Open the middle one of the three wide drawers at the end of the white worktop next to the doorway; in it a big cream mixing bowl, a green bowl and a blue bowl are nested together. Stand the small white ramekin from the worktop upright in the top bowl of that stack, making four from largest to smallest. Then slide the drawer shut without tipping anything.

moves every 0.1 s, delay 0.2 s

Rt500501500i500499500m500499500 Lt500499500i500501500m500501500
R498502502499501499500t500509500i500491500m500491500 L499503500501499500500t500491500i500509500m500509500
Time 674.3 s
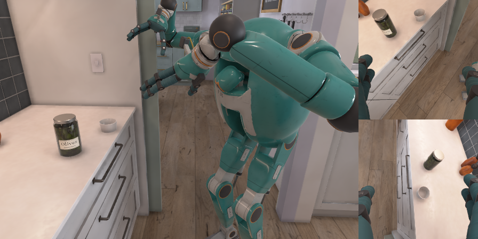C523 R468531513462566435410459511126t500425646i512574647m488574647e492535613 L497553412449567554582518555126t500575645i512426647m488426647e591549368

R495505505497502499500t500512500i500488500m500488500 L497508501502497499500t500488500i500512500m500512500
R489512508494504497500t500511500i500489500m500489500 L492516502505493498500t500489500i500511500m500511500
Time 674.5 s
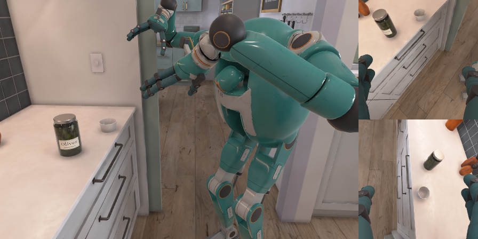C523 R468531513462566435409459511126t500427646i512571647m488571647e492536613 L497553412449567554581517555126t500573646i512428647m488428647e591549368

R482519512491506495500t500508499i500490499m500490499 L487525503508489497500t500491500i500511500m500511500
R478529512489508493500t500507500i500496500m500496500 L484535504512485495500t500493500i500511500m500511500
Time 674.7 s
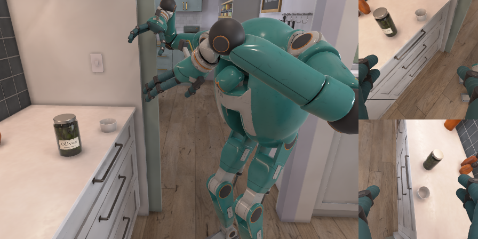C523 R466534515462563433409461516109t500436646i512562647m488562647e494541614 L495556412448566554579514560110t500564646i512437647m488437647e592551368

R477538510487510492500i500496500m500496500 L482542506514482494500t500494500i500511500m500511500
R479545504487511492500t500500501i500497500m500497500 L482545506516481494500t500494500i500511500m500511500
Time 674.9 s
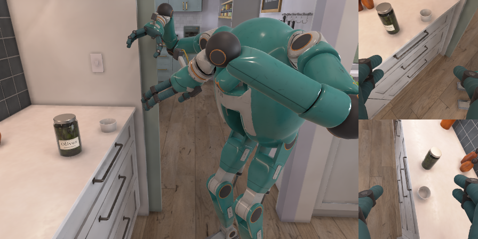C523 R461540517461560430408468524100t500440646i512557647m488557647e498552615 L492563413444563553572506569099t500559646i512443647m488443647e592556370

R482548498488511493500t500512502i500486501m500486501 L483544507516481494500t500494500i500511500m500511500
R485549492489510493500t500501500i500499500m500499500 L484544508516481493500t500493500i500511500m500511500
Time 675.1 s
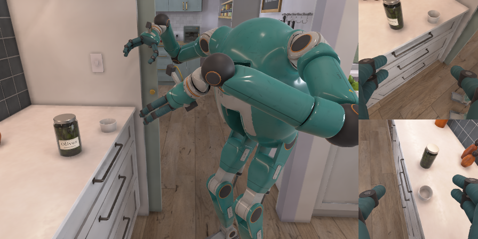C523 R456549519459555428409477534097t500442646i512557647m488557647e505563615 L488573414440560552562494578089t500556646i512450647m488450647e593562372

R489549488491509494500t500514500i500490501m500490501 L485544509517481492500t500492500i500512500m500512500
R491549485493508495500t500495498i500506499m500506499 L485545508517481492500t500491500i500512500m500512500
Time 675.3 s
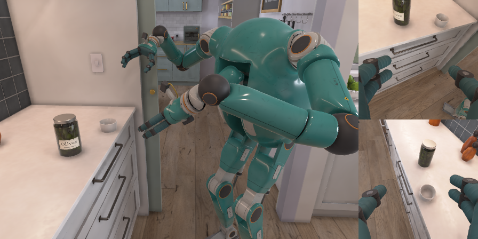C523 R452560517456551426411485542085t500448647i512550647m488550647e511572613 L484583416435557551549481585079t500552646i512456647m488456647e593568375

R493548482493508495500 L486544509517481493500t500491500i500512500m500512500
R494548480494509496500 L487544510517481493500t500491500i500505500m500505500
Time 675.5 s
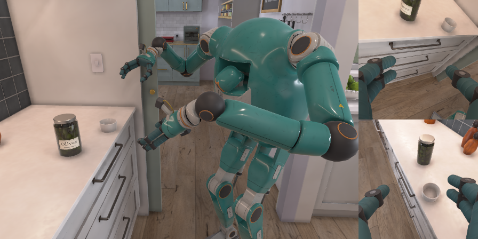C523 R450571514454549426413491548081t500451647i512549648m488549648e516580610 L481592418432555548535467587067t500547646i512463647m488463647e593574378

R495548480495509496500 L488543510517482493500t500491500i500506500m500506500
R495547480497509496500t500499500 L488543511517482492500t500489500
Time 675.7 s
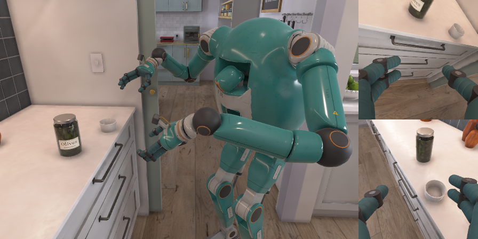C523 R449582510450547427416496554093t500444646i512554647m488554647e520588605 L478602420428552546521454586056t500542646i512469647m488469647e593581383

R494546480498511497500 L489543512517482492500t500499499i500502499m500502499
R490533487501513498500 L489542512517482493500t500490498i500509498m500509498e498531534
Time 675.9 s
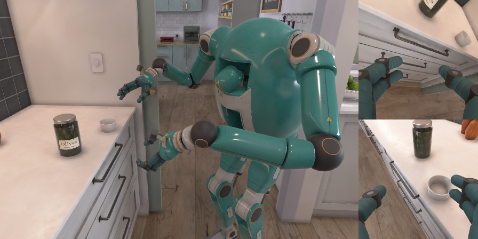C523 R448590507448547428419499558095t500443645i512555647m488555647e523591602 L476609422426551543510445583051t500538646i512470647m488470647e593584385

R484513498505516498500 L490542512517481493500t500495500i500501500m500501500
R481494506508514497500 L490543513517481492500t500491498i500506499m500506499
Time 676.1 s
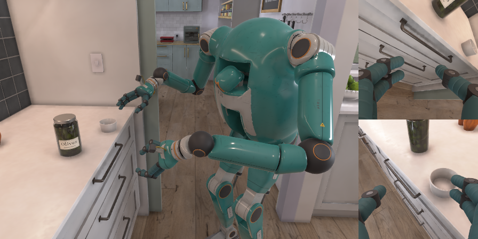C523 R447600503443547433424501565095t500443645i512555646m488555646e527599594 L473618425423550540496434575046t500535646i512472647m488472647e592590391

R482481508509510495500 L489543513517482493500t500482495i500511497m500511497
R483476506510507493500 L489542513517482493500t500500501i500497500m500497500
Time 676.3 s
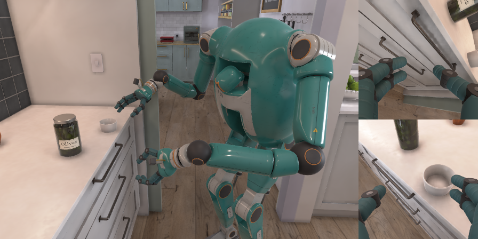C523 R442600504436552444434498575095t500443645i512555646m488555646e526604584 L470629428420550534479424561037t500529645i512475646m488475646e591599403

R484476502510505490500 L490543514516481493500t500504502i500494501m500494501
R483478497510504487500 L489544515516480494500t500509503
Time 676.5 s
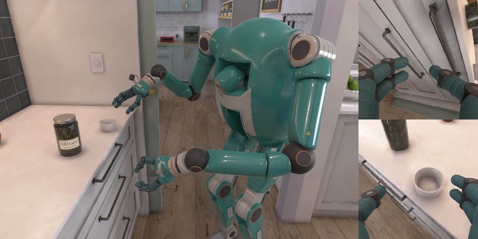C523 R439596505435557450437497578095t500443645i512555646m488555646e521604582 L468636430419549531470419551023t500521643i512481645m488481645e591602407

R482481493511504484500 L487543515516481494500
R483493490510504483500 L485539514515483495500
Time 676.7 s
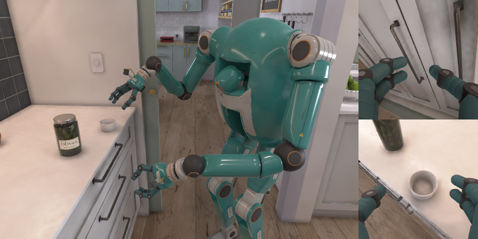C523 R434590505440568458440496580095t500443645i512555646m488555646e503599576 L465648434417550524458415531037t500527645i512474646m488474646e587607422

R486508490508503484500 L485533512512485496500
R491515493505502489500 L487524509507490497500
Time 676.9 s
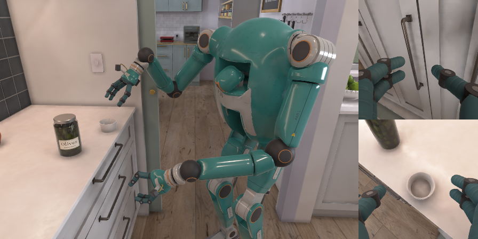C523 R431588503448578466443498582095t500443645i512555646m488555646e491594568 L462657437416551519451414515039t500528646i512473646m488473646e583608430

R496514497502502495500 L491513505503495498500
R500510499 L494505502
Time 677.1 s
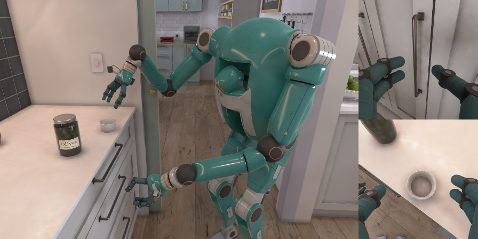C523 R429592502455584470444500583095t500443645i512555646m488555646e487592565 L459663439416552515448415505039t500528646i512472646m488472646e578608435

L498502501501499500500
R500500500500500500500
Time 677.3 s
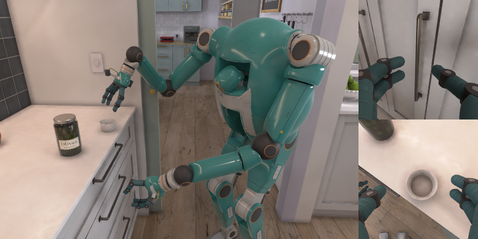C523 R428594501455585471445500584095t500443645i512555646m488555646e488593564 L457664439416552515448415504039t500529646i512472646m488472646e576607436

hold
R500500500t500502500i500499500m500499500 L500500499
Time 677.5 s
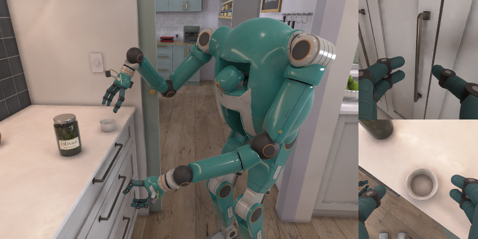C523 R429594501455585471445500584095t500443645i512555646m488555646e488593564 L457664439416552514448415503039t500529646i512472646m488472646e576607436

R499502500t500503500
R497506499t500506501i500496501m500496501
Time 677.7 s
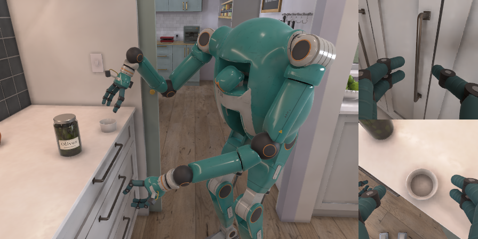C523 R429594501455585471445500584095t500443645i512555646m488555646e488593564 L457664439416552514448415503039t500529646i512472646m488472646e576607436

R495513498t500504500i500496500m500496500
R493521498t500503500i500495500m500495500
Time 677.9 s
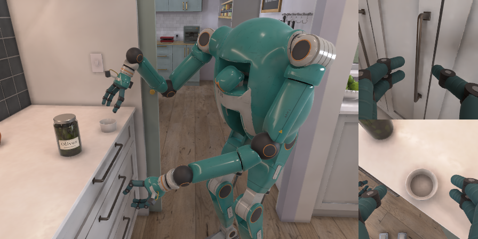C523 R428595501455585471445500584093t500445645i512555646m488555646e488593564 L457664439416552514448415503039t500529646i512472646m488472646e576607436

R493525498t500498500i500501500m500501500
R495527499t500502500i500497500m500497500
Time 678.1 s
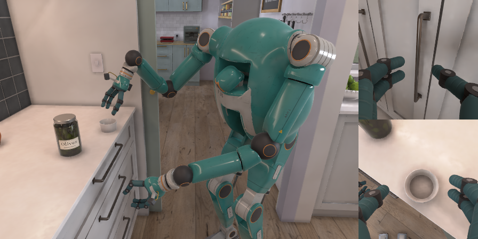C523 R427598501455585471445500584087t500448646i512552647m488552647e489594564 L457664439416552514448415503039t500529646i512472646m488472646e576607436

R496523499t500501500i500499500m500499500
R498518499i500497500m500497500
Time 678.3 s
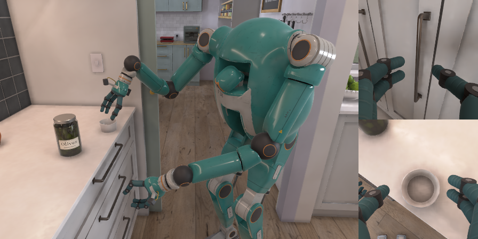C523 R425605501456585471445500584087t500447646i512552647m488552647e492596565 L457664439416552514448415503039t500529646i512472646m488472646e576607436

R499513499t500506500i500494500m500494500
R500510500t500504500i500496500m500496500
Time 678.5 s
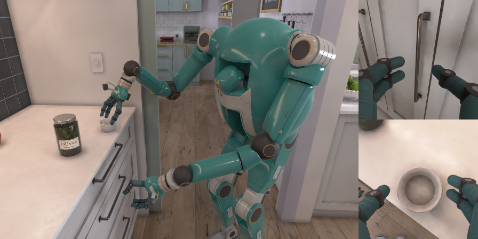C523 R425609501455585471445500584084t500449646i512550647m488550647e493597565 L457664439416552514448415503039t500529646i512472646m488472646e576607436

R500507501
R500503500i500498500m500498500
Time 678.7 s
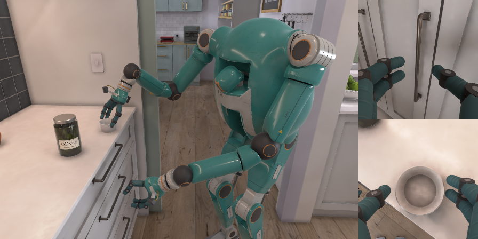C523 R425611500455585471445500584079t500451646i512547647m488547647e495598565 L457664439416552514448415503039t500529646i512472646m488472646e576607436

Rt500505500i500495500m500495500
Rt500499500i500499500m500499500
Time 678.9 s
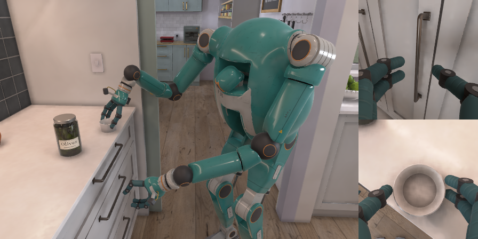C523 R425613501455585471445500584076t500453646i512546647m488546647e496598566 L457664439416552514448415503039t500529646i512472646m488472646e576607436

Rt500503500i500496500m500496500
Ri500496500m500496500
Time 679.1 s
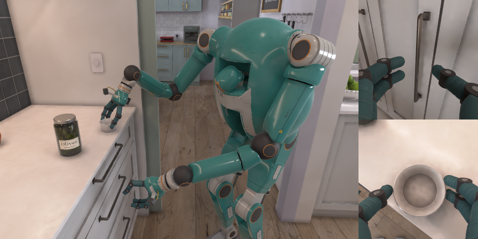C523 R425613500455585471445500584071t500455646i512544647m488544647e496598566 L457664439416552514448415503039t500529646i512472646m488472646e576607436

Rt500503500i500495500m500495500
Rt500504500i500495500m500495500
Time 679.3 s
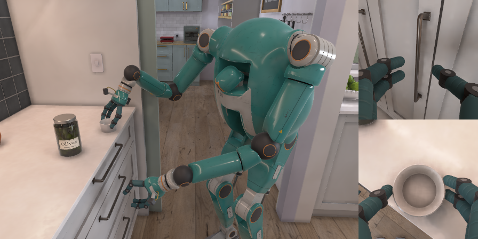C523 R425613500455585471445500584070t500455646i512542647m488542647e496598566 L457664439416552514448415503039t500529646i512472646m488472646e576607436

Rt500499500i500501500m500495500
Rt500502500i500498500m500498500
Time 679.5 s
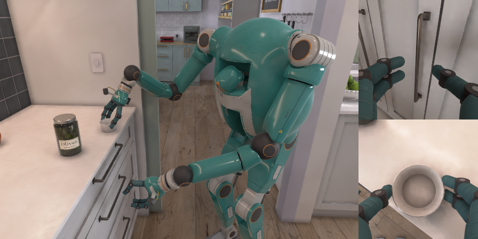C523 R425613500455585471445500584068t500455646i512541647m488540647e496598566 L457664439416552514448415503039t500529646i512472646m488472646e576607436

Rt500507499i500495499m500496499
Rt500512499i500492499m500494499
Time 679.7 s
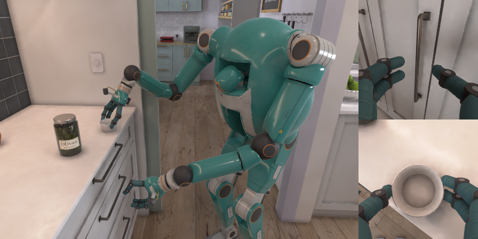C523 R425613500455585471445500584068t500455646i512541647m488539647e496598566 L457664439416552514448415503039t500529646i512472646m488472646e576607436

R500498500m500493499
R500494500t500511499i500491499m500491499
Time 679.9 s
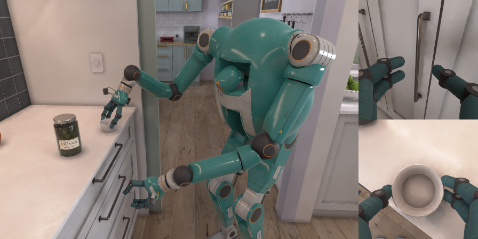C523 R425613500455585471445500584066t500456645i512540646m488539646e496598566 L457664439416552514448415503039t500529646i512472646m488472646e576607436

R500488500
R500482500
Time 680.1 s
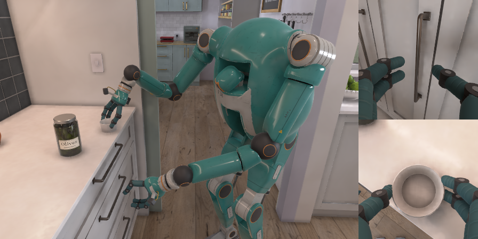C523 R425612500455585471445500584065t500457645i512540646m488539646e495598565 L457664439416552514448415503039t500529646i512472646m488472646e576607436

R500482501
R500486500
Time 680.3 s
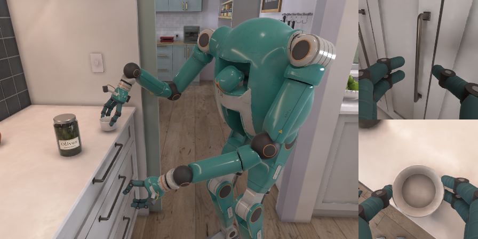C523 R425608500455585471445500584065t500457645i512540646m488539646e493597565 L457664439416552514448415503039t500529646i512472646m488472646e576607436

R500492500
hold
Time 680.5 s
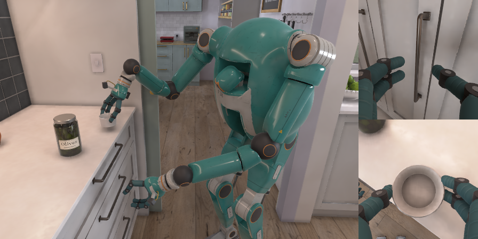C523 R425605500455585471445500584065t500457645i512540646m488539646e492596564 L457664439416552514448415503039t500529646i512472646m488472646e576607436

hold
R501499500
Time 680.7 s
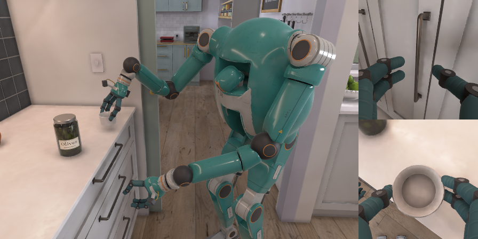C523 R425604500455585471445500584065t500457645i512540646m488539646e492596564 L457664439416552514448415503039t500529646i512472646m488472646e576607436

R504498499500498500500
R509498499500495500500
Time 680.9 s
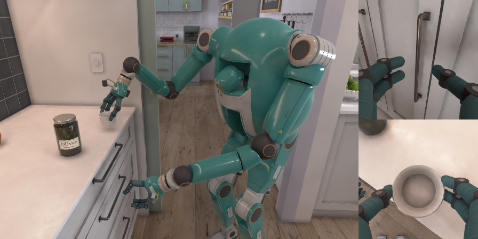C523 R425604500455585471445500584065t500457645i512540646m488539646e492596564 L457664439416552514448415503039t500529646i512472646m488472646e576607436

R519498497500490500500
R529499496500486500500
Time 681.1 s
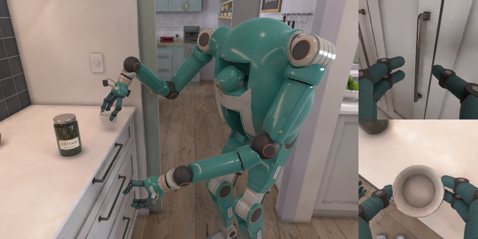C523 R426603500456585470443500582065t500457645i512540646m488539646e492596564 L457664439416552514448415503039t500529646i512472646m488472646e576607436

R538503494500482500500e514504517
R544509494500480500500e518505520
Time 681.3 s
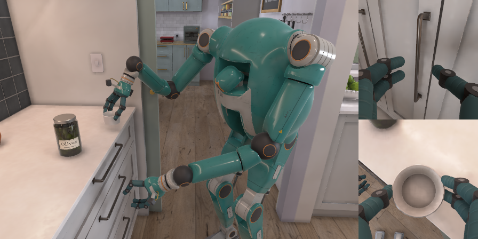C523 R433603499460585465434500575065t500457645i512540646m488539646e494597567 L457664439416552514448415503039t500529646i512472646m488472646e576607436

R545518494499480500500
R543528495500482500500
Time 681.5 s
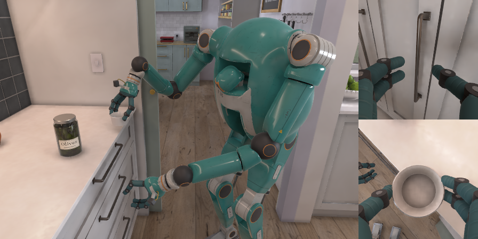C523 R440604498464585461426500567065t500457645i512540646m488539646e496597569 L457664439416552514448415503039t500529646i512472646m488472646e576607436

R537535497500485500500
R531541499500487500500
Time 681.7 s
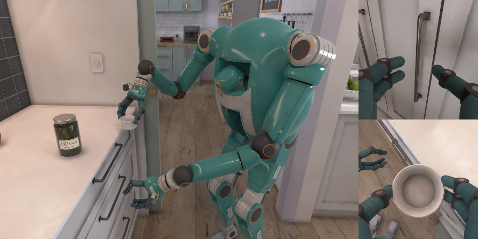C523 R452611496471585455415500553065t500457645i512540646m488539646e504600576 L457664439416552514448415503039t500529646i512472646m488472646e576607436

R525545501499490500500
R520547502499493500500
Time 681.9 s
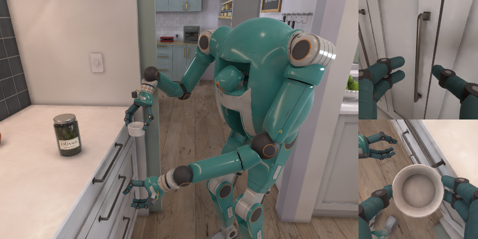C523 R459620496476585453410499544065t500457645i512540646m488539646e511601580 L457664439416552514448415503039t500529646i512472646m488472646e576607436

R514543503500496500500
R510537503500497500500
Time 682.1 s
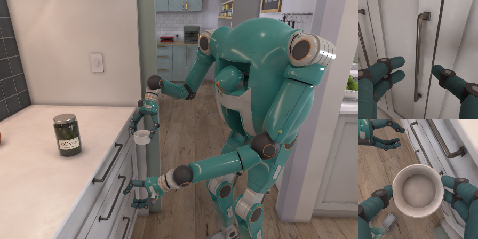C523 R463628496478584451408500540065t500457645i512540646m488539646e515602581 L457664439416552514448415503039t500529646i512472646m488472646e576607436

R506526502
R503515502
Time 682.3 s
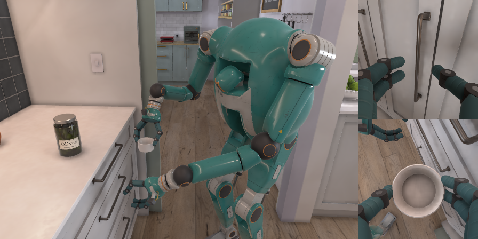C523 R466639497480585450407500537065t500457645i512540646m488539646e523603584 L457664439416552514448415503039t500529646i512472646m488472646e576607436

R502507501
hold
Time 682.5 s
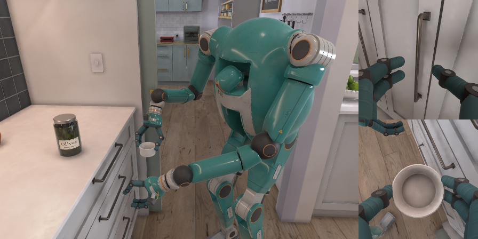C523 R467643498480584450407500537065t500457645i512540646m488539646e524604584 L457664439416552514448415503039t500529646i512472646m488472646e576607436

hold
hold
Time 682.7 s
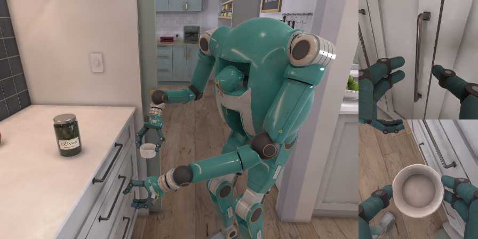C523 R467643498480584450407500537065t500457645i512540646m488539646e525604584 L457664439416552514448415503039t500529646i512472646m488472646e576607436

R499498499 L499498500
Re495503501 Le502507504
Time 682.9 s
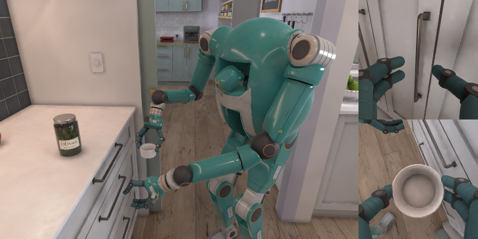C523 R467643498480584450407500537065t500457645i512540646m488539646e525604584 L457664439416552514448415503039t500529646i512472646m488472646e576607436

R499498500e493507502 L499498500e505515506
Re493512502 Le507522507
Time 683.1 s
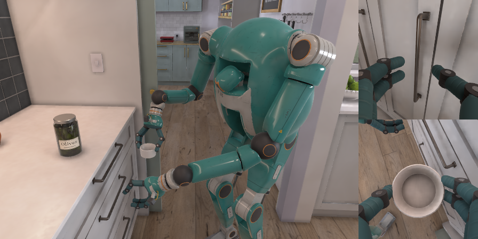C523 R467643497480584450407500537065t500457645i512540646m488539646e524604584 L457663439416552515448415503039t500529646i512472646m488472646e576608436

Re492515502 Le506524507
R500498501e491517502 Le506526507
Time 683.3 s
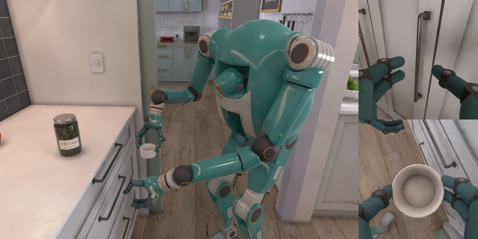C523 R467643497480585450407500537065t500457645i512540646m488539646e523607585 L457664439416552515448415503039t500529646i512472646m488472646e578612438

Re491518501 L499499500e505527506
R499499501e490519500 Le504525505
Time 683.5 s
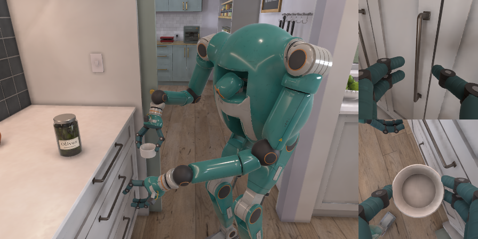C523 R467643497480585450407500537065t500457645i512540646m488539646e521610585 L457664439416552515447415503039t500529646i512472646m488472646e579618439

R500500500e490517500 L500499500e502523504
Re491515500 Le502519504
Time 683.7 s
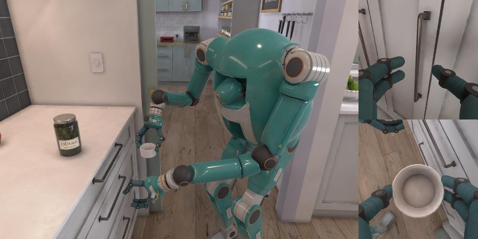C523 R467643498480584450407500537065t500457645i512540646m488539646e519614585 L457664439416552514447415503039t500529646i512472646m488472646e580624440

R500500500e492512499 L500500500e501515503
R500501500500499500500e495508499 Le500510502
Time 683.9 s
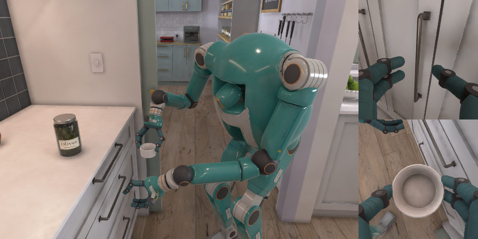C523 R467643497480584450407500537065t500457645i512540646m488539646e517618586 L457664439416552514448415503039t500529646i512472646m488472646e580628441

Re497505499 L500501500
hold
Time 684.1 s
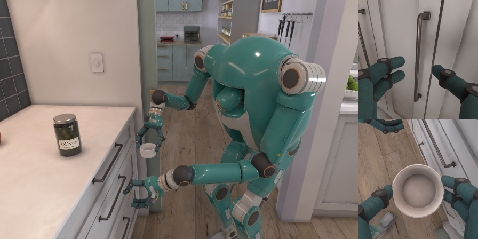C523 R467643497481584450407500536065t500457645i512540646m488539646e516620585 L457664439416552514448415503039t500529646i512472646m488472646e580631442

hold
hold
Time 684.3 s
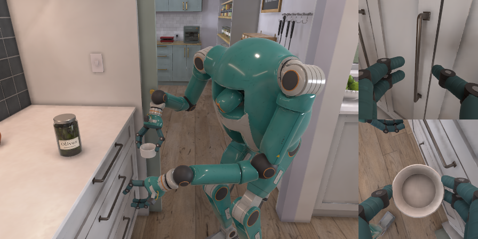C523 R467643497481584450407500536065t500457645i512540646m488539646e516620585 L457664439416552514448415503039t500529646i512472646m488472646e580631442

hold
hold
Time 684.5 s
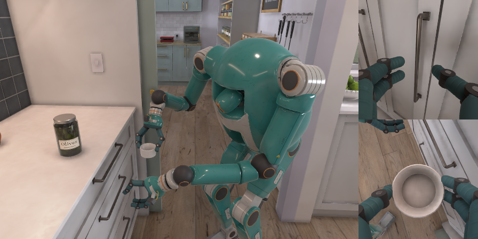C523 R467643497481584450407500536065t500457645i512540646m488539646e516620585 L457664439416552514448415503039t500529646i512472646m488472646e580631442

L496503501t500495500i500504500m500504500
L490507502
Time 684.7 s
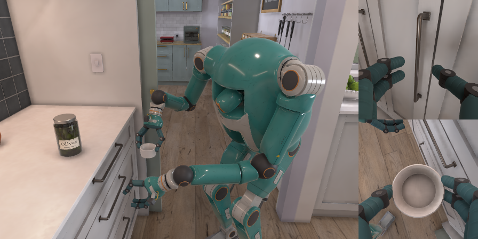C523 R467643497481584450407500536065t500457645i512540646m488539646e516620585 L457664439416552514448415503039t500529646i512472646m488472646e580631442

L482512504t500495500i500504500m500504500
L475517506500500499500t500495500i500504500m500504500
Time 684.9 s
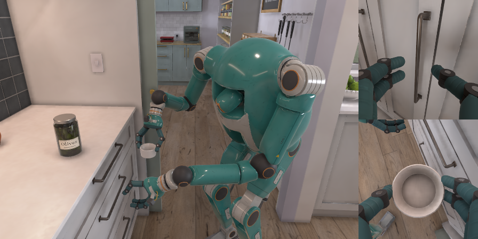C523 R467643497481584450407500536065t500457645i512540646m488539646e516620585 L455665440416552514448415503034t500525646i512475646m488475646e578631441

L473518506i500504500m500504500
L475517505i500504500m500504500
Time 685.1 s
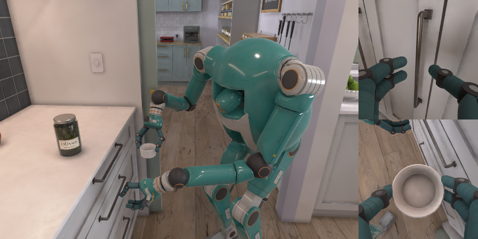C523 R467643497481584450407500536065t500457645i512540646m488539646e516620585 L450669441416552515448415503029t500523646i512477646m488477646e572629441

L480514505t500493498i500505499m500505499
L485510504t500499500i500502500m500502500
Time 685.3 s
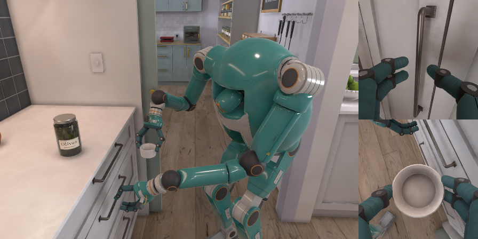C523 R467643497481584450407500536065t500457645i512540646m488539646e516620585 L445672442416553515447415503026t500521646i512479646m488479646e569628440

L489508503t500494498i500504499m500504499
L491506502t500503501i500500501m500500501
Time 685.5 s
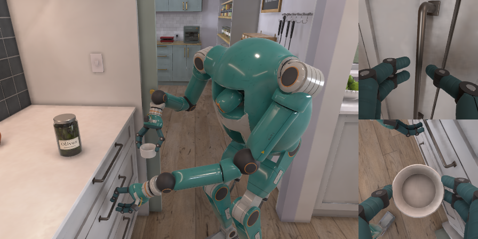C523 R467643497481584450407500536065t500457645i512540646m488539646e516620585 L441675443416552515447415503019t500517645i512481646m488481646e561624439

L495503501
L498501500
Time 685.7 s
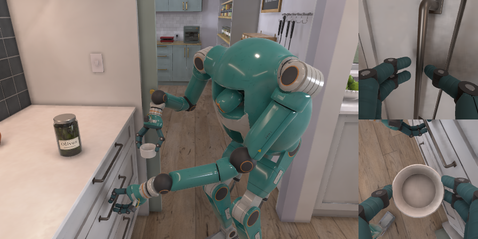C523 R467643497481584450407500536065t500457645i512540646m488539646e516620585 L439676443416553514447415503017t500517644i512482646m488482646e558622439

hold
Lt500496500i500504500m500504500
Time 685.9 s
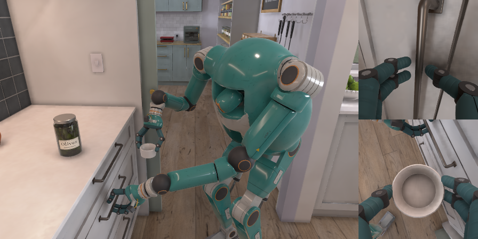C523 R467643497481584450407500536065t500457645i512540646m488539646e516620585 L438677443416553514447415503021t500519645i512481647m488481647e558622438

Lt500495500i500505500m500505500
Li500505500m500505500
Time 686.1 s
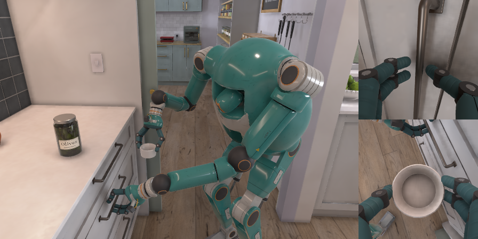C523 R467643497481584450407500536065t500457645i512540646m488539646e516620585 L438677443416553514447415503020t500519645i512482647m488482647e558622438

Lt500495500i500505500m500505500
Lt500495500i500505500m500505500
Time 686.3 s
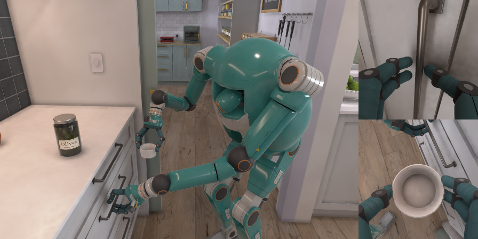C523 R467643497481584450407500536065t500457645i512540646m488539646e516620585 L438677443416553514447415503013t500515645i512485647m488485647e558622438

Lt500495500i500505500m500505500
Lt500495500i500506500m500506500
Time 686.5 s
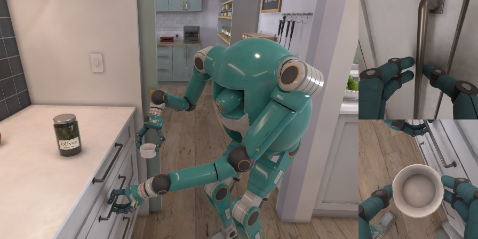C523 R467643497481584450407500536065t500457645i512540646m488539646e516620585 L438677443416553514447415503008t500513645i512488647m488488647e558622438

Lt500495500i500506500m500506500
L501500500t500495500i500505500m500505500
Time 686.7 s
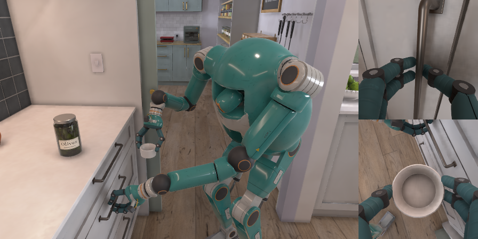C523 R467643497481584450407500536065t500457645i512540646m488539646e516620585 L438677443416553514447415503002t500510645i512491647m488491647e558622438

L504500500t500493496i500505497m500505497
L507501500t500483490i500512493m500512493
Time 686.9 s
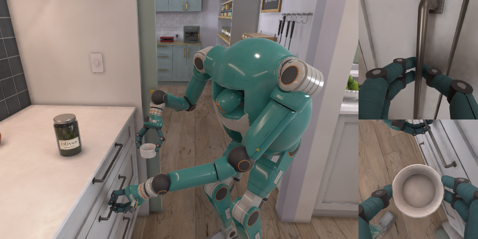C523 R467643497481584450407500536065t500457645i512540646m488539646e516620585 L438676443416553514447415503000t500508646i512494647m488494647e558622438

L512502499t500473481i500519488m500519488
L518501499t500470479i500519489m500520488
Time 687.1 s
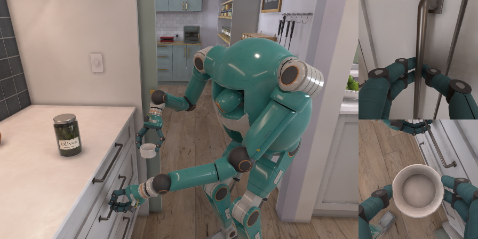C523 R467643497481584450407500536065t500457645i512540646m488539646e516620585 L439676443416552514447415503000t500508646i512497645m488496646e559623439

L528501498t500469479i500520488m500522487
L538501498
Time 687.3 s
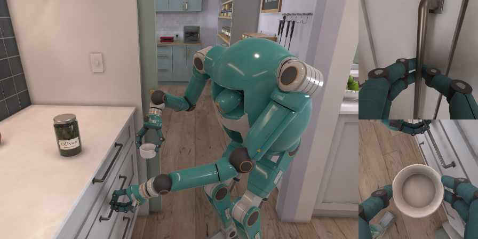C523 R467643497481585450407500536065t500457645i512540646m488539646e516620585 L440676443416552514448415503000t500507645i512498644m488497645e561624439

L546501497
L548501497
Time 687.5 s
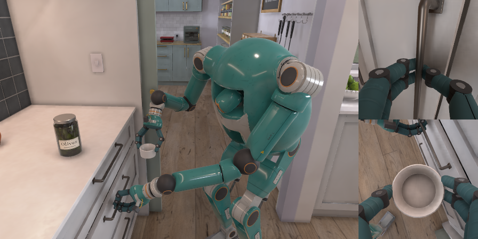C523 R467643497481584450407500536065t500457645i512540646m488539646e516620585 L446676443416553514447415503000t500506644i512499644m488497645e568627440

L548501497
L549501497t500474482
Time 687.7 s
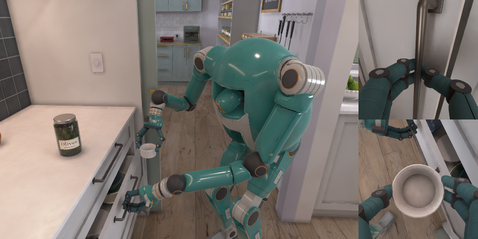C523 R467643497481584450407500536065t500457645i512540646m488539646e516620585 L456676442416553514447415503000t500504643i512499643m488498644e578631442

L549502497
L550502497
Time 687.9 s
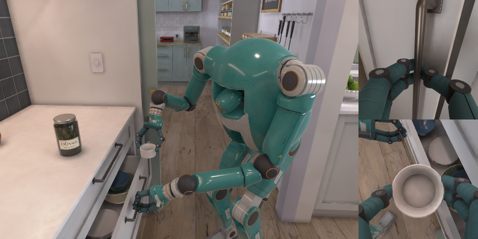C523 R467643497481584450407500536065t500457645i512540646m488539646e516620585 L466676442416553514447415503000t500504643i512499643m488498644e588633443

L550502497i500518490
L548502497
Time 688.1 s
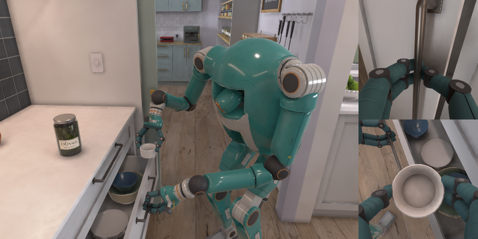C523 R467643497481584450407500536065t500457645i512540646m488539646e516620585 L476676441416552514447415503000t500504643i512499643m488498644e598634443

L544501497
L539501497t500474483
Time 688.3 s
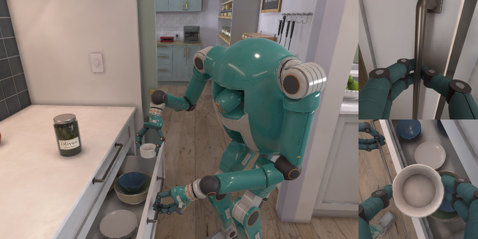C523 R467643497481584450407500536065t500457645i512540646m488539646e516620585 L486676441416553514447415503000t500504643i512500643m488498644e608634443

L531501498
L524501498
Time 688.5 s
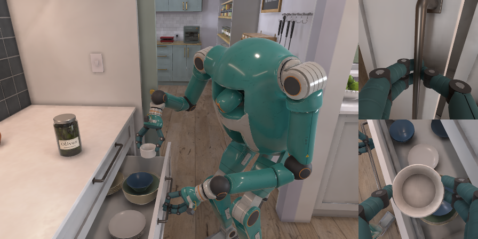C523 R467643497481584450407500536065t500457645i512540646m488539646e516620585 L494676440416553514447415503000t500504643i512500643m488498644e616632443

L516501499t500475483
L509501499m500519489
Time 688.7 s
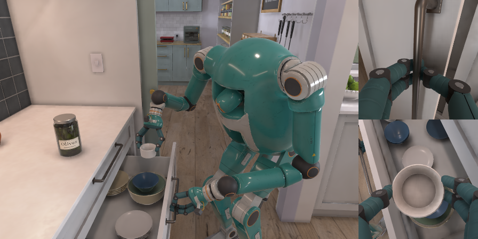C523 R467643497481584450407500536065t500457645i512540646m488539646e516620585 L500676440416553514447415503000t500502643i512500643m488499644e621631443

L504501500
hold
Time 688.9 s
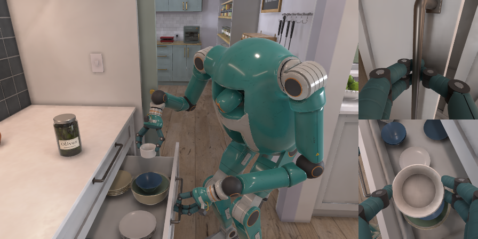C523 R467643497481584450407500536065t500457645i512540646m488539646e516620585 L502677440416553514447415503000t500502642i512500643m488500644e623631442

hold
R500504502
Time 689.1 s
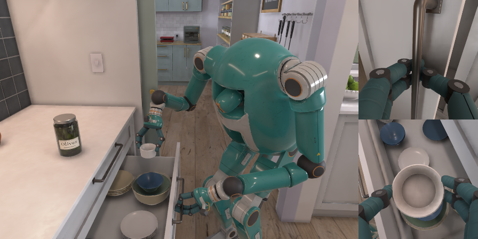C523 R467643497481584450407500536065t500457645i512540646m488539646e516620585 L502677440416553514447415503000t500501642i512500643m488500644e624631442

R500509503
R500518505
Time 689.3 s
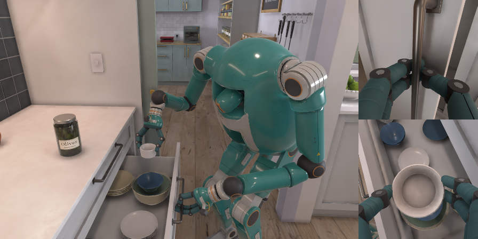C523 R467644498481584450407500536065t500457645i512540646m488539646e516620586 L502677440416553514447415503000t500501642i512500643m488500644e623631442

R500526507500501500500
R500535509
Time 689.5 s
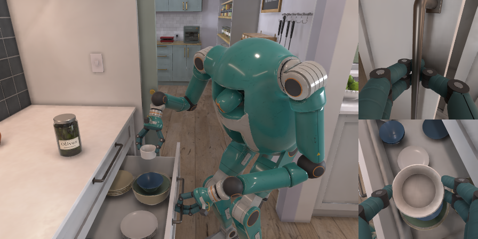C523 R467647499481584450407500536065t500457645i512540646m488539646e518620587 L502677440416553514447415503000t500501642i512500643m488500644e623631442

R500541510
R500545510
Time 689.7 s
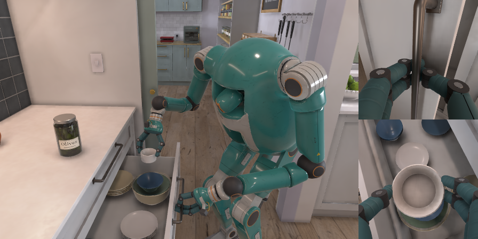C523 R467655501481585450407500536065t500457645i512540646m488539646e523620588 L502677440416553514447415503000t500501642i512501643m488500644e623631442

R500544509
R500539506
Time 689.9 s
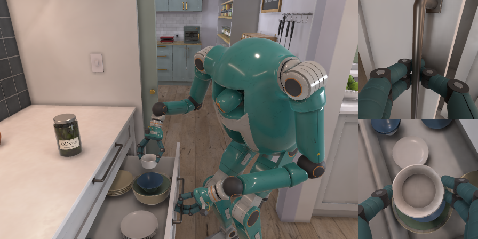C523 R467662503481585450407500536065t500457645i512540646m488539646e525620588 L502677440416553514447415503000t500501642i512501643m488500644e623631442

R500531504
R500521502
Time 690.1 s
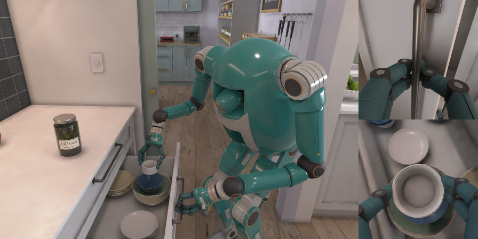C523 R467672505481585450407500536065t500457645i512540646m488539646e528621589 L502677440416553514447415503000t500501642i512501643m488500644e623631442

R500513501
hold
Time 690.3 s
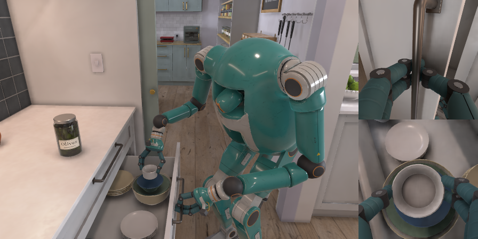C523 R467678505481585450407500536065t500457645i512540646m488539646e529621588 L502677440416553514447415503000t500501642i512501643m488500644e623631442

R500501499
R500500499500500499500
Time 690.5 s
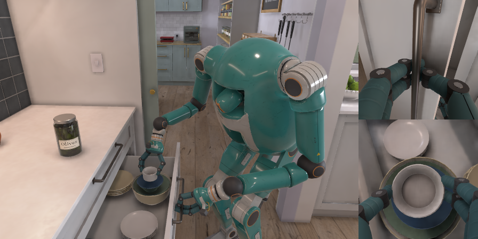C523 R467680505481585450407500536065t500457645i512540646m488539646e530622587 L502677440416553514447415503000t500501642i512501643m488500644e623631442

R500500500
hold
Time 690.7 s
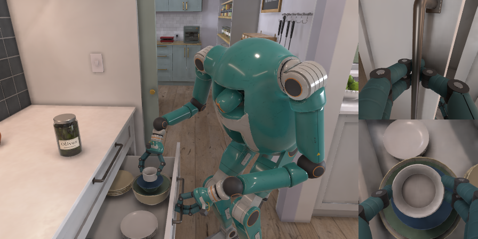C523 R467680505481585450407500536065t500457645i512540646m488539646e530622587 L502677440416553514447415503000t500501642i512501643m488500644e623631442

hold
R499503501
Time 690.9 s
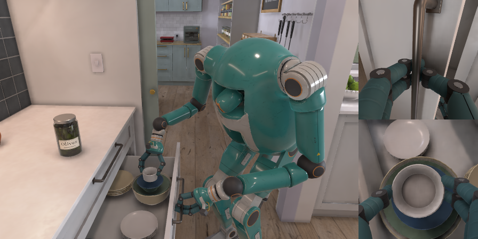C523 R467680505481585450407501536065t500457645i512540646m488539646e529622587 L502677440416553514447415503000t500501642i512501643m488500644e623631442

R499507503
R499515505
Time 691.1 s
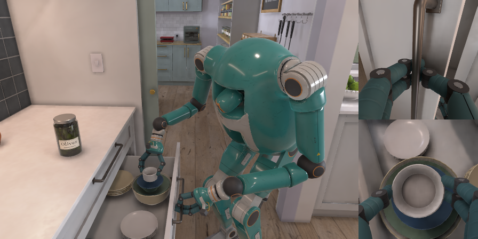C523 R467681505481585450407501536065t500457645i512540646m488539646e529622587 L502677440416553514447415503000t500501642i512501643m488500644e623631442

R499522506
R499524504
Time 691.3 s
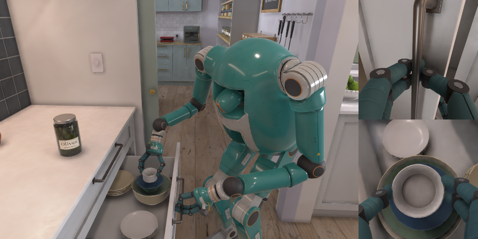C523 R467683506481585450407501536065t500457645i512540646m488539646e529622587 L502677440416553514447415503000t500501642i512501643m488500644e623631442

R499522502
R500517501
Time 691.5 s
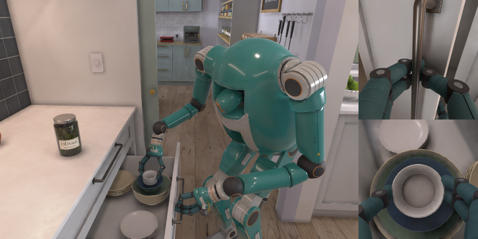C523 R466688508481585450407501536065t500457645i512540646m488539646e530622587 L502677440416553514447415503000t500501642i512501643m488500644e623631442

R500511501
R500507501
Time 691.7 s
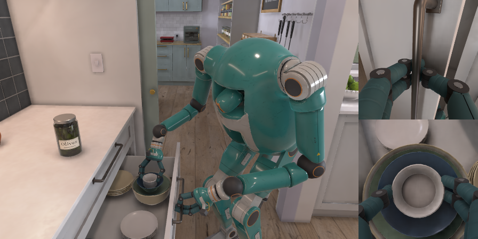C523 R466693508481585450407501536065t500457645i512540646m488539646e530623585 L502677440416553514447415503000t500501642i512501643m488500644e623631442

R500506501
R500506501
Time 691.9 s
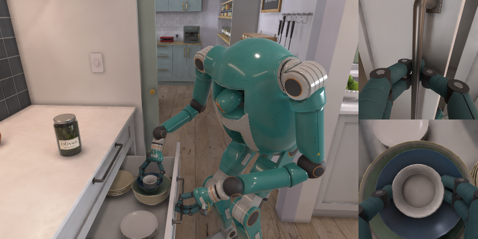C523 R466694508481585450407500536065t500457645i512540646m488539647e530623585 L502677440416553514447415503000t500501642i512501643m488500644e623631442

hold
R501505500
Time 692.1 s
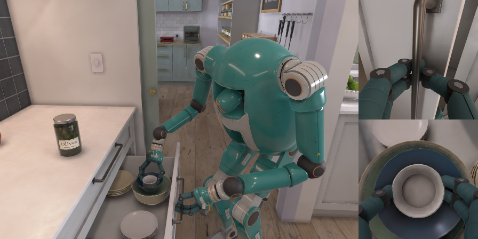C523 R466695508480585450407499536065t500457645i512540646m488539647e530623585 L502677440416553514447415503000t500501642i512501643m488500644e623631442

hold
Rt500507499i500493499m500494499
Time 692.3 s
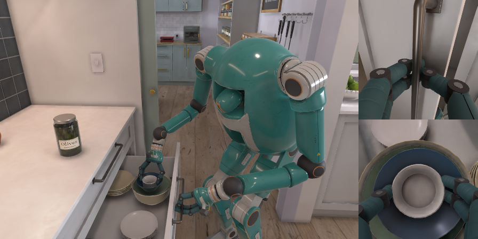C523 R466695508480585451407499536065t500458645i512540646m488539647e530623585 L502677440416553514447415503000t500501642i512501643m488500644e623631442

Rt500503500i500498500m500498500
Rt500499500i500501500m500501500
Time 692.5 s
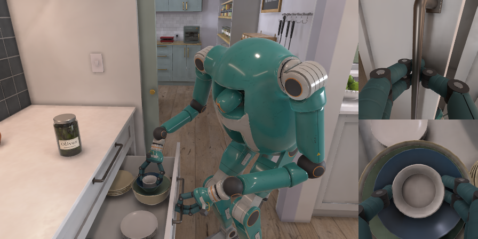C523 R466695508480585451407499536065t500457645i512540646m488539647e530623585 L502677440416553514447415503000t500501642i512501643m488500644e623631442

Rt500498500i500502500m500502500
Rt500496500i500503500m500503500
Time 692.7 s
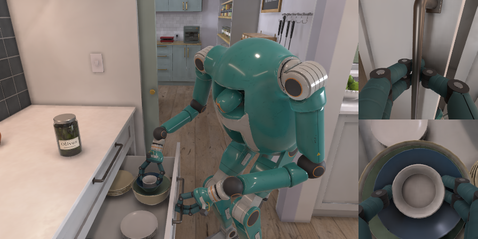C523 R466695508480585451407499536066t500457645i512541646m488540647e530623585 L502677440416553514447415503000t500501642i512501643m488500644e623631442

Ri500502500
Rm500503500
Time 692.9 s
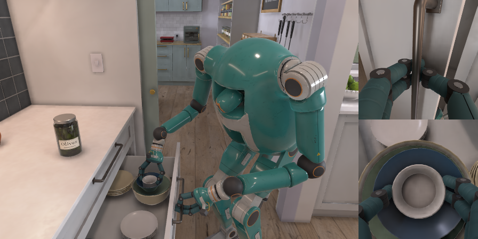C523 R466695508480585451407499536067t500457645i512543646m488540647e530623585 L502677440416553514447415503000t500501642i512501643m488500644e623631442

Rt500495500
Rm500504500
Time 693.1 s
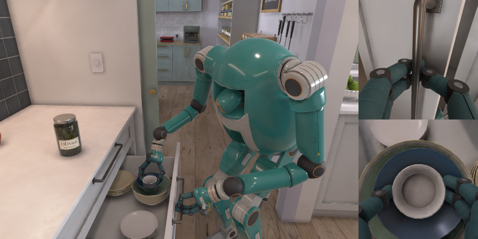C523 R466695508480585451407499536068t500457645i512544646m488540647e530623585 L502677440416553514447415503000t500501642i512501643m488500644e623631442

Rt500494500
Rt500493500m500505499
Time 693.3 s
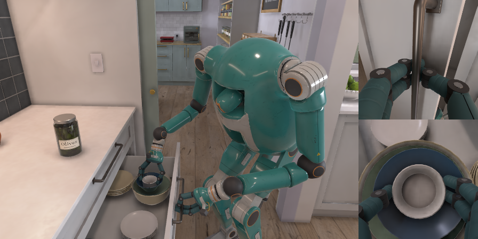C523 R466695508480585451407499536068t500457645i512544646m488540647e530623585 L502677440416553514447415503000t500501642i512501643m488500644e623631442

hold
Rt500492500m500506499
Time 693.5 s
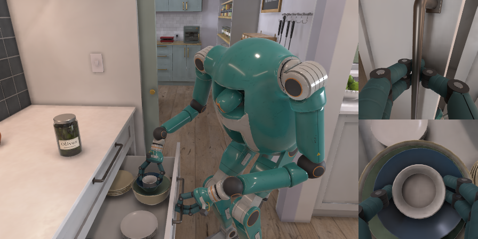C523 R466695508480585451407499536068t500457645i512544646m488540647e530623585 L502677440416553514447415503000t500501642i512501643m488500644e623631442

Rt500491500
Rm500507500
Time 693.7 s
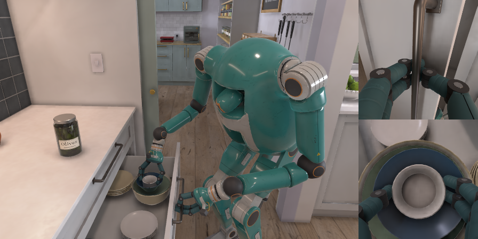C523 R466695508480585451407499536068t500457645i512544646m488540646e530623585 L502677440416553514447415503000t500501642i512501643m488500644e623631442

Rt500490500
Rt500489500m500508500
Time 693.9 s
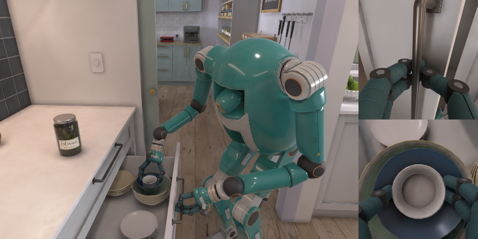C523 R466695508480585451407499536068t500457645i512544646m488540646e530623585 L502677440416553514447415503000t500501642i512501643m488500644e623631442

Rm500508500
Rt500488500m500509500
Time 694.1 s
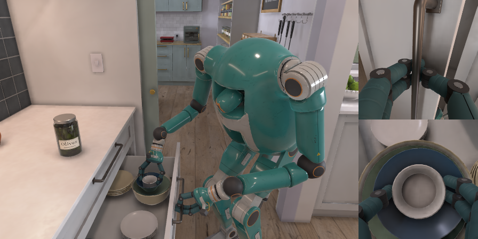C523 R466695508480585451407499536068t500457645i512544646m488540646e530623585 L502677440416553514447415503000t500501642i512501643m488500644e623631442

hold
Rt500485500i500502500m500511500
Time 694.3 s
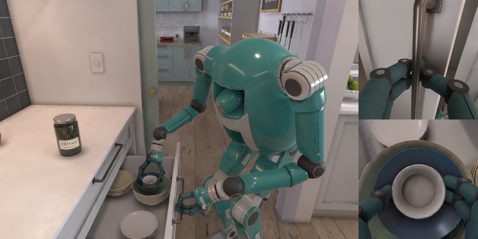C523 R466695508480585451407499536068t500457645i512544646m488540647e530623585 L502677440416553514447415503000t500501642i512501643m488500644e623631442

Rm500512499
R502503500t500483500i500503500m500515499
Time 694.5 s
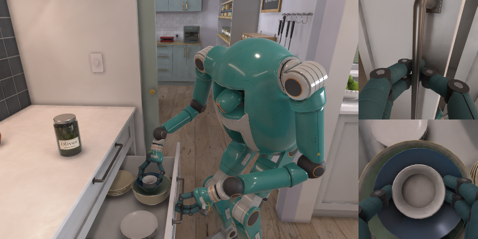C523 R466695508480585451407499536069t500456645i512544646m488540647e530623585 L502677440416553514447415503000t500501642i512501643m488500644e623631442

R503499500t500482499m500517498
R502495501t500479498i500504500m500521498
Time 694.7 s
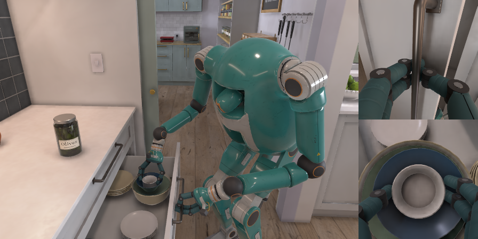C523 R466695508480585451407499536070t500456645i512545646m488540647e530623585 L502677440416553514447415503000t500501642i512501643m488500644e623631442

R501490501t500479498m500521498
R501483501t500482498m500518498
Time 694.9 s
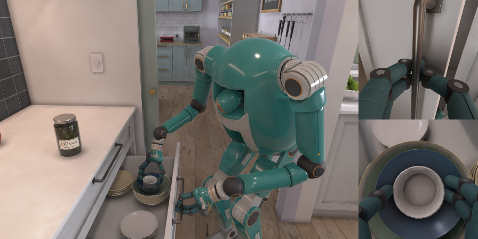C523 R466693508480585451407499536079t500450646i512547646m488546647e530623585 L502677440416553514447415503000t500501642i512501643m488500644e623631442

R501471501m500515498
R500460501t500504500m500503499
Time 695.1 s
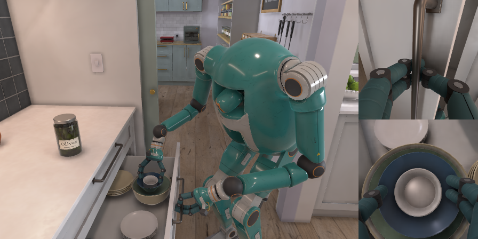C523 R467690508481585451407500536098t500438645i512549646m488557646e530622586 L502677440416553514447415503000t500501642i512501643m488500644e623631442

R500453500t500513501m500491501
R499450500t500514501m500488501
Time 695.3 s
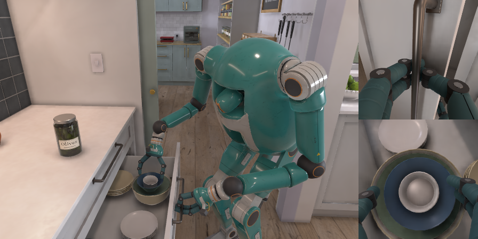C523 R467684508481585451407500536105t500434644i512549646m488562645e530622588 L502677440416553514447415503000t500501642i512501643m488500644e623631442

R499454500500500500500t500509501m500490501
R500461500
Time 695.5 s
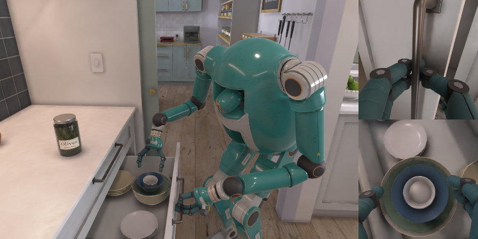C523 R466673508481585450407500536093t500443645i512549646m488558646e529620590 L502677440416553514447415503000t500501642i512501643m488500644e623631442

R500473500
R500484500
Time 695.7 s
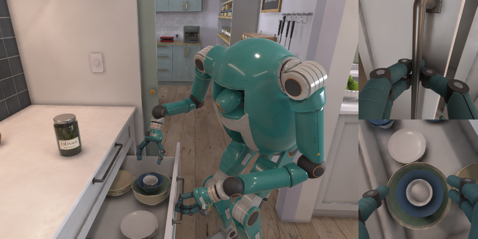C523 R466661508481585451407500537085t500448645i512549646m488551646e526618592 L502677440416553514447415503000t500501642i512501643m488500644e623631442

R500493500
hold
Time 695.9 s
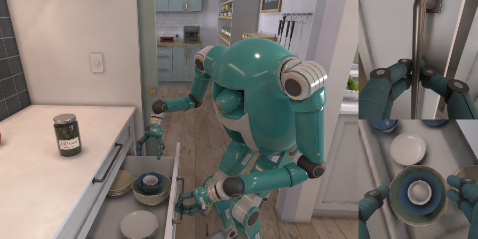C523 R466658508481585451407500537084t500449646i512549646m488550646e526618593 L502677440416553514447415503000t500501642i512501643m488500644e623631442

hold
L497500500
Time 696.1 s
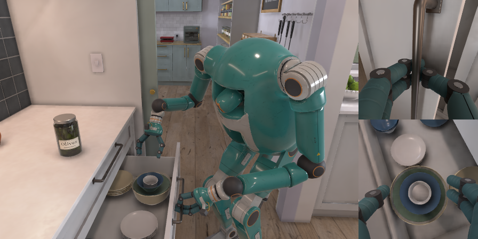C523 R466657508481585450407500537084t500449646i512549646m488550646e525617593 L502677440416553514447415503000t500501642i512501643m488500644e623631442

L494500500
L488500500i500517490
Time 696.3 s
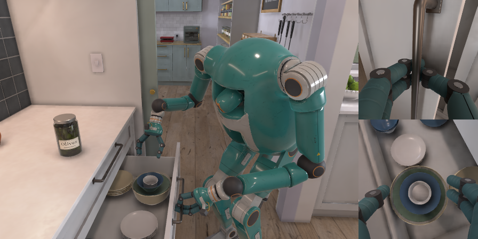C523 R466657508481585450407500537084t500449646i512549646m488550646e525617593 L502677440416553514447415503000t500501642i512501643m488500644e623631442

L481499501t500479486i500515492m500516491
L471498501t500483489i500512495m500513493
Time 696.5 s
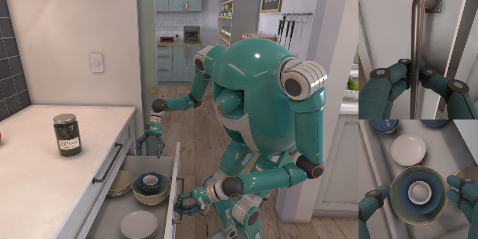C523 R466657508481585450407500537084t500449646i512549646m488550646e525617593 L501677440417553514447415503000t500501642i512501642m488500644e622631442

L463499502t500486492i500509497m500511495
R499500500 L457499502t500490494i500506498m500508496
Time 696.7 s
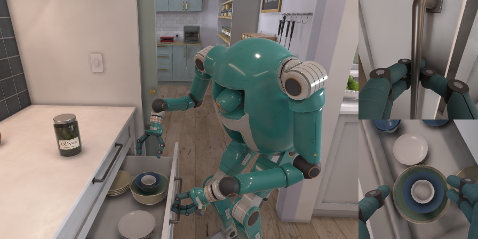C523 R466657508481585450407500537084t500449646i512549646m488550646e525617593 L496677440416553514447415503000t500501642i512501642m488500644e617632443

L453499502t500493497i500503499m500505498
L452499503t500498500i500499501m500501500
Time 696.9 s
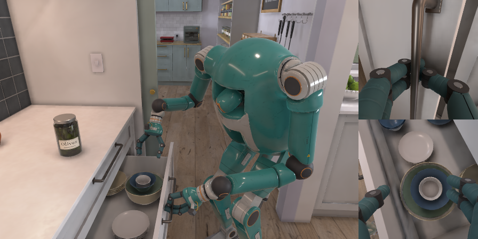C523 R466657508481585450407500537084t500449646i512549646m488550646e525617593 L488677441416553514447415503000t500501643i512501643m488499644e609633443

L451499503t500501501i500498502m500499501
L451499503t500501500
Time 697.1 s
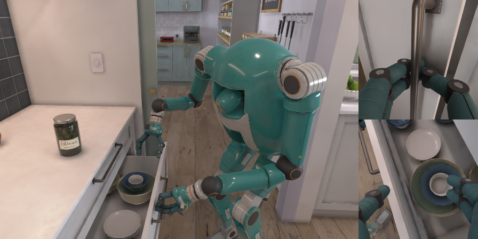C523 R466657508481585450407500537084t500449646i512549646m488550646e525617593 L480677441416553514447415503000t500502643i512499644m488498645e605634443

L451499503t500499500i500501500m500502499
L452499503i500502500m500503499
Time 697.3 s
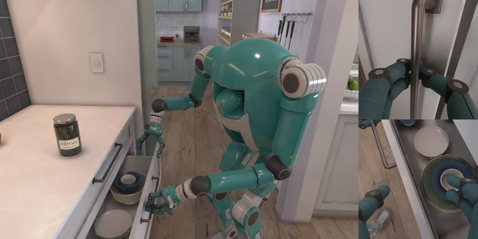C523 R466657508481585450407500537084t500449646i512549646m488550646e525617593 L468677442416553514447415503000t500502643i512498645m488497646e590633443

L454499503t500499500i500501500m500502499
L458499503i500502500m500503499
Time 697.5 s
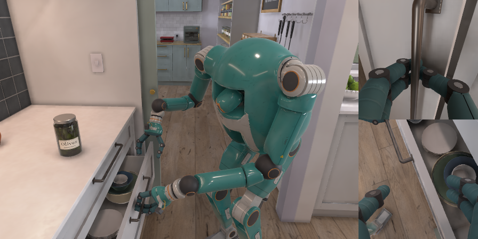C523 R466657508481585450407500537084t500449646i512549646m488550646e525617593 L461677442416553515447415503000t500502643i512498645m488497646e585632442

L463499502t500498499i500503499
L471499502t500497499m500504499
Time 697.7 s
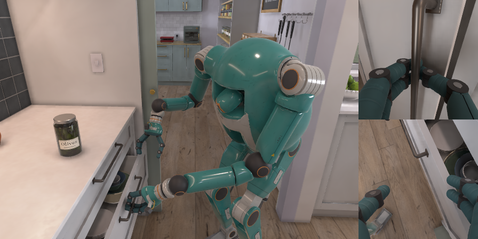C523 R466657508481585450407500537084t500449646i512549646m488550646e525617593 L449677443416553515447415503000t500502643i512498645m488497646e570628441

L478499502t500496498i500504498m500505498
L484500501t500495498
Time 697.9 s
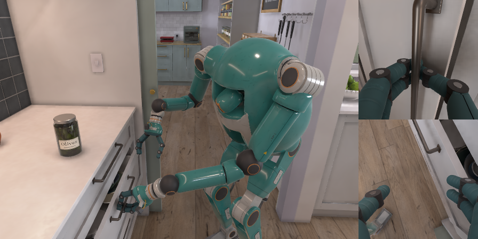C523 R466657508481585450407500537084t500449646i512549646m488550646e525617593 L444677443416553515447415503000t500502644i512498645m488497646e566626440

L488500500i500503499
L490500500t500496499i500502500m500503499
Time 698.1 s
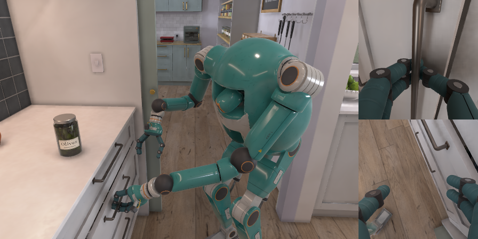C523 R466657508481585450407500537084t500449646i512549646m488550646e525617593 L439677443416553515447415503000t500503644i512499645m488498646e560623439

L491500501t500501500i500498501m500499500
L493500501t500496498i500502499m500503499
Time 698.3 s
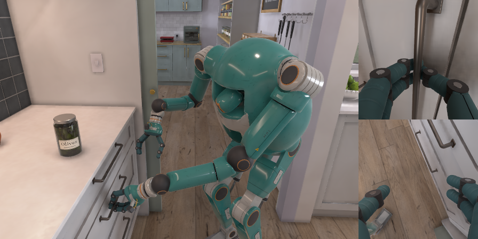C523 R466657508481585450407500537084t500449646i512549646m488550646e525617593 L436677443416553514447415503000t500503644i512499645m488498646e555620438

L493500500i500503499
Lt500491496i500509497m500510496
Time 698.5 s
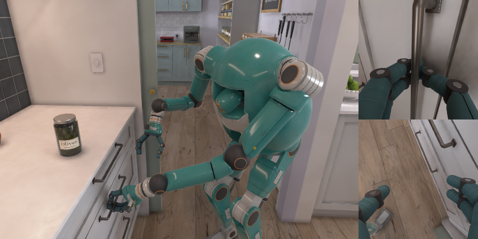C523 R466657508481585450407500537084t500449646i512549646m488550646e525617593 L435677444416553515447415503000t500502643i512498646m488497646e554619438

Lt500495498i500505499m500506498
Lt500499500i500502500m500503499
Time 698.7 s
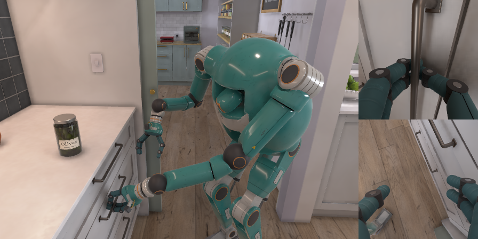C523 R466657508481585450407500537084t500449646i512549646m488550646e525617593 L435677444417553514447415503000t500501643i512498645m488497646e553619438

hold
L495498500
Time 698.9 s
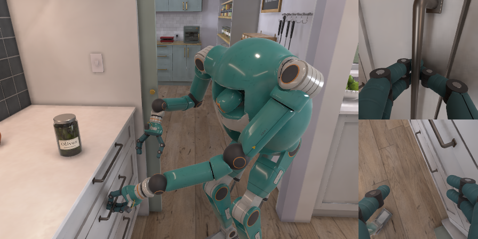C523 R466657508481585450407500537084t500449646i512549646m488550646e525617593 L435677444417553514447415503000t500501643i512499645m488497646e553619438

L497498500t500504501i500497501m500498500
L499498500t500514502i500488502m500489500
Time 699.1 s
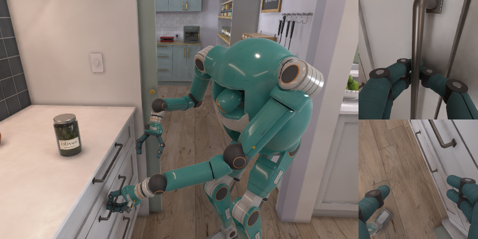C523 R466657508481585450407500537084t500449646i512549646m488550646e525617593 L435677444417553514447416503000t500501643i512498645m488497646e553619438

L501498500t500520502i500482501m500483500
L504498500t500521502i500483501
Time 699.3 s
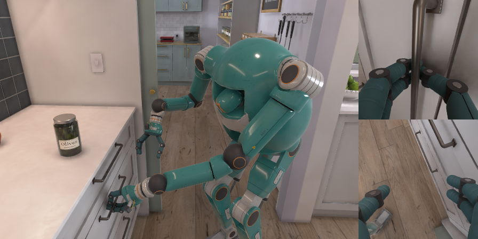C523 R466657508481585450407500537084t500449646i512549646m488550646e525617593 L435677443416553514447415503000t500502643i512496645m488495646e554619438

L504498500t500520503
L503498500t500517503
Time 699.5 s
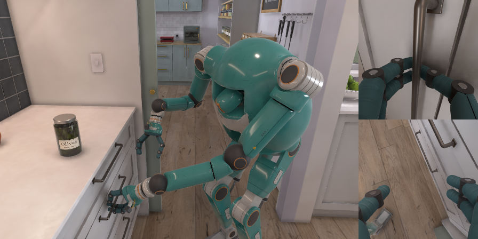C523 R466657508481585450407500537084t500449646i512549646m488550646e525617593 L436677443417553514447415503011t500512643i512484646m488484646e555620438

L504498500t500516503
L504498500t500514503m500499500
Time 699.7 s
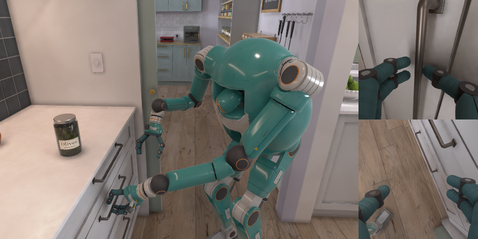C523 R466657508481585450407500537084t500449646i512549646m488550646e525617593 L437677443416553514447415503019t500516643i512480646m488480646e556621438

L506496499
L508494499t500508502
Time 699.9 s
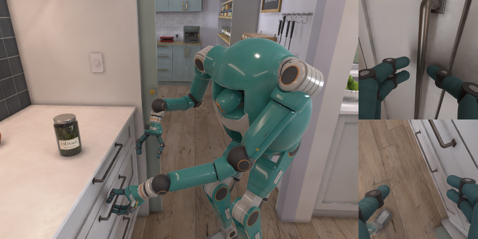C523 R466657508481585450407500537084t500449646i512549646m488550646e525617593 L438677443416553514447415503028t500524645i512479646m488480646e558622439

L512494498t500504501
L517495497t500503500i500492500m500492500
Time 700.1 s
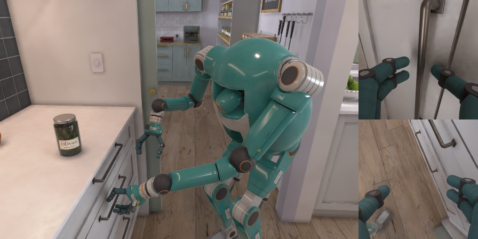C523 R466657508481585450407500537084t500449646i512549646m488550646e525617593 L440676443416553514447415503033t500529646i512479646m488479646e559623439

L525495497t500508499i500484500m500484500
L532495497i500484500m500484500
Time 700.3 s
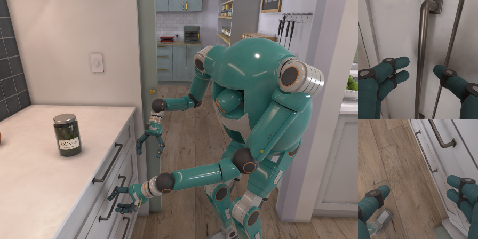C523 R466657508481585450407500537084t500449646i512549646m488550646e525617593 L444674443416553514447415503037t500532646i512478646m488478646e565626440

L534497498
L530498499
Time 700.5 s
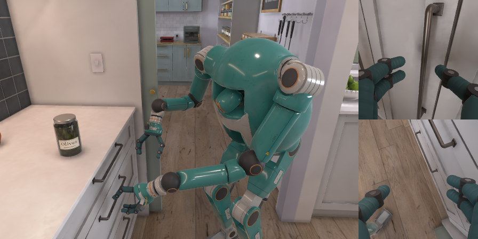C523 R466657508481585450407500537084t500449646i512549646m488550646e525617593 L450673442416553514447415503053t500537646i512467647m488467647e573629441

L522500499
L513500499
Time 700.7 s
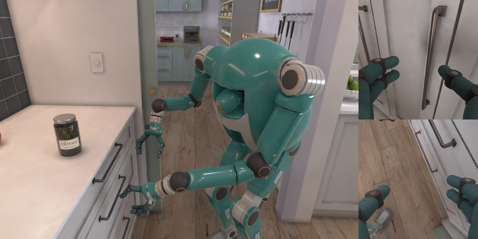C523 R466657508481585450407500537084t500449646i512549646m488550646e525617593 L457673442416553514447415503059t500539646i512463646m488463646e580631442

L506500500
hold
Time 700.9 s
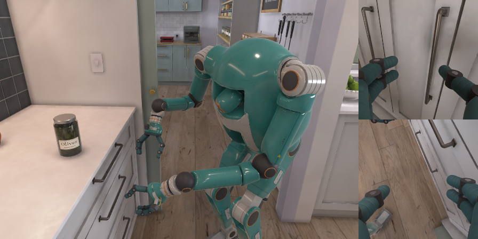C523 R466657508481585450407500537084t500449646i512549646m488550646e525617593 L460673441416553514447415503060t500539645i512463646m488462646e583632443

hold
hold
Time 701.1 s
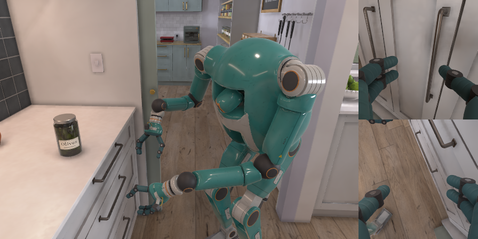C523 R466657508481585450407500537084t500449646i512549646m488550646e525617593 L461673442416553514447415503060t500539645i512462646m488462646e583632443

hold
hold
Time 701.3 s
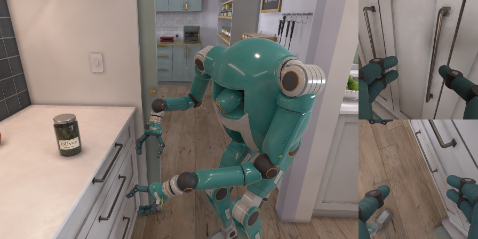C523 R466657508481585450407500537084t500449646i512549646m488550646e525617593 L461673442416553514447415503060t500539645i512462646m488462646e583632443

hold
hold
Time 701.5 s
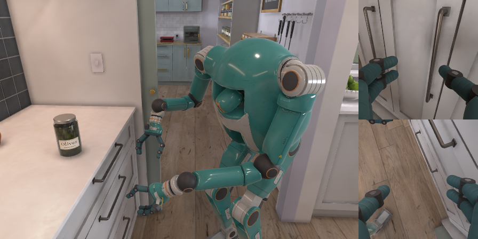C523 R466657508481585450407500537084t500449646i512549646m488550646e525617593 L461673442416553514447415503060t500539645i512462646m488462646e583632443

hold
hold
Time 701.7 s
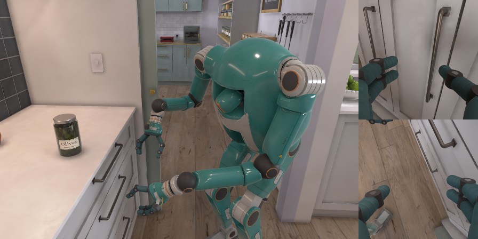C523 R466657508481585450407500537084t500449646i512549646m488550646e525617593 L461673441416553514447415503060t500539645i512462646m488462646e583632443

hold
hold
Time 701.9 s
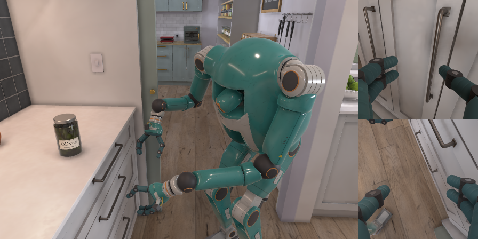C523 R466657508481585450407500537084t500449646i512549646m488550646e525617593 L461673441416553514447415503060t500539645i512462646m488462646e583632443

hold
hold
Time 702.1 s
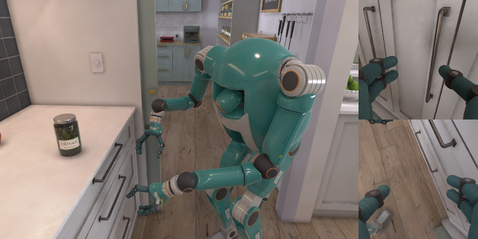C523 R466657508481585450407500537084t500449646i512549646m488550646e525617593 L461673441416553514447415503060t500539645i512462646m488462646e583632443

hold
hold
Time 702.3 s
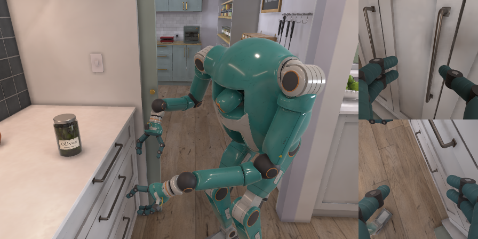C523 R466657508481585450407500537084t500449646i512549646m488550646e525617593 L461673441416553514447415503060t500539645i512462646m488462646e583632443

hold
hold
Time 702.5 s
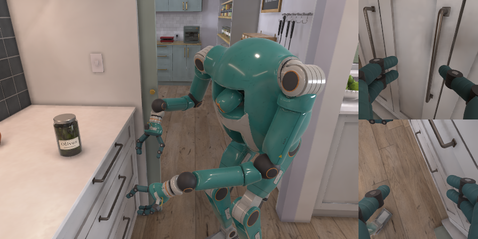C523 R466657508481585450407500537084t500449646i512549646m488550646e525617593 L461673441416553514447415503060t500539645i512462646m488462646e583632443

done
